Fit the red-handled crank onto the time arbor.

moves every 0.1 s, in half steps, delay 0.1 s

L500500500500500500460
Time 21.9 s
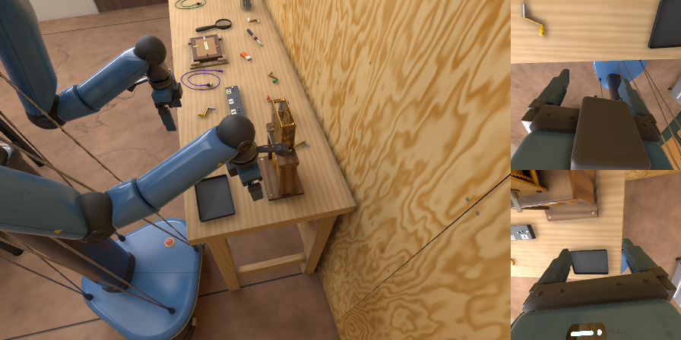C555 R491668359509598516529513405094e416629314 L429668420500600500498500400094e358634396

R494500487500504500500 L513500501500504496460
R485498464500510500500 L533498504499510487460
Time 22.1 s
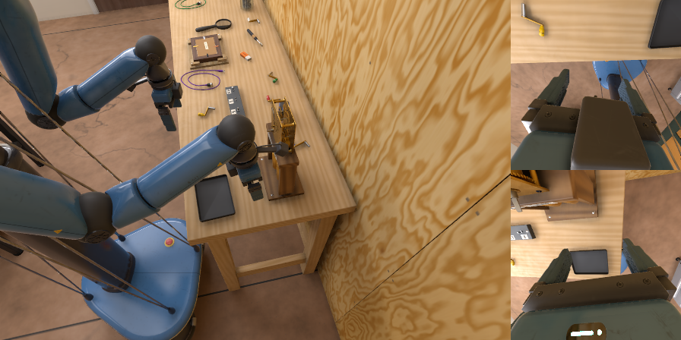C555 R491668358509598516528513405094e416629314 L431668420501600500497500400094e358634396

R475500439499518502500 L551498506496522481500
R467500417499524502500 L564500508492534479500
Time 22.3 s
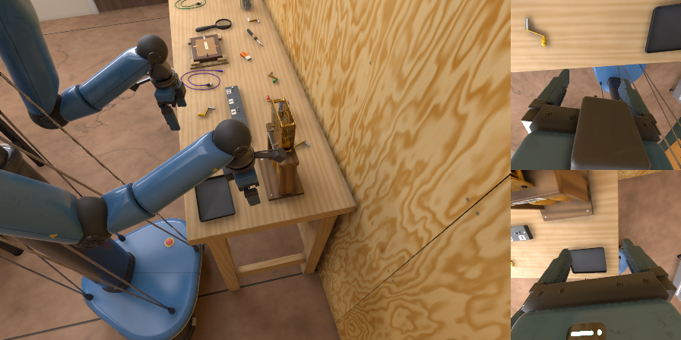C555 R487668349510598515519513403094e412631311 L438668421510599497486498401094e360635396

R464500401499530502500 L571500507488542478500
R462500393499532502500 L573500508485548479460
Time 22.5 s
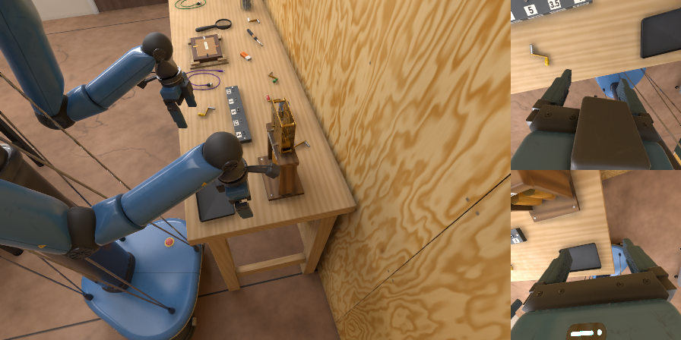C555 R483668338511598513507513401094e406634306 L446668422517598489469495405066e366636397

R460502387497534501500 L570502509483550478460
R463502384497534501500 L566502509482550479474
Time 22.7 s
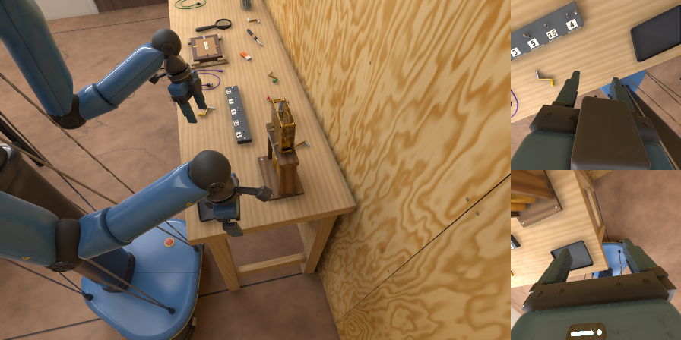C555 R480668328512599512498512401094e399636301 L452668423521596482455493411044e372637399

R465500383500534500500 L564500508482550479500
R465500383500534500500 L565500510483550478500
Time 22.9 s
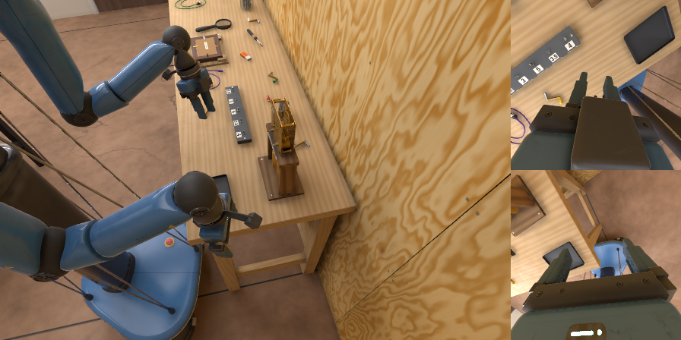C555 R476668315514598511485513402094e393637298 L459669424523593471438491422032e379638403

R468500382497534501500 L566502511482550477500
R471500382498534499500 L568502512480548475500
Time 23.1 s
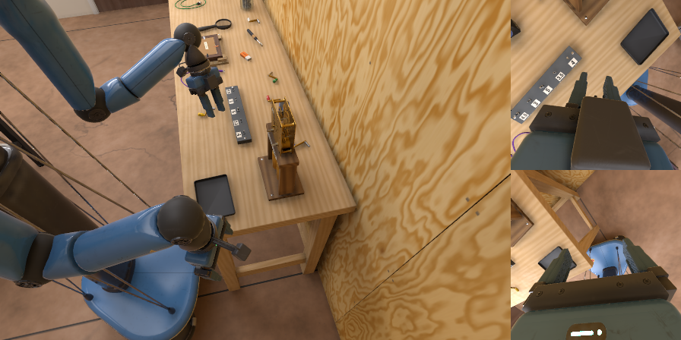C555 R471668299516598508469512406094e388638296 L468669425525587457420493440032e387638407

R474500391498532499500 L567502514482544477500
R479500406500526500500 L563502516482536479500
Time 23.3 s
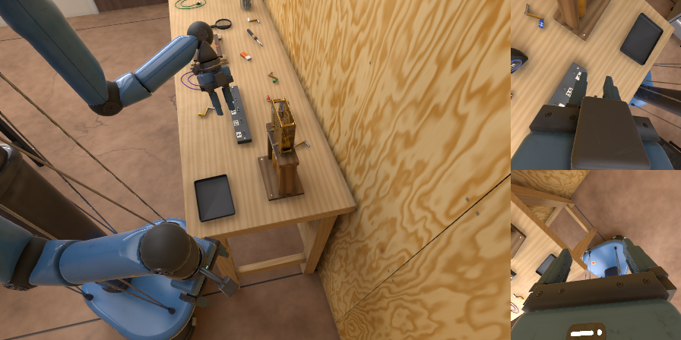C555 R468668288517598506459513410094e385638296 L476669427524581446411496454032e395637413

R485500427500520500500 L554502516486526484500
R490502449498514499500 L542502512490518489500
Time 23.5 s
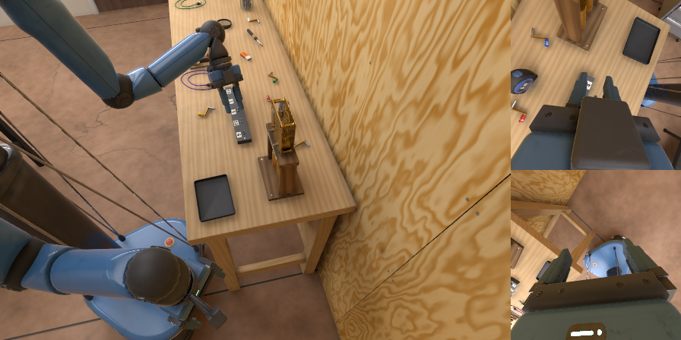C555 R467668281517598506453514413094e384638296 L481670428523577440407499463032e401635417

R493500470498508499500 L525502506494510494500
R497500486 L508500503
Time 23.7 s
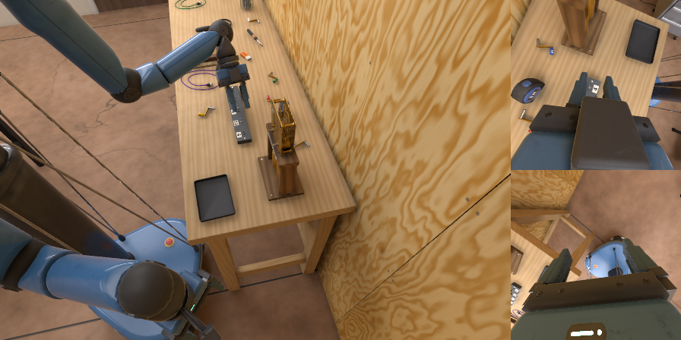C555 R466668278518598505451513414094e383638296 L484670429522575438406500466032e405634420

hold
hold
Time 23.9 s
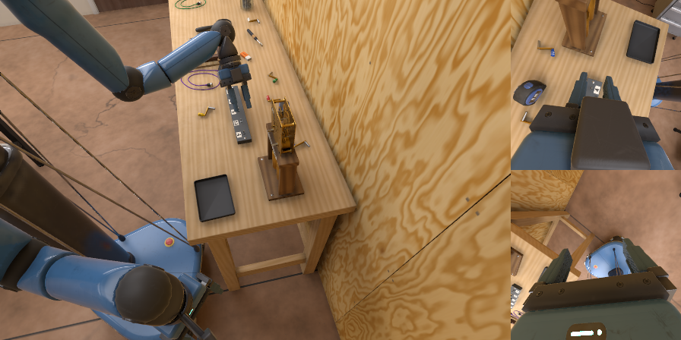C555 R466668278518598505451513414094e384638295 L483670429522575438406500466032e405634420

hold
B501504500
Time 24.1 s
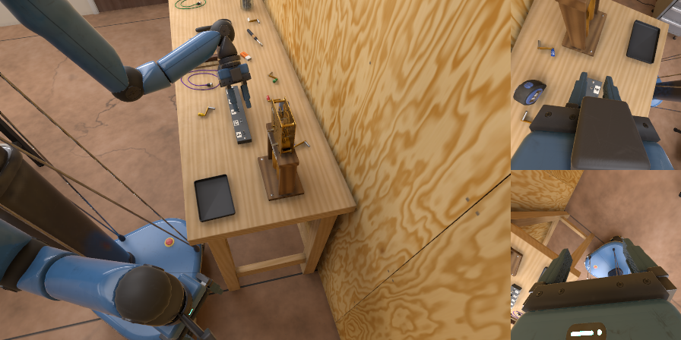C555 R466668278518598505451513414094e384638295 L483670429523575438406500465032e405634420

B504514500
B507528500
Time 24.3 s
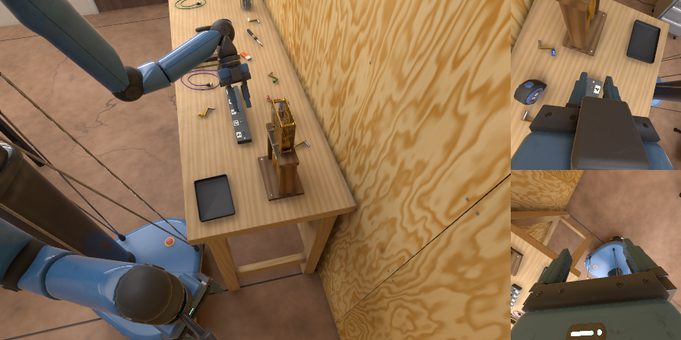C555 R467668281518598505451514414094e384638298 L484669432523576439406500465032e405634422

B510540500
R503496514 B512550500
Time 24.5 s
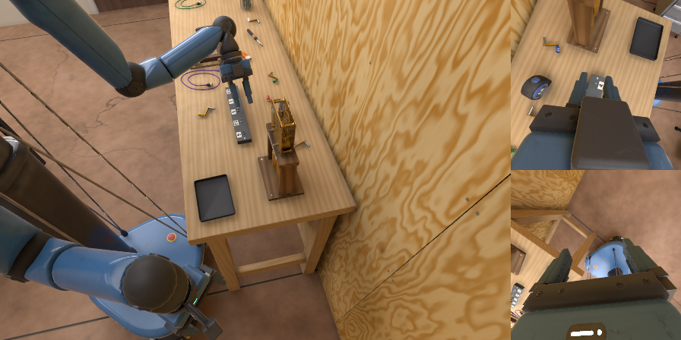C555 R470668290518598505451514414094e387638306 L487669441523576439406500465032e408634431

B514556500
B514558500
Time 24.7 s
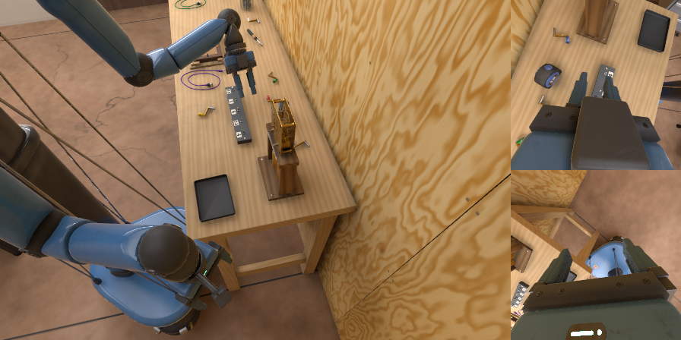C555 R473668301518598505451513414094e390638319 L490670452523576439406500465032e411634443

B514555500
B513550500
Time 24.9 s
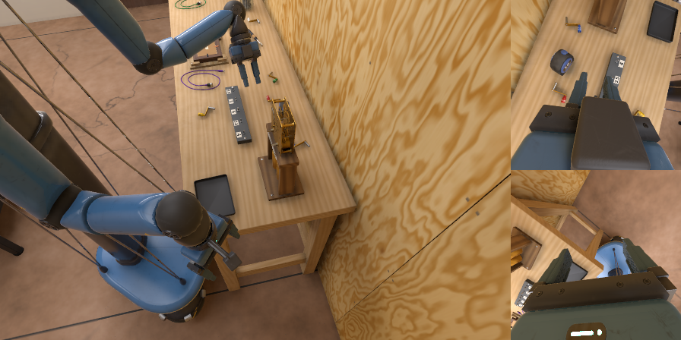C555 R477668317518598504451513414094e393638331 L494670468523575438406500465032e414634456

B511541500
B507530500
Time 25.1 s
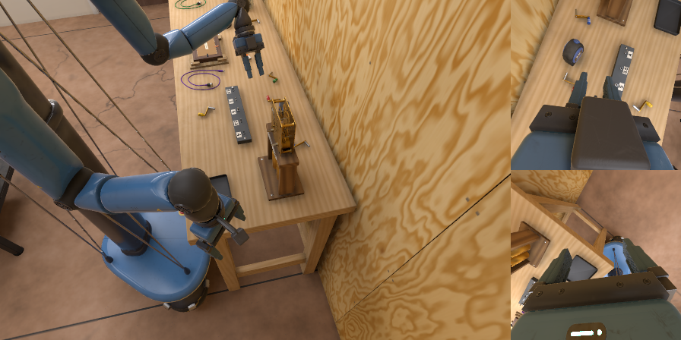C555 R479668326518598504451513414094e396638341 L496670476522575438406499465032e417634465

B504517500
hold
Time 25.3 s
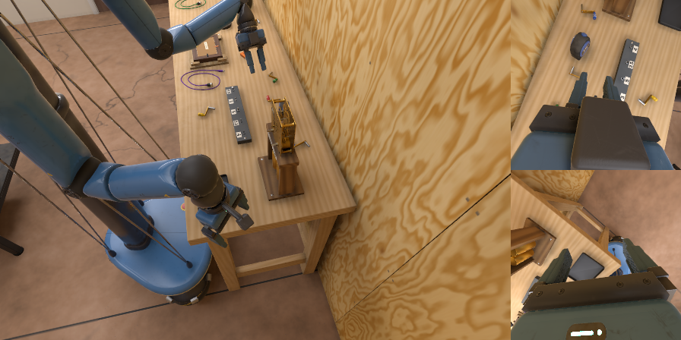C555 R480668329518598504451513414094e397638345 L497670480522575438406499465032e418634469

hold
hold
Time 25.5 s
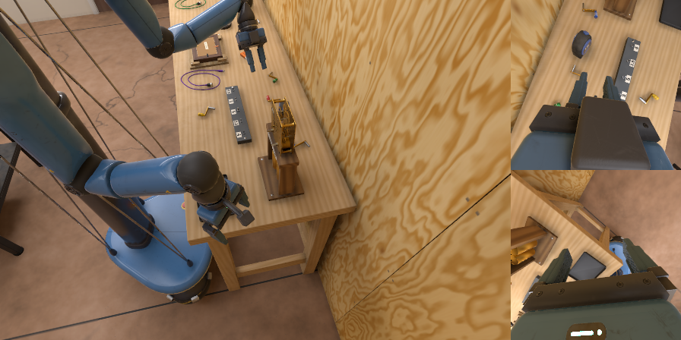C555 R480668328518598504451513414094e397638345 L497670479523575438406500465032e418634469

hold
hold
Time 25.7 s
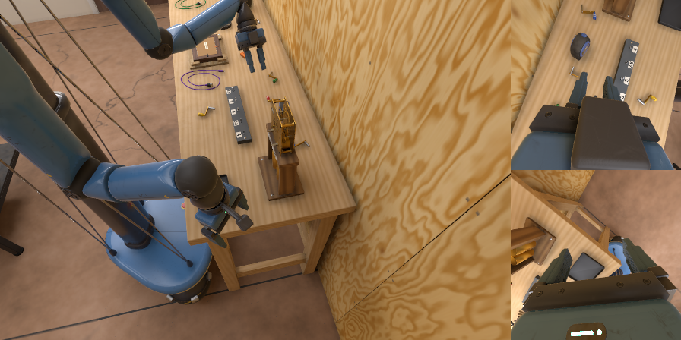C555 R479668326518598505451513414094e397638345 L496669477523576439406500465032e418634469

hold
L516502508500504500500
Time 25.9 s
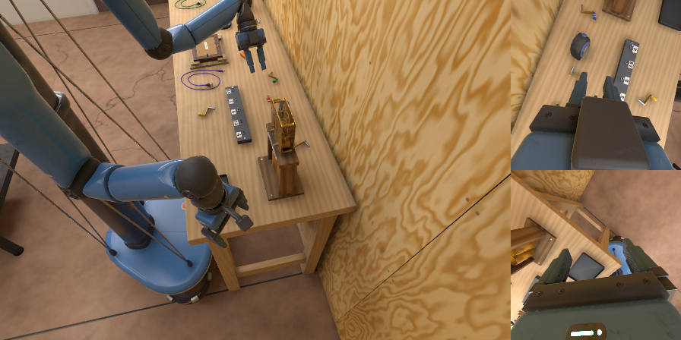C555 R480668327518598505451513414094e397638345 L497670478523575438406500465032e418634469

L531504508500508500500
L536524506498512499500
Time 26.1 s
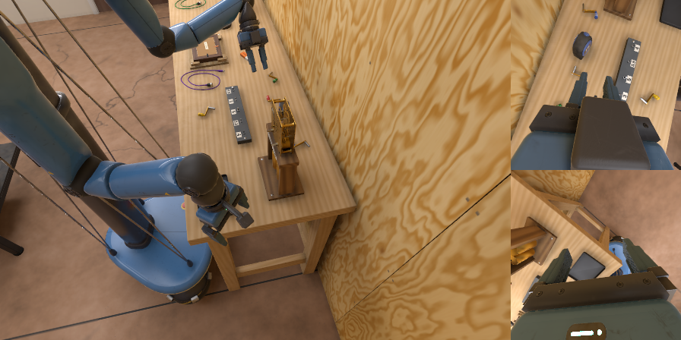C555 R480668328518598505451513414094e397638345 L501671480520575437405500469032e422632472

L536550504496518500500
L524566499496520500500
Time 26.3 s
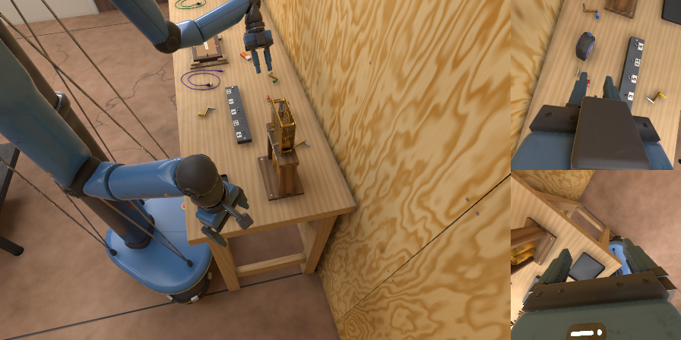C555 R480668327518598505451513414094e397638345 L505678480515574434403499477032e427630475

L512570496497518498500
L503560495498512499500
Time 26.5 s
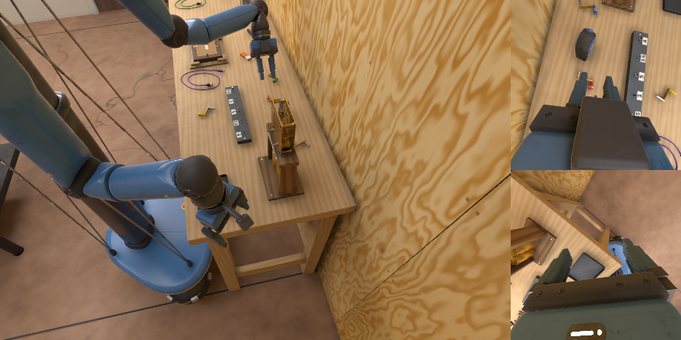C555 R480668327518598505451513414094e397638345 L506686479511573432401499483032e432627477

L500542493501508498500
L499522494
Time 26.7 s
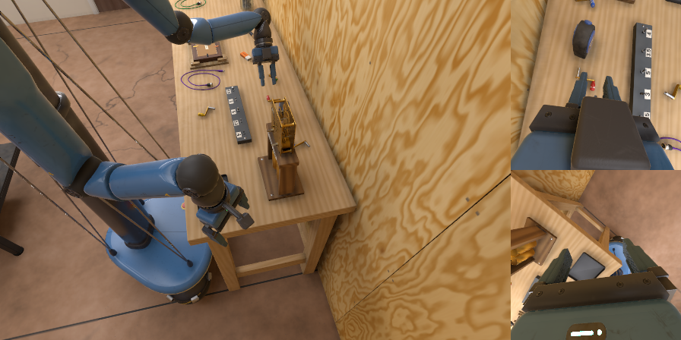C555 R480668328518598505451513414094e397638345 L506690479510573432401500485032e434626478

L499508497
L500502500
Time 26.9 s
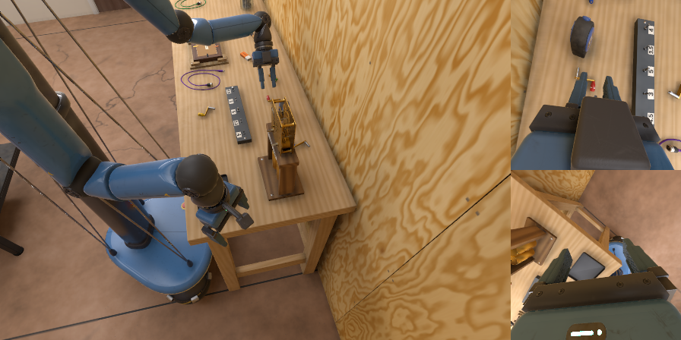C555 R480668327518598505451513414094e397638345 L506690478510573432401500485032e434626478

hold
hold
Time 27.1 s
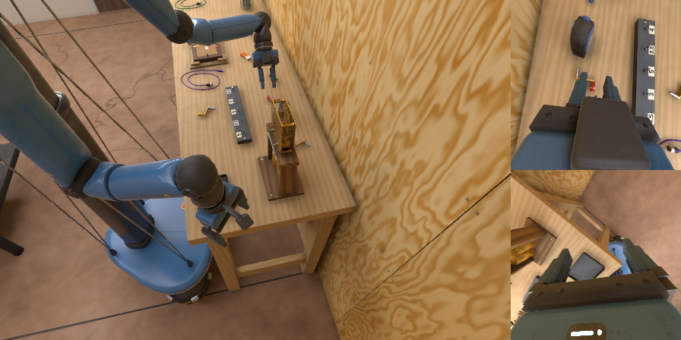C555 R480668327518598505451513414094e397638345 L506690478510573432401500485032e434626478

L500500500
hold
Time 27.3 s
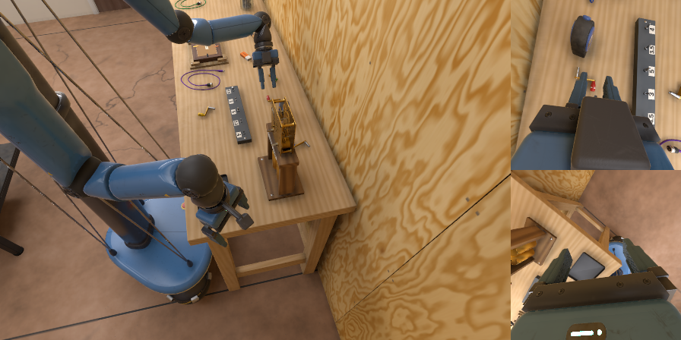C555 R480668327518598505451513414094e397638345 L506690478510573432401500485032e434626478

hold
hold
hold
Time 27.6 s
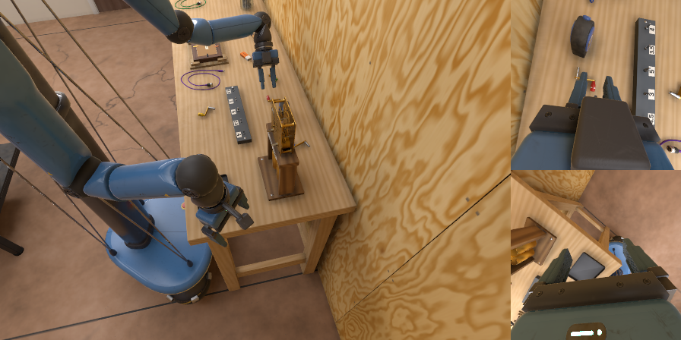C555 R480668327518598505451513414094e397638345 L506690478510573433401500485032e434626478

hold
L498500499
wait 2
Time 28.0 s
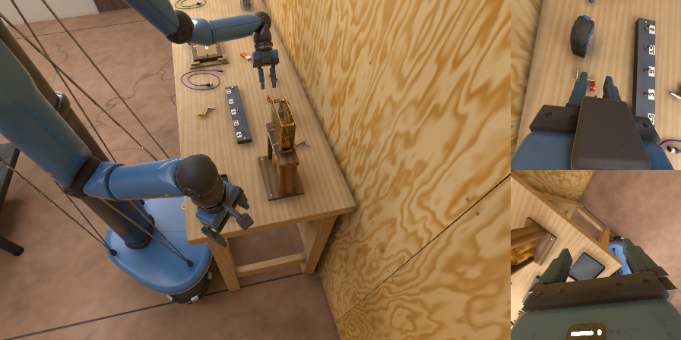C555 R480668327518598505451513414094e397638345 L506690478510573432401500485032e434626477

hold
L499524497500500500494
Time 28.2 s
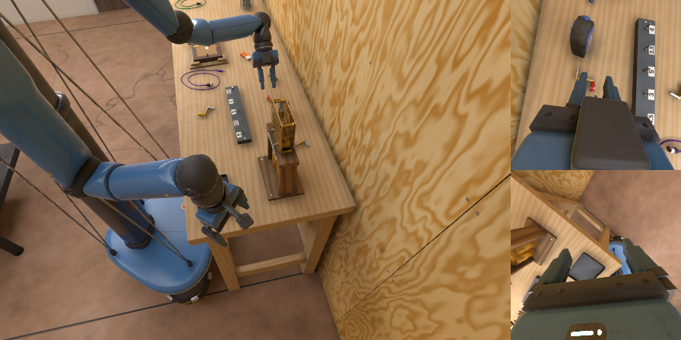C555 R480668327518598505451513414094e397638345 L505690478510573432401500485032e434626477

L500548496
L500552496
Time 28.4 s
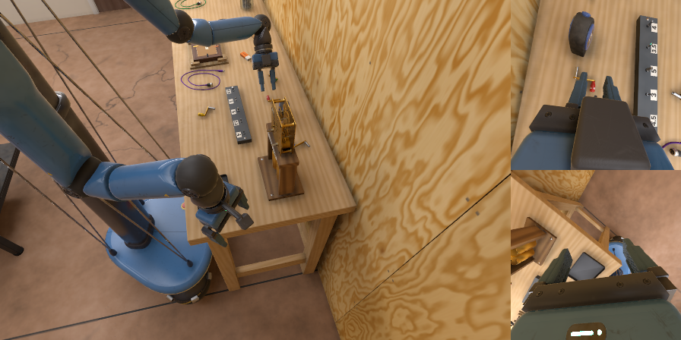C555 R480668327518598505451513414094e397638345 L505696477510573432401500485032e436625478

L501542498500498500500
L500528500
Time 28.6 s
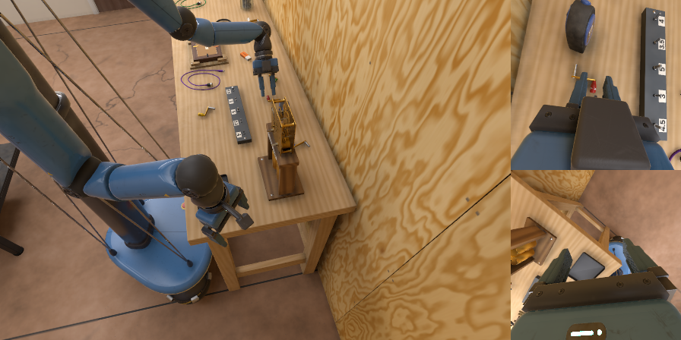C555 R480668327518598505451513414094e397638345 L506701477510573432401500485026e438623480

L500514500
L500506500
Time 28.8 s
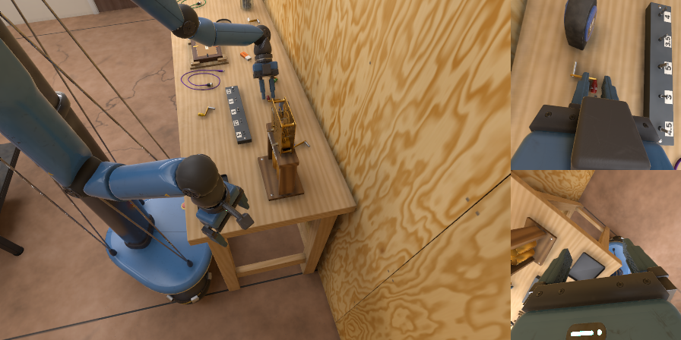C555 R480668327518598505451513414094e397638345 L506702477511573432401500484026e439622480

hold
hold
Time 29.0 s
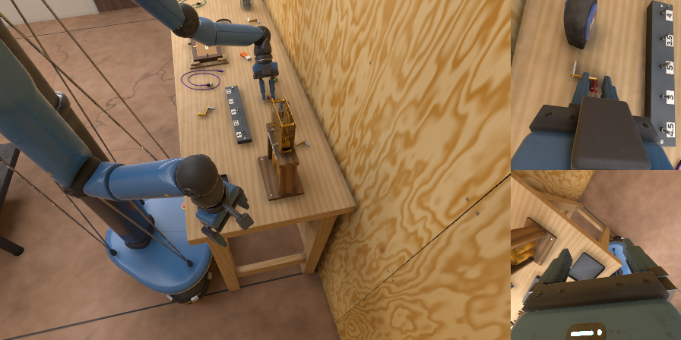C555 R480668327518598505451513414094e397638345 L506703477511573432401500485026e439622480

hold
hold
L500504500
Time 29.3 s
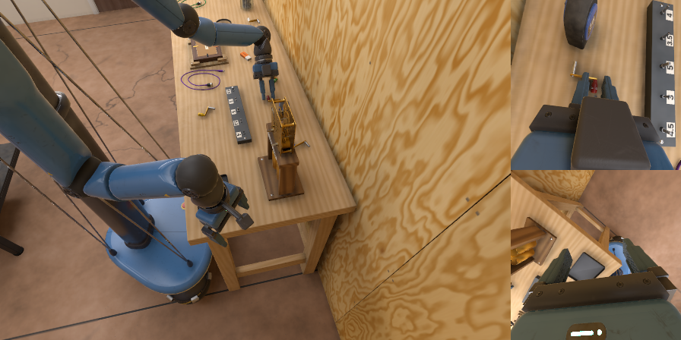C555 R480668327518598505451513414094e397638345 L506703477511573432401500484026e439622480

L498506499500500500474
L500504500
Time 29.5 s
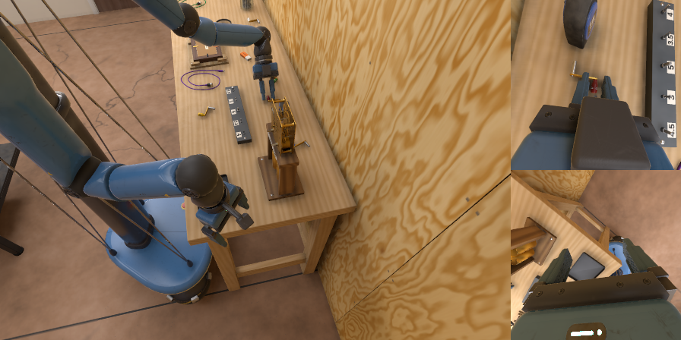C555 R480668327518598505451513414094e397638345 L506703477511573432401500485026e439622480

hold
hold
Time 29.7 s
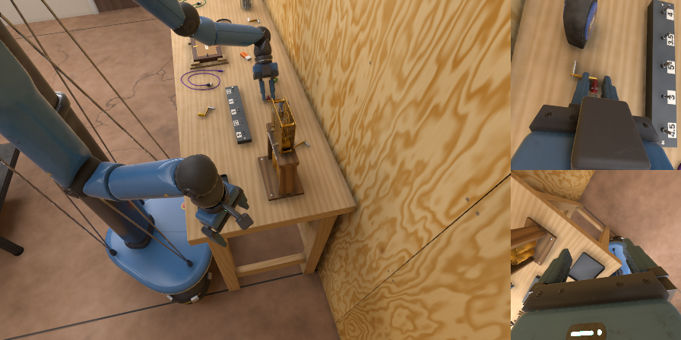C555 R479668327518598505451513414094e397638345 L506703477511573432401500485025e440622481

hold
hold
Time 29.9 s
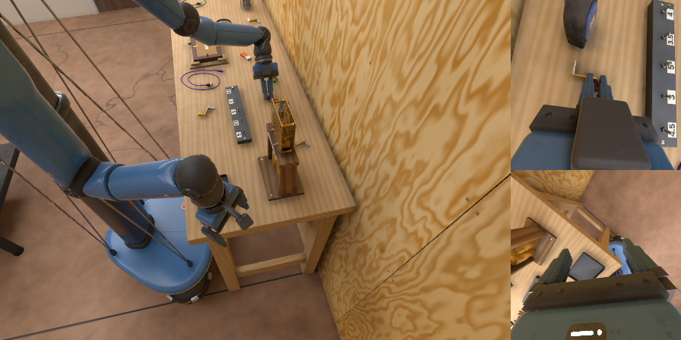C555 R480668327518598505451513414094e397638345 L506703477511573432401500485011e440622481

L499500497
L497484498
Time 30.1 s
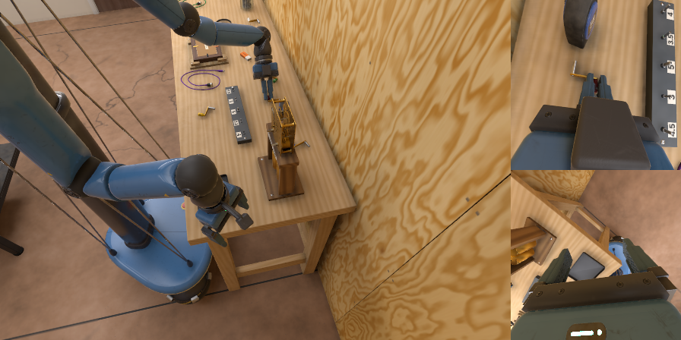C555 R480668327518598505451513414094e397638345 L506703477511573432401500485011e439622480

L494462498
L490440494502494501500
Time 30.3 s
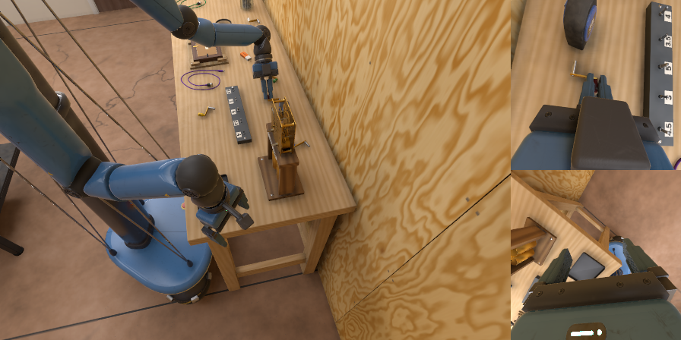C555 R480668328518598505451513414094e397638345 L505699477511573433401500484011e436625478

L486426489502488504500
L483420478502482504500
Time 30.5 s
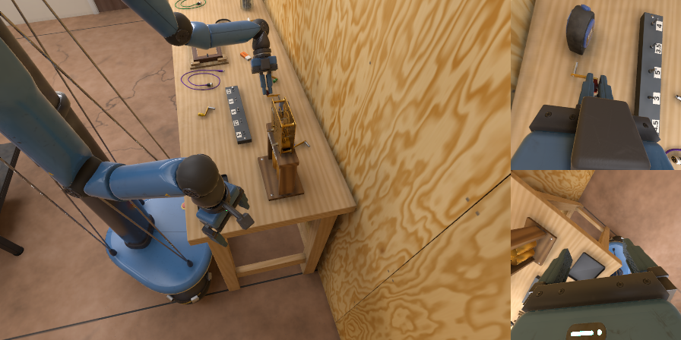C555 R480668327518598505451513414094e397638345 L503689476514575435402499478013e430629474

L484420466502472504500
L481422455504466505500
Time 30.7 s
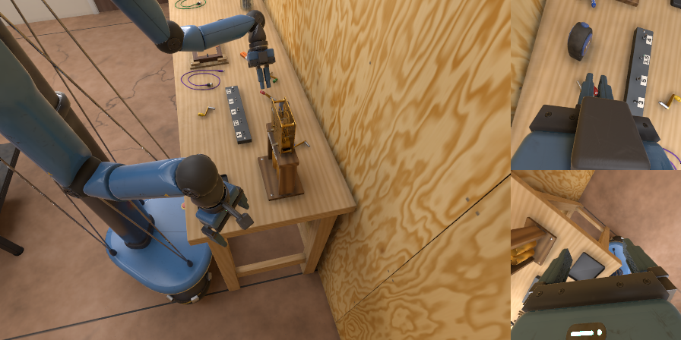C555 R480668327518598505451513414094e397638345 L502683473518576437405498470002e422633469

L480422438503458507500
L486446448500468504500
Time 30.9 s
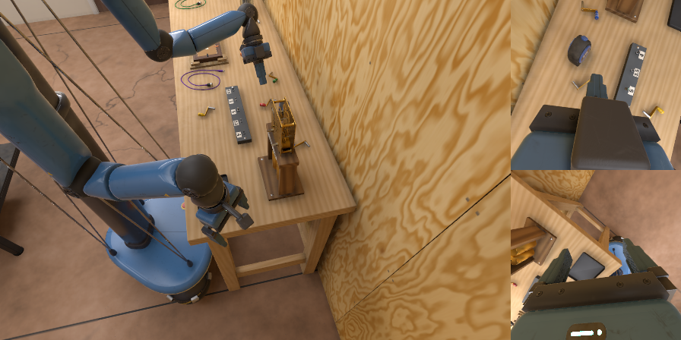C555 R480668327518598505451513414094e397638345 L499673465527578443412496453000e414636463

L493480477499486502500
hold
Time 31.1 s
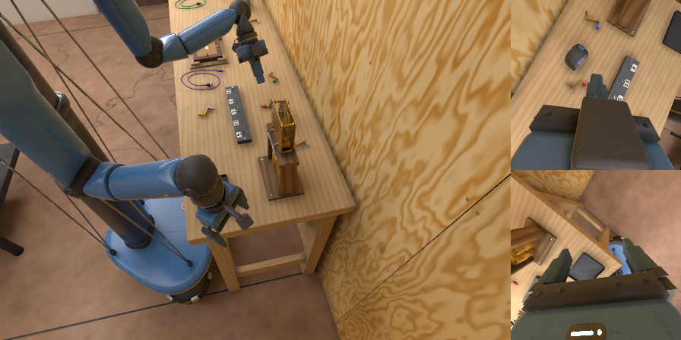C555 R479668327518598505451513414094e397638345 L499671463529578444414496450000e411636461

hold
L500514504504486505532
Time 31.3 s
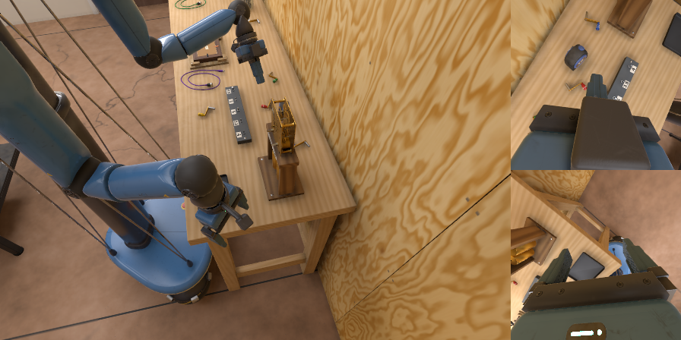C555 R480668328518598505451513414094e397638345 L499672464529578445414496448000e411636461

L497528508509470508500
L502538508511452509500
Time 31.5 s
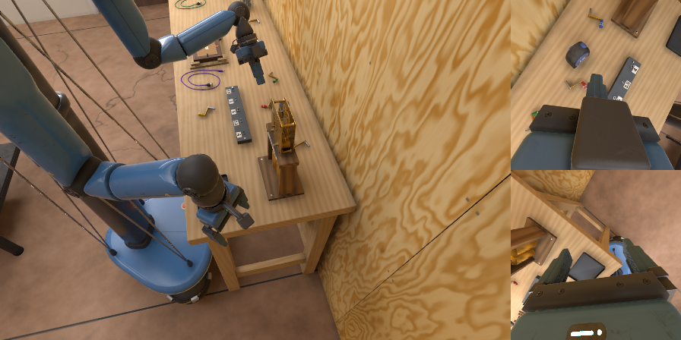C555 R480668328518598505451513414094e397638345 L499676465534581452423495437003e408637460

L507546507512438508500
L510548506511432505500
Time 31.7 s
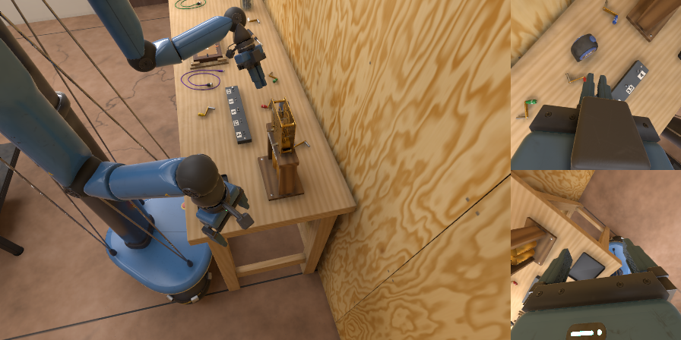C555 R480668327518598505451513414094e397638345 L500681465541584466441496419031e403638457

L511546509509432501500
L512542508506444499500
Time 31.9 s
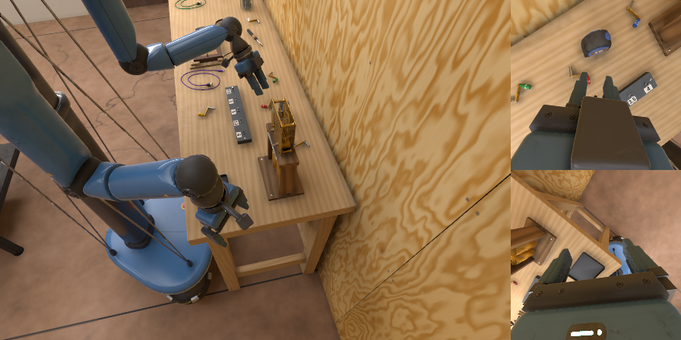C555 R480668327518598505451513414094e397638345 L501686466548585479463498407032e398638455

L510534504504460498500
L504522500502478497500
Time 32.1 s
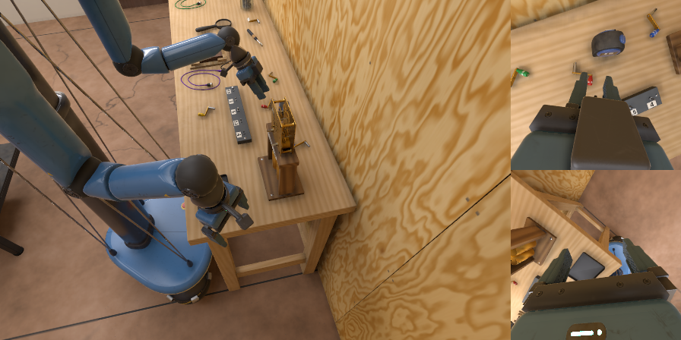C555 R480668327518598505451513414094e397638345 L502690467551585486474500403032e396638454

L502510501
hold
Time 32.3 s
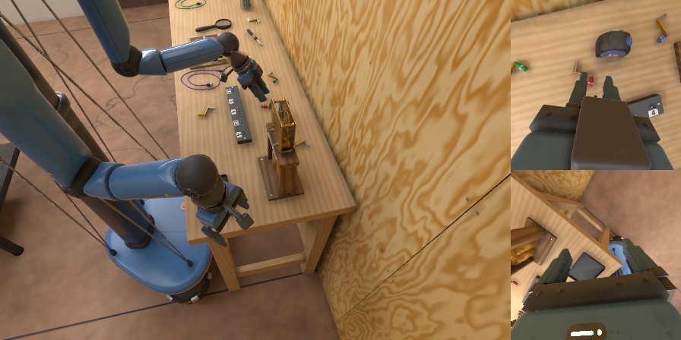C555 R480668327518598505451513414094e397638345 L502691467552585487476500403032e395638454

L500500500500500500500
hold
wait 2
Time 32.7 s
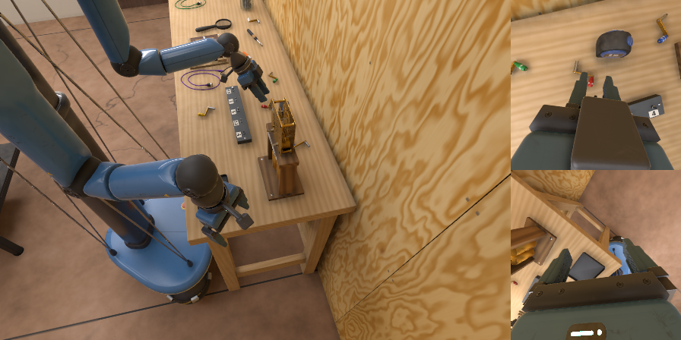C555 R480668327518598505451513414094e397638345 L502691467552585487476500403032e395638454

L500524504500504500494
L500548507500508500500
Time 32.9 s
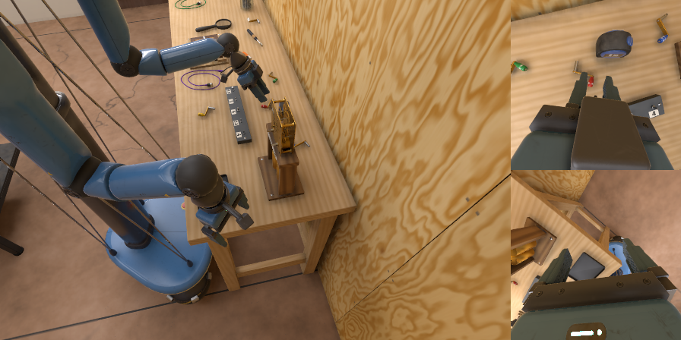C555 R480668327518598505451513414094e397638345 L502694467551585486474500403032e395638454

L501552506
L501544503500504500500
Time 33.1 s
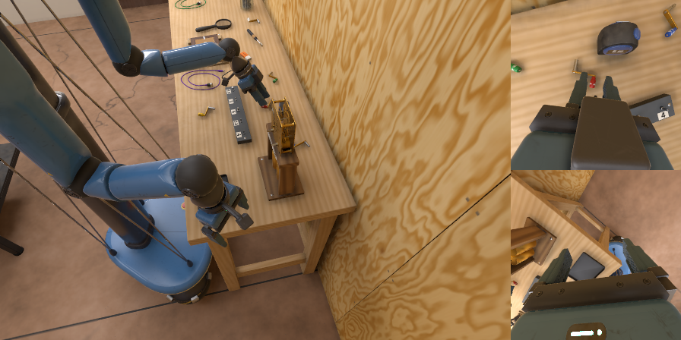C555 R480668327518598505451513414094e397638345 L503699468551585485473500404026e397638454

L499528502
L499514502
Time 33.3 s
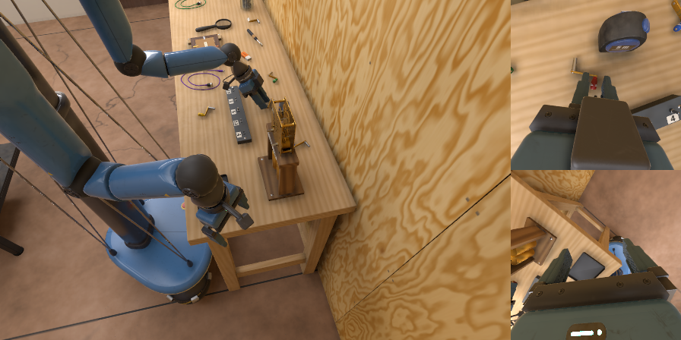C555 R480668327518598505451513414094e397638345 L502703468551585484471500404026e397638454

hold
L498500499
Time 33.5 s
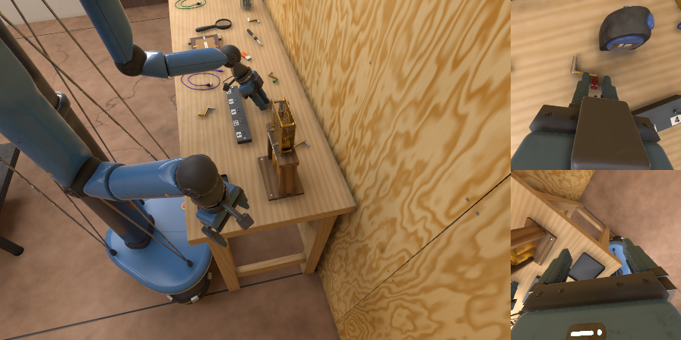C555 R480668327518598505451513414094e397638345 L502703468551585485471500404026e397638454

hold
L500500500
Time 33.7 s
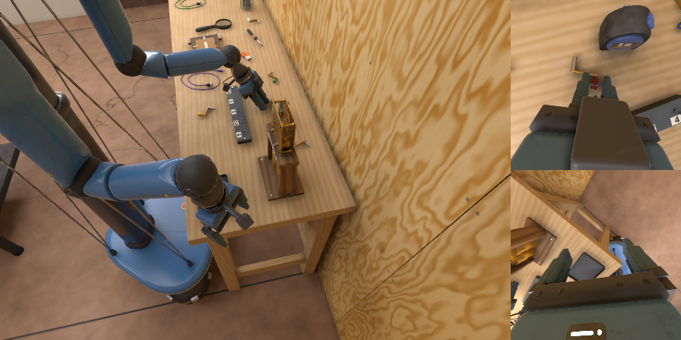C555 R480668327518598505451513414094e397638345 L502703468551585485471500404026e397638454

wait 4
L500502500
L502504501500500500474
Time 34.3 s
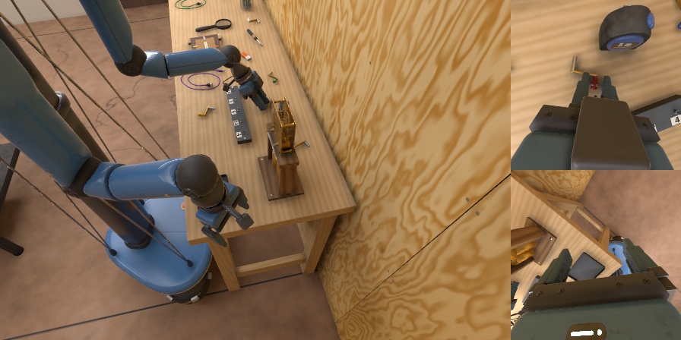C555 R480668327518598505451513414094e397638345 L502703468551585485471500404026e397638454

hold
hold
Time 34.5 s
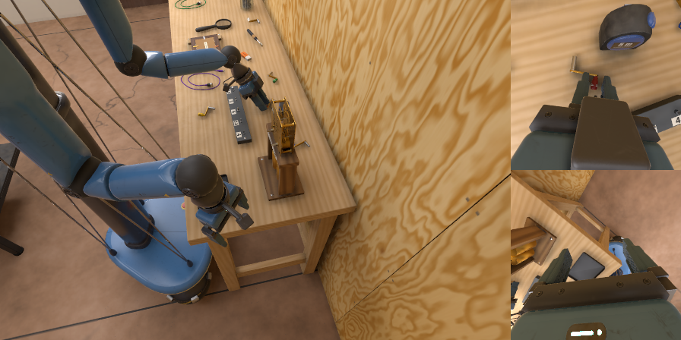C555 R480668327518598505451513414094e397638345 L502704468551585485471500404026e398638454

hold
hold
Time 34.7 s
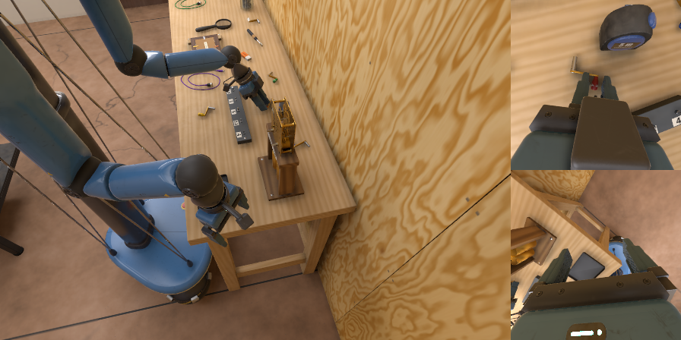C555 R480668327518598505451513414094e397638345 L503704468551585485471500404013e398638454

hold
L500498500
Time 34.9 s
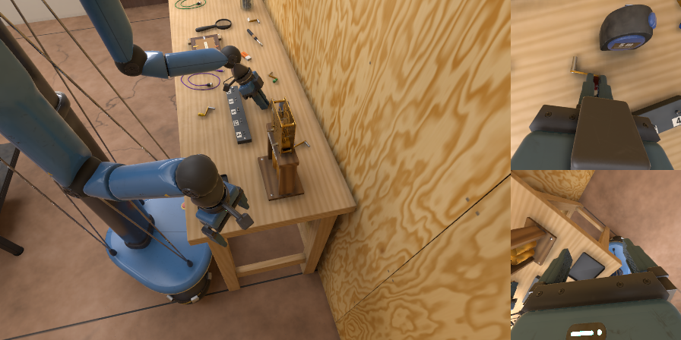C555 R480668327518598505451513414094e397638345 L503704468551585485471500404011e398638454

L498482499
L499462497
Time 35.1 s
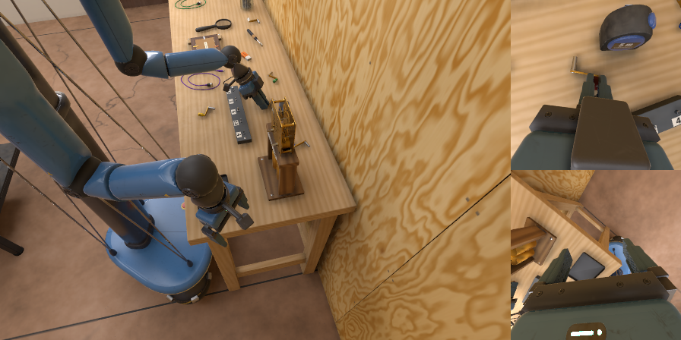C555 R480668327518598505451513414094e397638345 L502701468551585485472500404011e397638454

L498438492499496497500
L496420481498494496500
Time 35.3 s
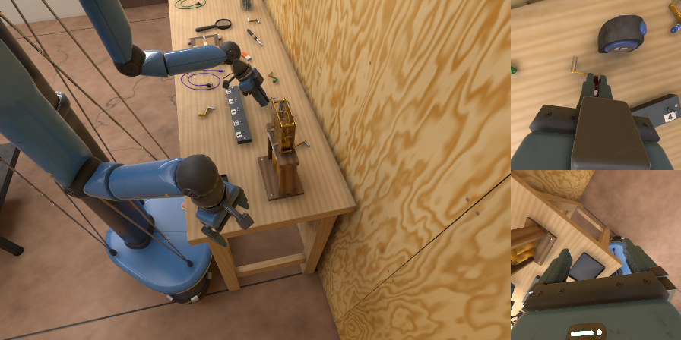C555 R480668327518598505451513414094e397638345 L502693467552584485474500404011e396638454

L493412467494490494500
L490410453492486490500
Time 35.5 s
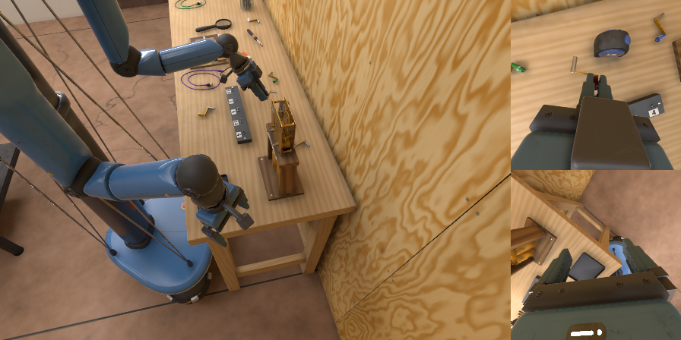C555 R480668327518598505451513414094e397638345 L501683463555582486478498402011e392638453

L487416439490482489500
L486424429489482488500
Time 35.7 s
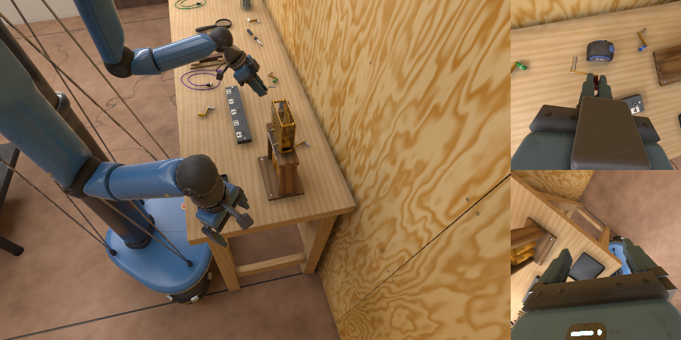C555 R480668327518598505451513414094e397638345 L500674455559579487485496401011e387638452

L485434419488482485500
L482442413488480485500
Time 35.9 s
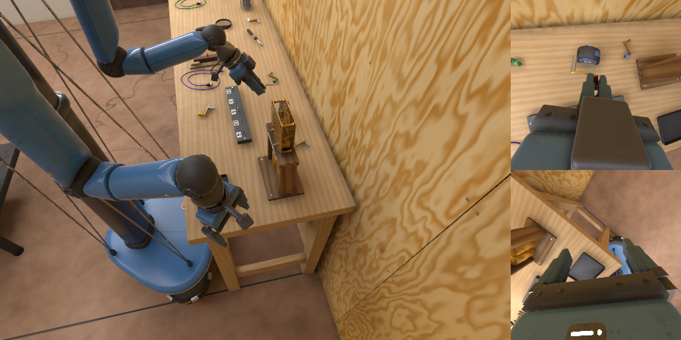C555 R480668327518598505451513414094e397638345 L498669449563577488490493401011e382637453

L480450409486480484500
L481456407485482483500
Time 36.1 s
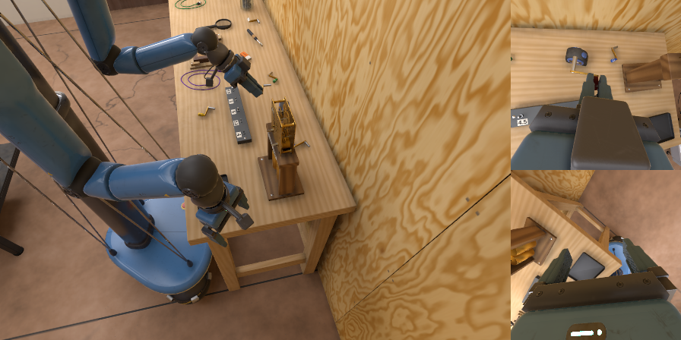C555 R480668327518598505451513414094e397638345 L495662436570571490499488401011e378636456

L480460404482482484500
L481464403482482484500
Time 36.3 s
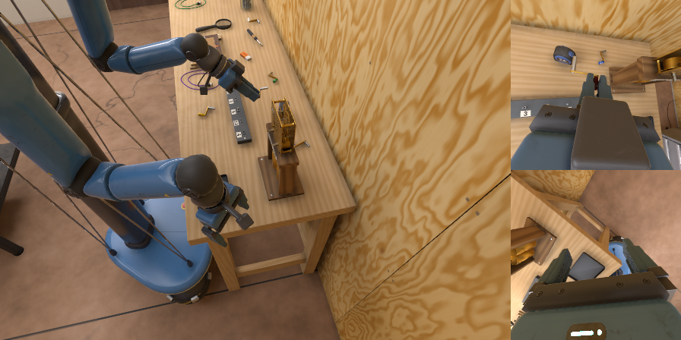C555 R480668327518598505451513414094e397638345 L493658426575566491505481402011e377636460

L481468403484484485500
L482472401483484486500
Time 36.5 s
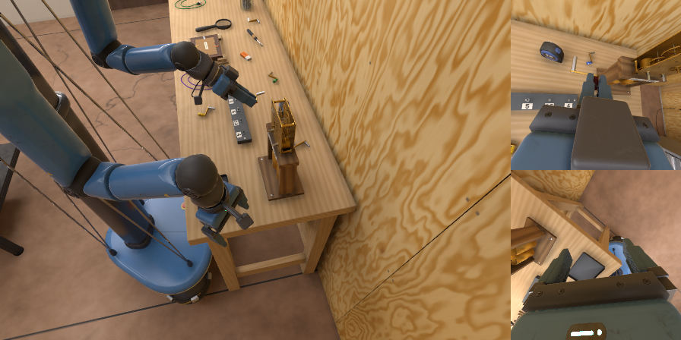C555 R480668327518598505451513414094e397638345 L491654415579561492510475404011e380636463

L482474401483484486500
L483476399484486485500
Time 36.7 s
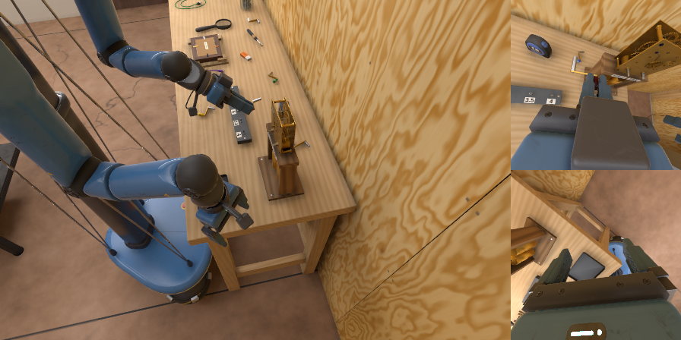C555 R480668327518598505451513414094e397638345 L489652404583556494514468406011e385637464

L485478398484488488500
L489480403486490489500
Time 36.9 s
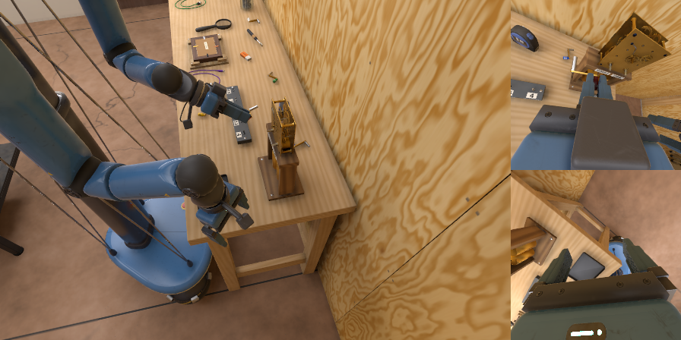C555 R480668327518598505451513414094e397638345 L488649393586551494517462409011e390638460

L498484421489494491500
L508488443492496495500
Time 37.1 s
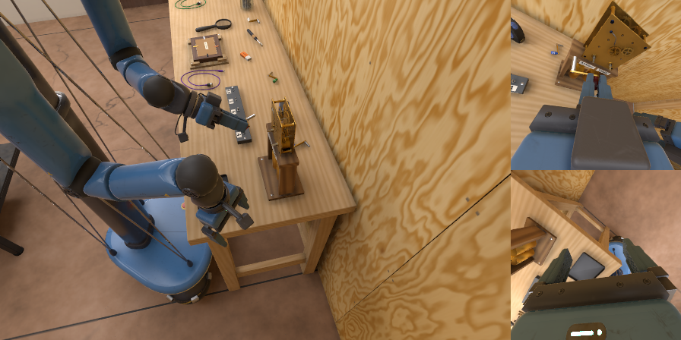C555 R480668327518598505451513414094e397638345 L487648386587549495517459410011e395638455

L509492470495498497500
L505498489
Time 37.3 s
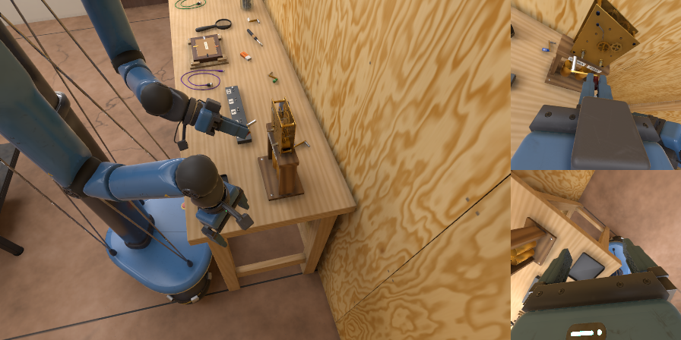C555 R480668327518598505451513414094e397638345 L489647382588547495518457412011e397638452

L502500497
hold
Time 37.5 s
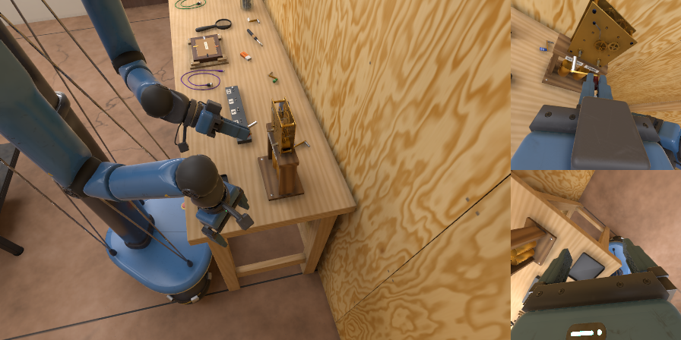C555 R480668327518598505451513414094e397638345 L489647382588547494518457412011e397638451

hold
hold
hold
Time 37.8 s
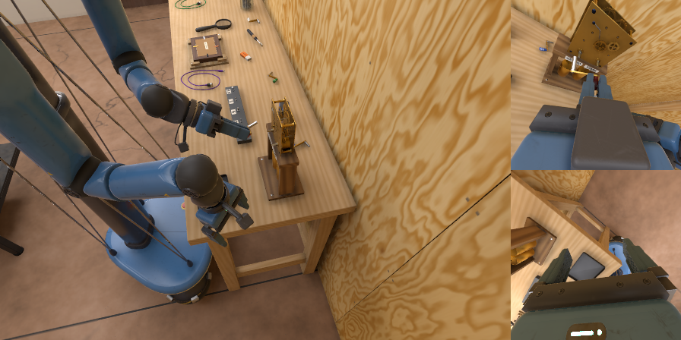C555 R480668327518598505451513414094e397638345 L489647382588547494518457412011e397638451

hold
L501500503
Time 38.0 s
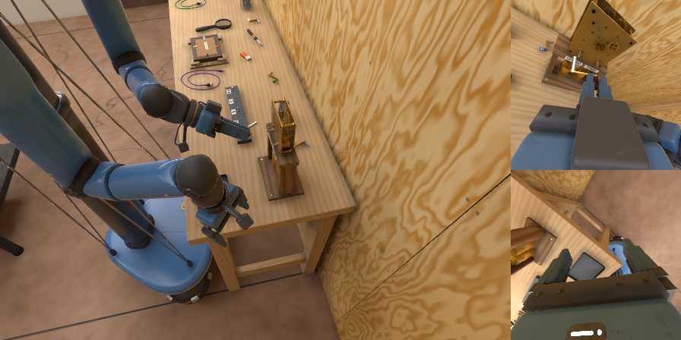C555 R480668327518598505451513414094e397638345 L489647382588547494518457412011e397638451

hold
hold
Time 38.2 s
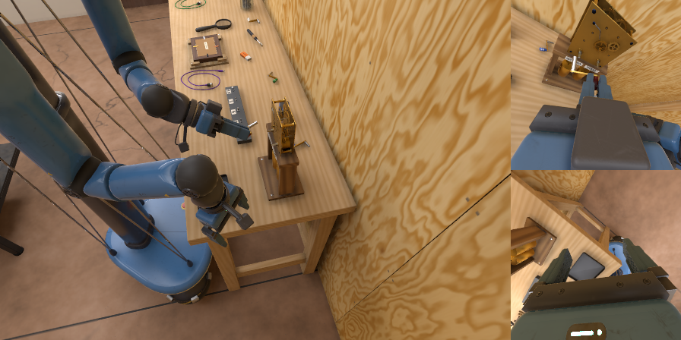C555 R480668327518598505451513414094e397638345 L489647382588547494518457412011e397638451

hold
L505502482486508508500
L512504463470518514500
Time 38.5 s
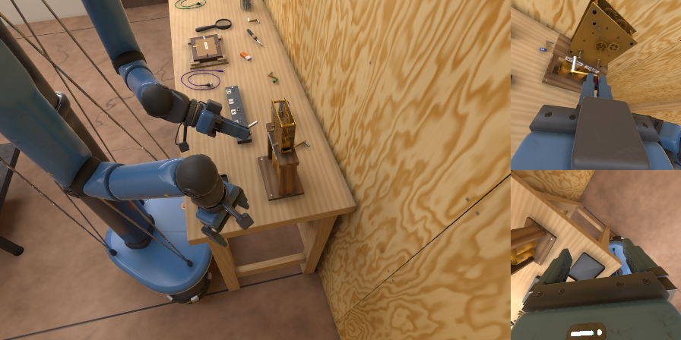C555 R480668327518598505451513414094e397638345 L489648380587549490517454413011e397638451

L519504455459524519500
L520502458454526523500
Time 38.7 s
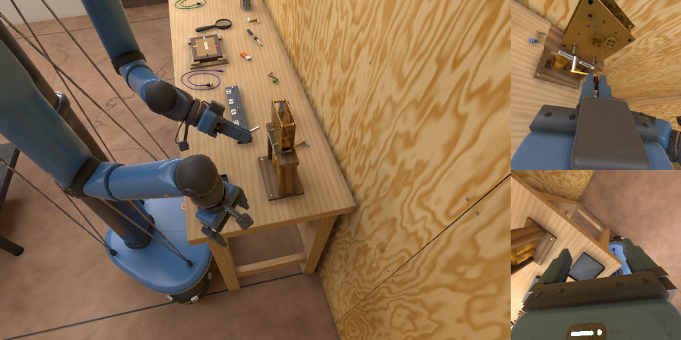C555 R480668327518598505451513414094e397638345 L491648377583552480514445417011e397638451

L518496469458522521500
L514492483466516516500
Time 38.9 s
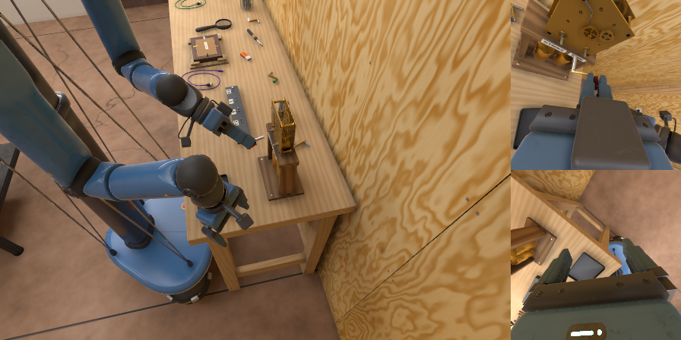C555 R480668327518598505451513414094e397638345 L493648372576554463512433427011e398638451

L509494494476510511500
L504496498488506507500
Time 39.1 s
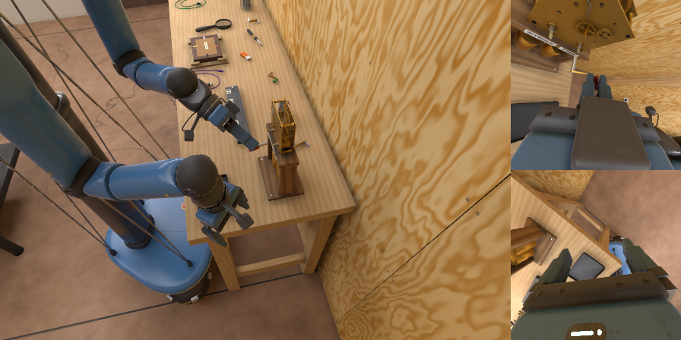C555 R480668327518598505451513414094e397638345 L495647371571553453512426434011e398638452

L503498499496502502500
L503500502
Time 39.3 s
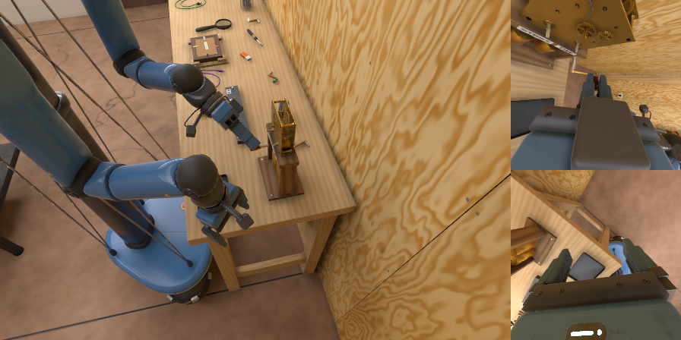C555 R480668327518598505451513414094e397638345 L495647371569553450513424436011e398638451

L503502502
hold
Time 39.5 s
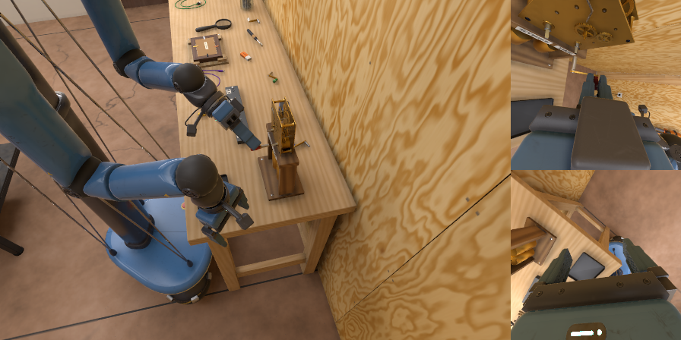C555 R480668327518598505451513414094e397638345 L495647371569553450513424436011e398638451

hold
hold
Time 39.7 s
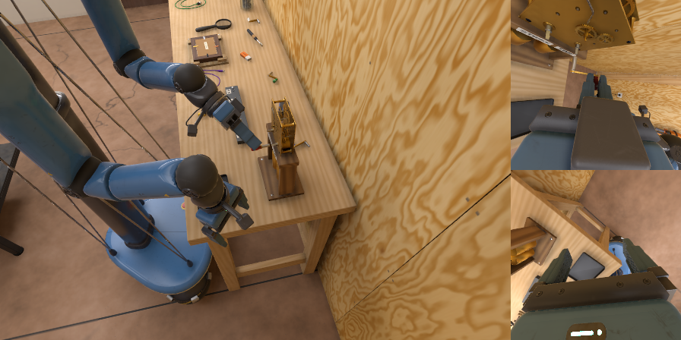C555 R480668327518598505451513414094e397638345 L496647371569553450513424436011e398638451

L503500499
L507500500498500499500
hold
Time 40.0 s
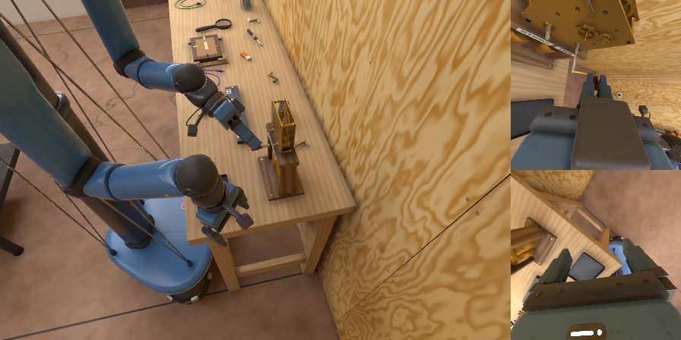C555 R480668327518598505451513414094e397638345 L496647371569553450513424437011e398638451

L504498500
L504498500498500499500
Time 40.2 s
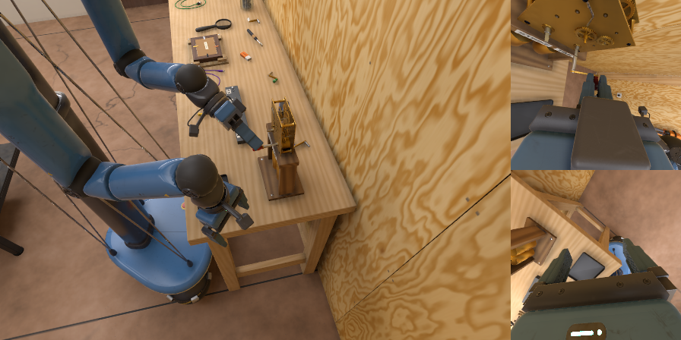C555 R480668327518598505451513414094e397638345 L497647371569552450512423437011e398638451

L502498504494500498500
L500498504489500498500
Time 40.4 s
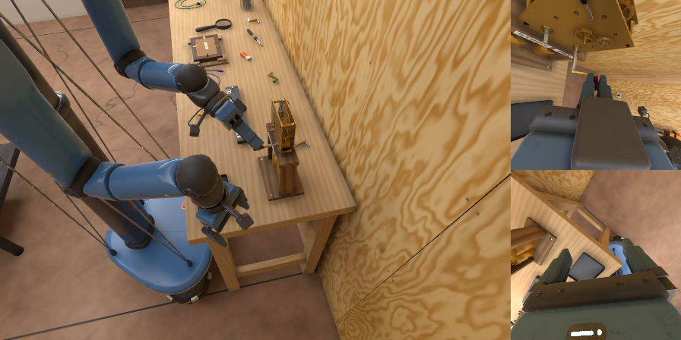C555 R480668327518598505451513414094e397638345 L497647371569551449512422439011e398638452

L500498504489500498500
L502498504491500499500
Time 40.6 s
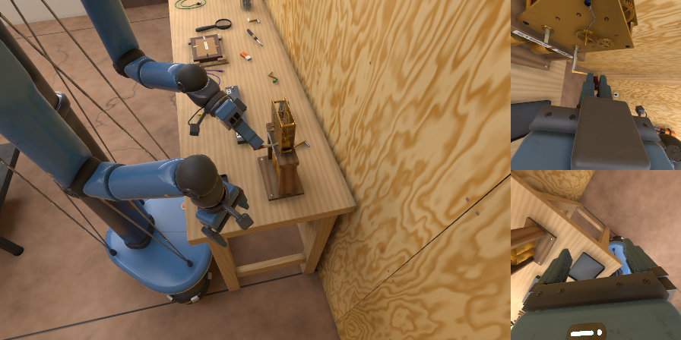C555 R480668327518598505451513414094e397638345 L497647371570549447511420441011e397638453

L502498504491500499500
L501500503490498496500
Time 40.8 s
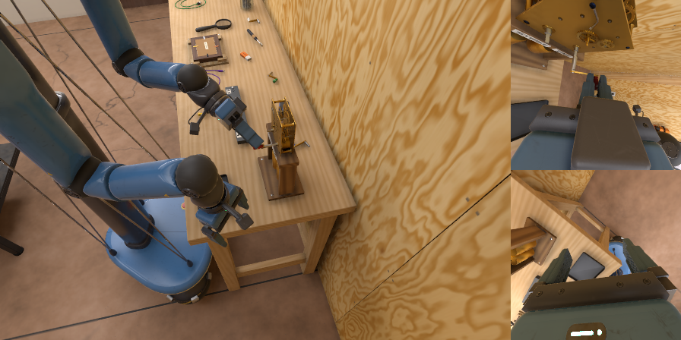C555 R480668327518598505451513414094e397638345 L497647372570546445511417445011e396638453

L500500504490498496500
L501500503
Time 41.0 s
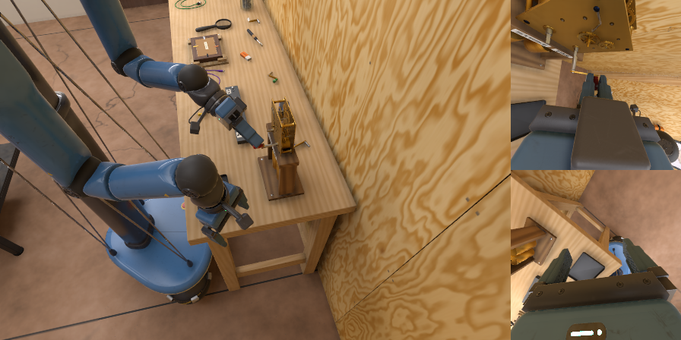C555 R480668327518598505451513414094e397638345 L497646372571542443510415448011e394638454

L502502501503500502500
L503502499508500503500
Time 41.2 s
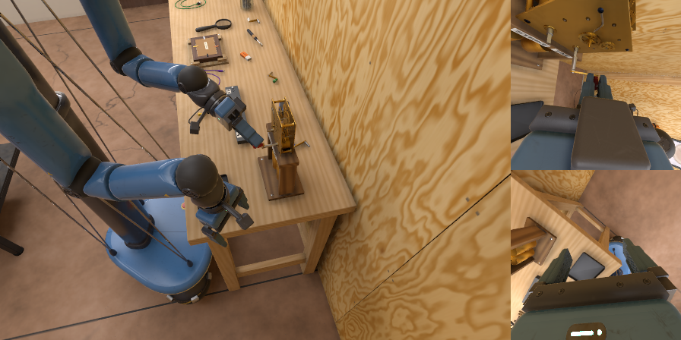C555 R479668327518598505451513414094e397638345 L497646372570543444510415448011e395638454

L504502498510500504500
L503502499508500503500
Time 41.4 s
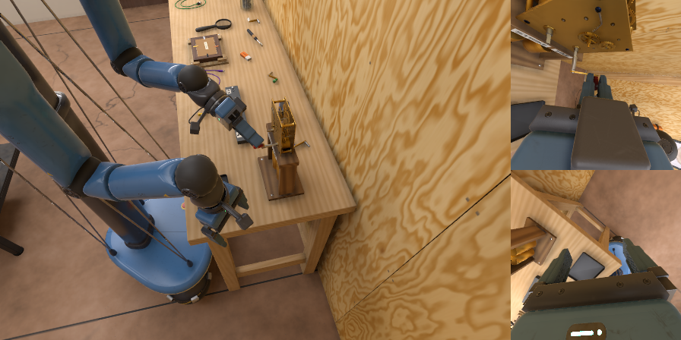C555 R480668327518598505451513414094e397638345 L497647372570545445510417446011e396638453

hold
hold
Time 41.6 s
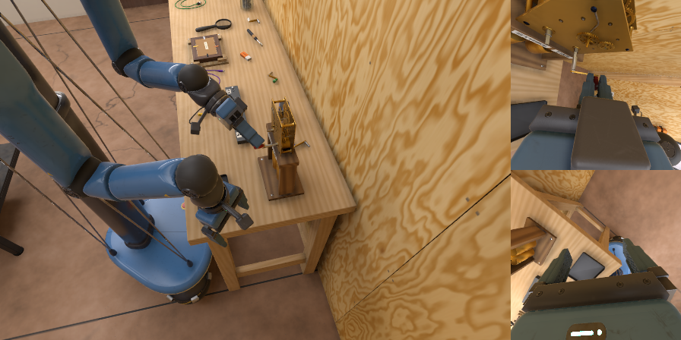C555 R480668327518598505451513414094e397638345 L497647372570546446511418444011e396638453

hold
L504502500503500499500
L507502500506500499500
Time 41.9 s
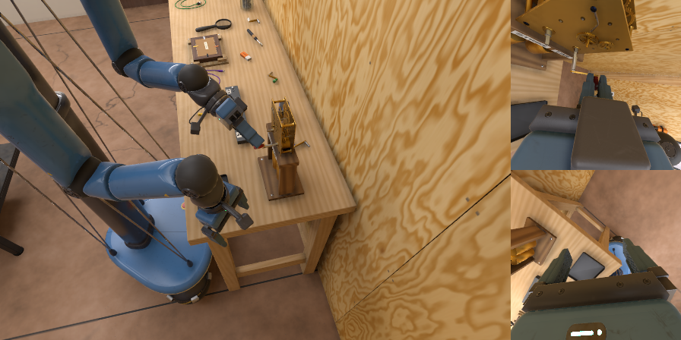C555 R479668327518598505451513414094e397638345 L497647372570547446511418443011e396638453

L511504502506500499500
hold
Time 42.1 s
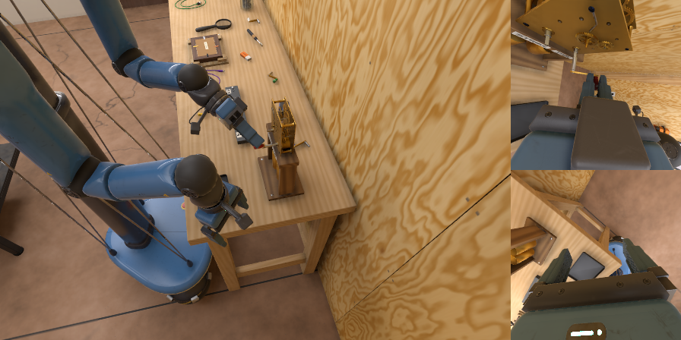C555 R479668327518598505451513414094e397638345 L497647372570547446511419442011e397638452

L512504503501500498500
L512504503498500496500
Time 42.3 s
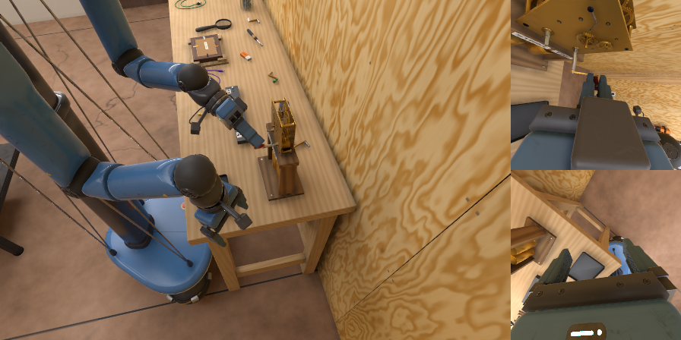C555 R479668327518598505451513414094e397638345 L498647372570547446510419443011e397638452

L513502506495500497500
L511502505
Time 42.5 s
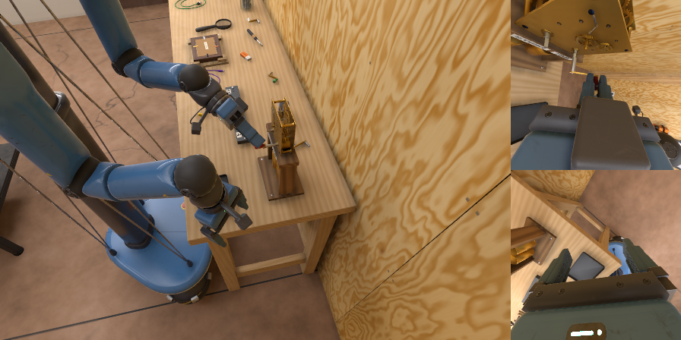C555 R479668327518598505451513414094e397638345 L499646372570545444509417445011e396638453

L511504502504498500500
L507504500509498501500
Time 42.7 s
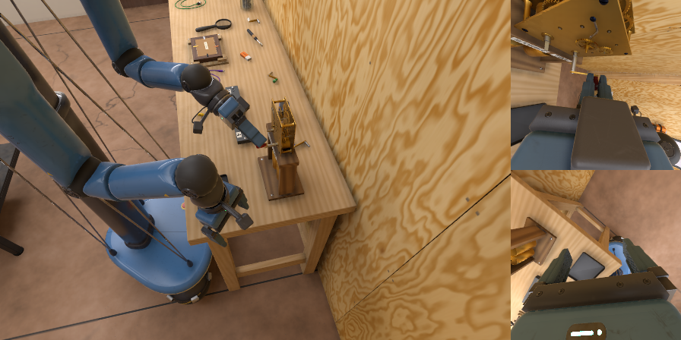C555 R480668327518598505451513414094e397638345 L499647372570546446510418443011e397638452

L506504502503500499500
L507502504497500498500
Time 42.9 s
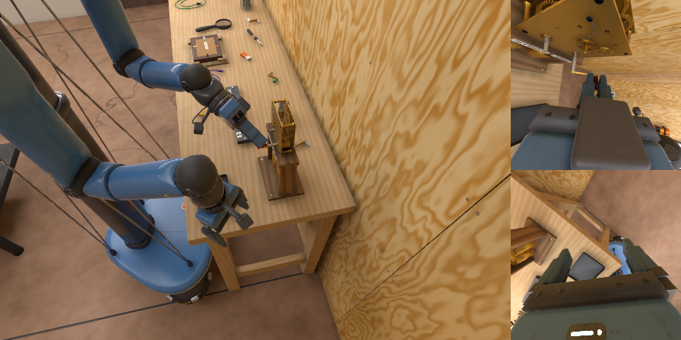C555 R479668327518598505451513414094e397638345 L499647372570546446510418443011e397638452

L510502504500500500500
L508504503504500500500
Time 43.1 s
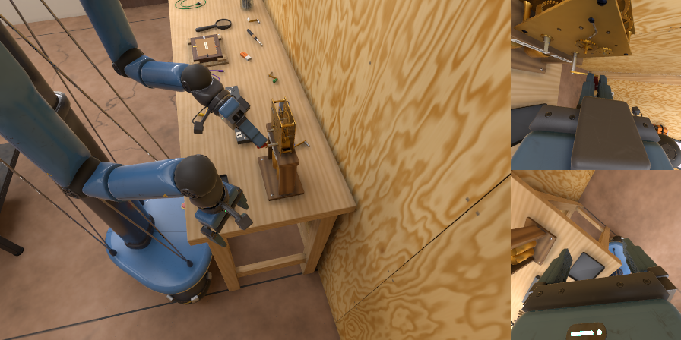C555 R479668327518598505451513414094e397638345 L499647372570546445509418444011e397638452

hold
L508502503
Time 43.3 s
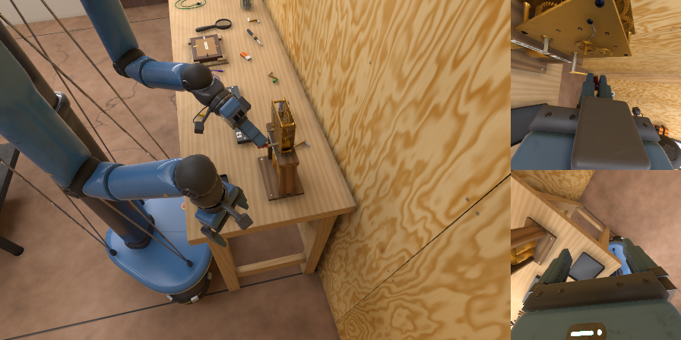C555 R479668327518598505451513414094e397638345 L500647372570546445510418443011e398638452

hold
hold
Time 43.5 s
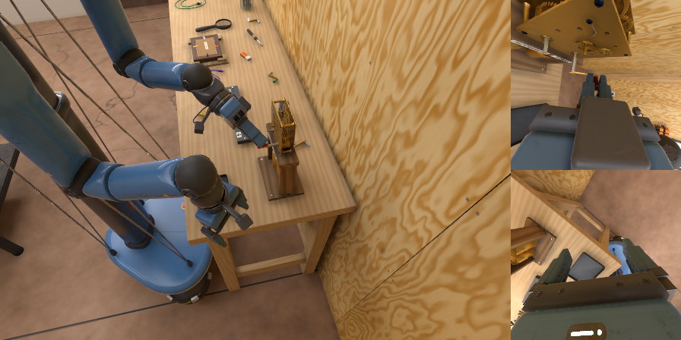C555 R479668327518598505451513414094e397638345 L500647372569547445510419443011e398638452

hold
L503502502500500500513
hold
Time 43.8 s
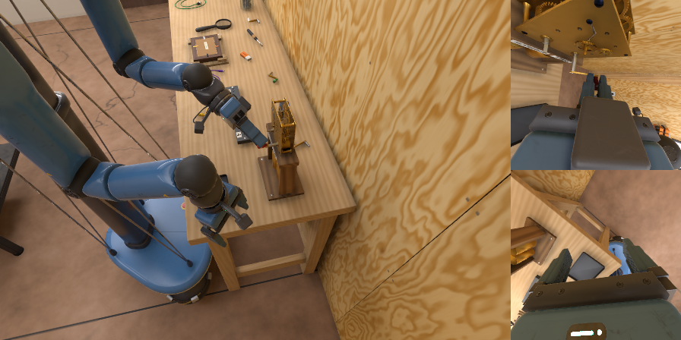C555 R479668327518598505451513414094e397638345 L500647372569547445510418443011e398638452

hold
L503500499
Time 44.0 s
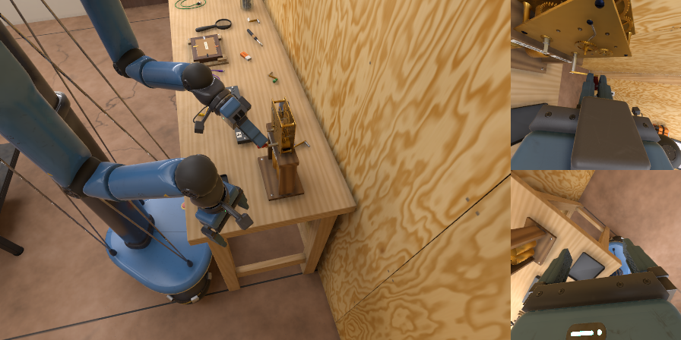C555 R480668327518598505451513414094e397638345 L500647372569547445510419443022e398638452

L498496499501500498540
L481494500504498498540
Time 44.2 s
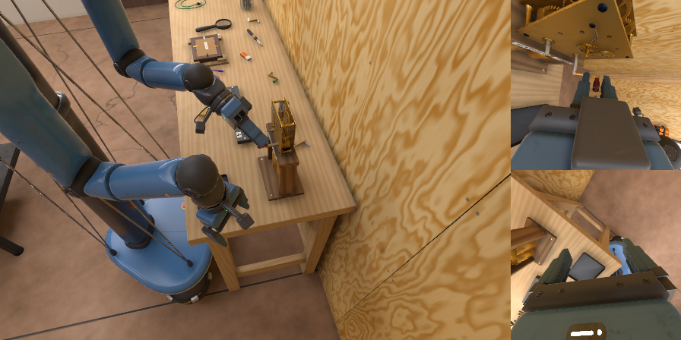C555 R480668328518598505451513414094e397638345 L500647372569547445510419443031e398638452

L462494500510498499540
L432488499529498502540
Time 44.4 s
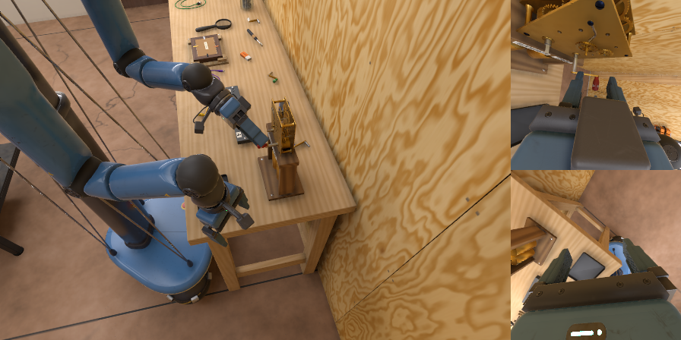C555 R480668327518598505451513414094e397638345 L496646372570548448510421440067e396638453

L408482503548496507527
L409476506551496506500
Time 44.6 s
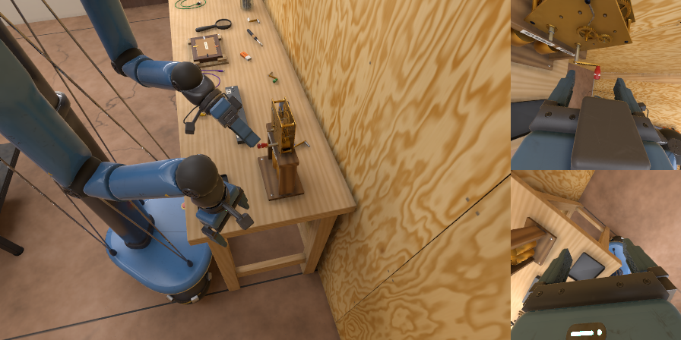C555 R480668327518598505451513414094e397638345 L486644373570558458512433427094e396638453

L423476505543496506500
L441482503532498506500
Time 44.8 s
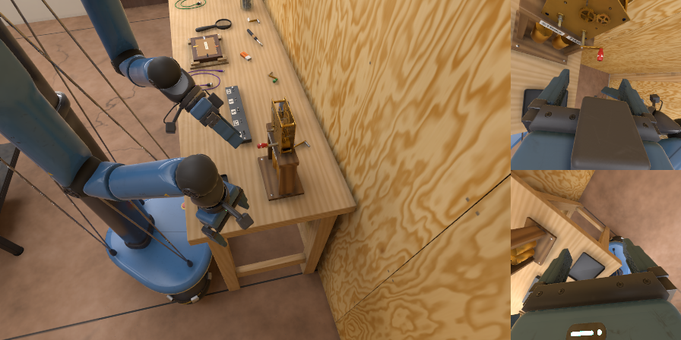C555 R480668327518598505451513414094e397638345 L477642374569566469514446417094e397638451

L462488500521498504500
L481494500
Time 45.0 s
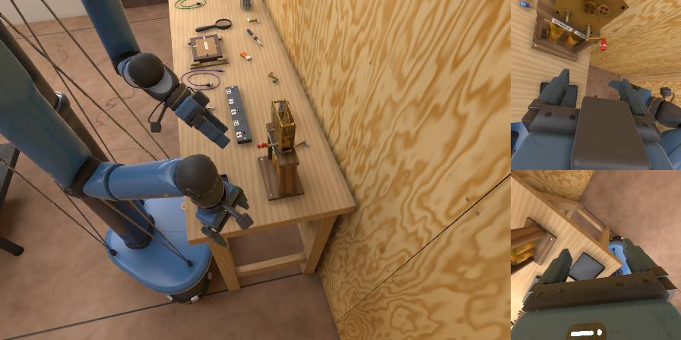C555 R480668327518598505451513414094e397638345 L473640374568568474515452414094e398638449

hold
hold
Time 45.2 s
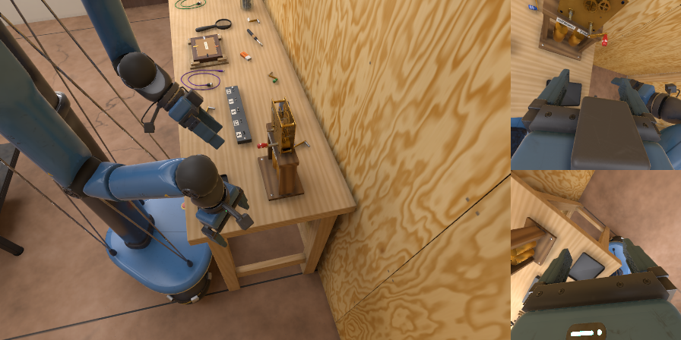C555 R480668327518598505451513414094e397638345 L472640374568569476516454413094e398638449

hold
hold
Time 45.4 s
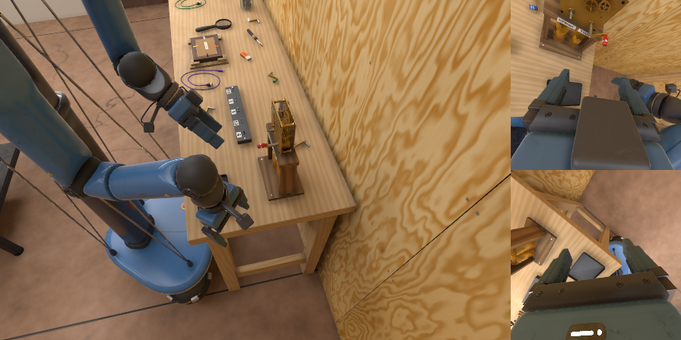C555 R480668327518598505451513414094e397638345 L472640374568569476516454413094e398638449

hold
hold
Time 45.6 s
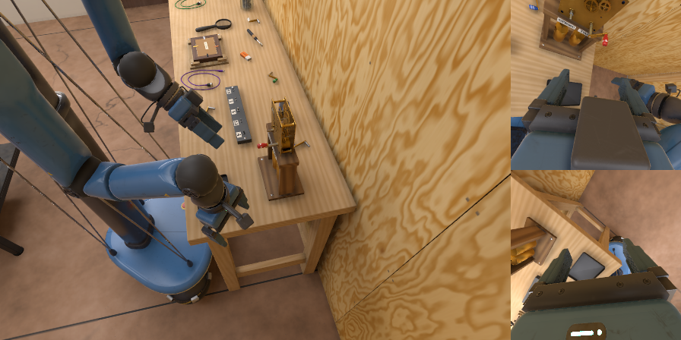C555 R480668327518598505451513414094e397638345 L472640374568569476516454413094e398638449

hold
hold
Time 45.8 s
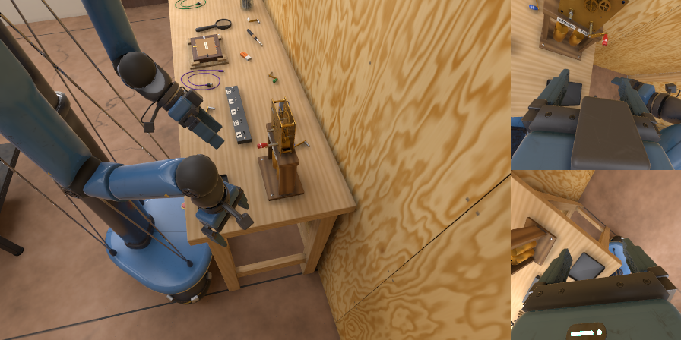C555 R480668327518598505451513414094e397638345 L472640374568569476516454413094e398638449

hold
hold
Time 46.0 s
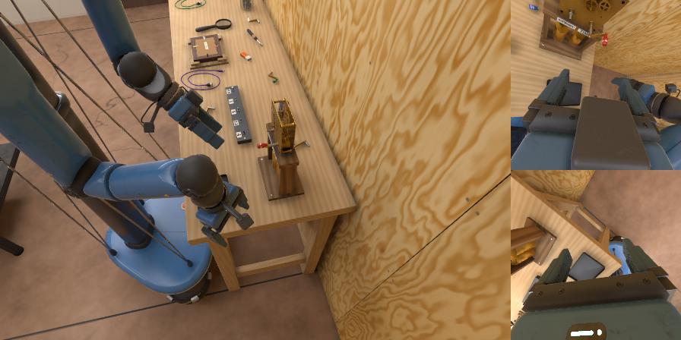C555 R480668327518598505451513414094e397638345 L472640374568569476516454413094e398638449

hold
hold
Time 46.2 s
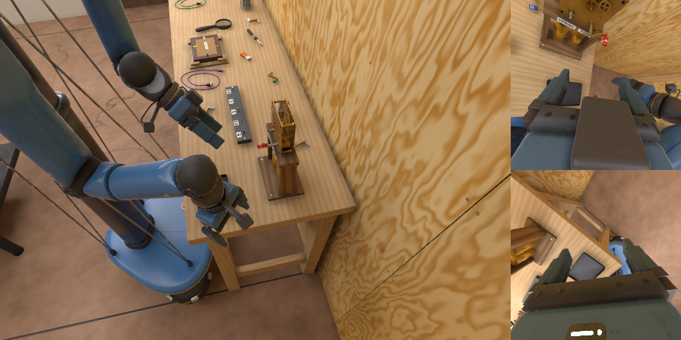C555 R480668327518598505451513414094e397638345 L472640374568569476516454413094e398638449

done
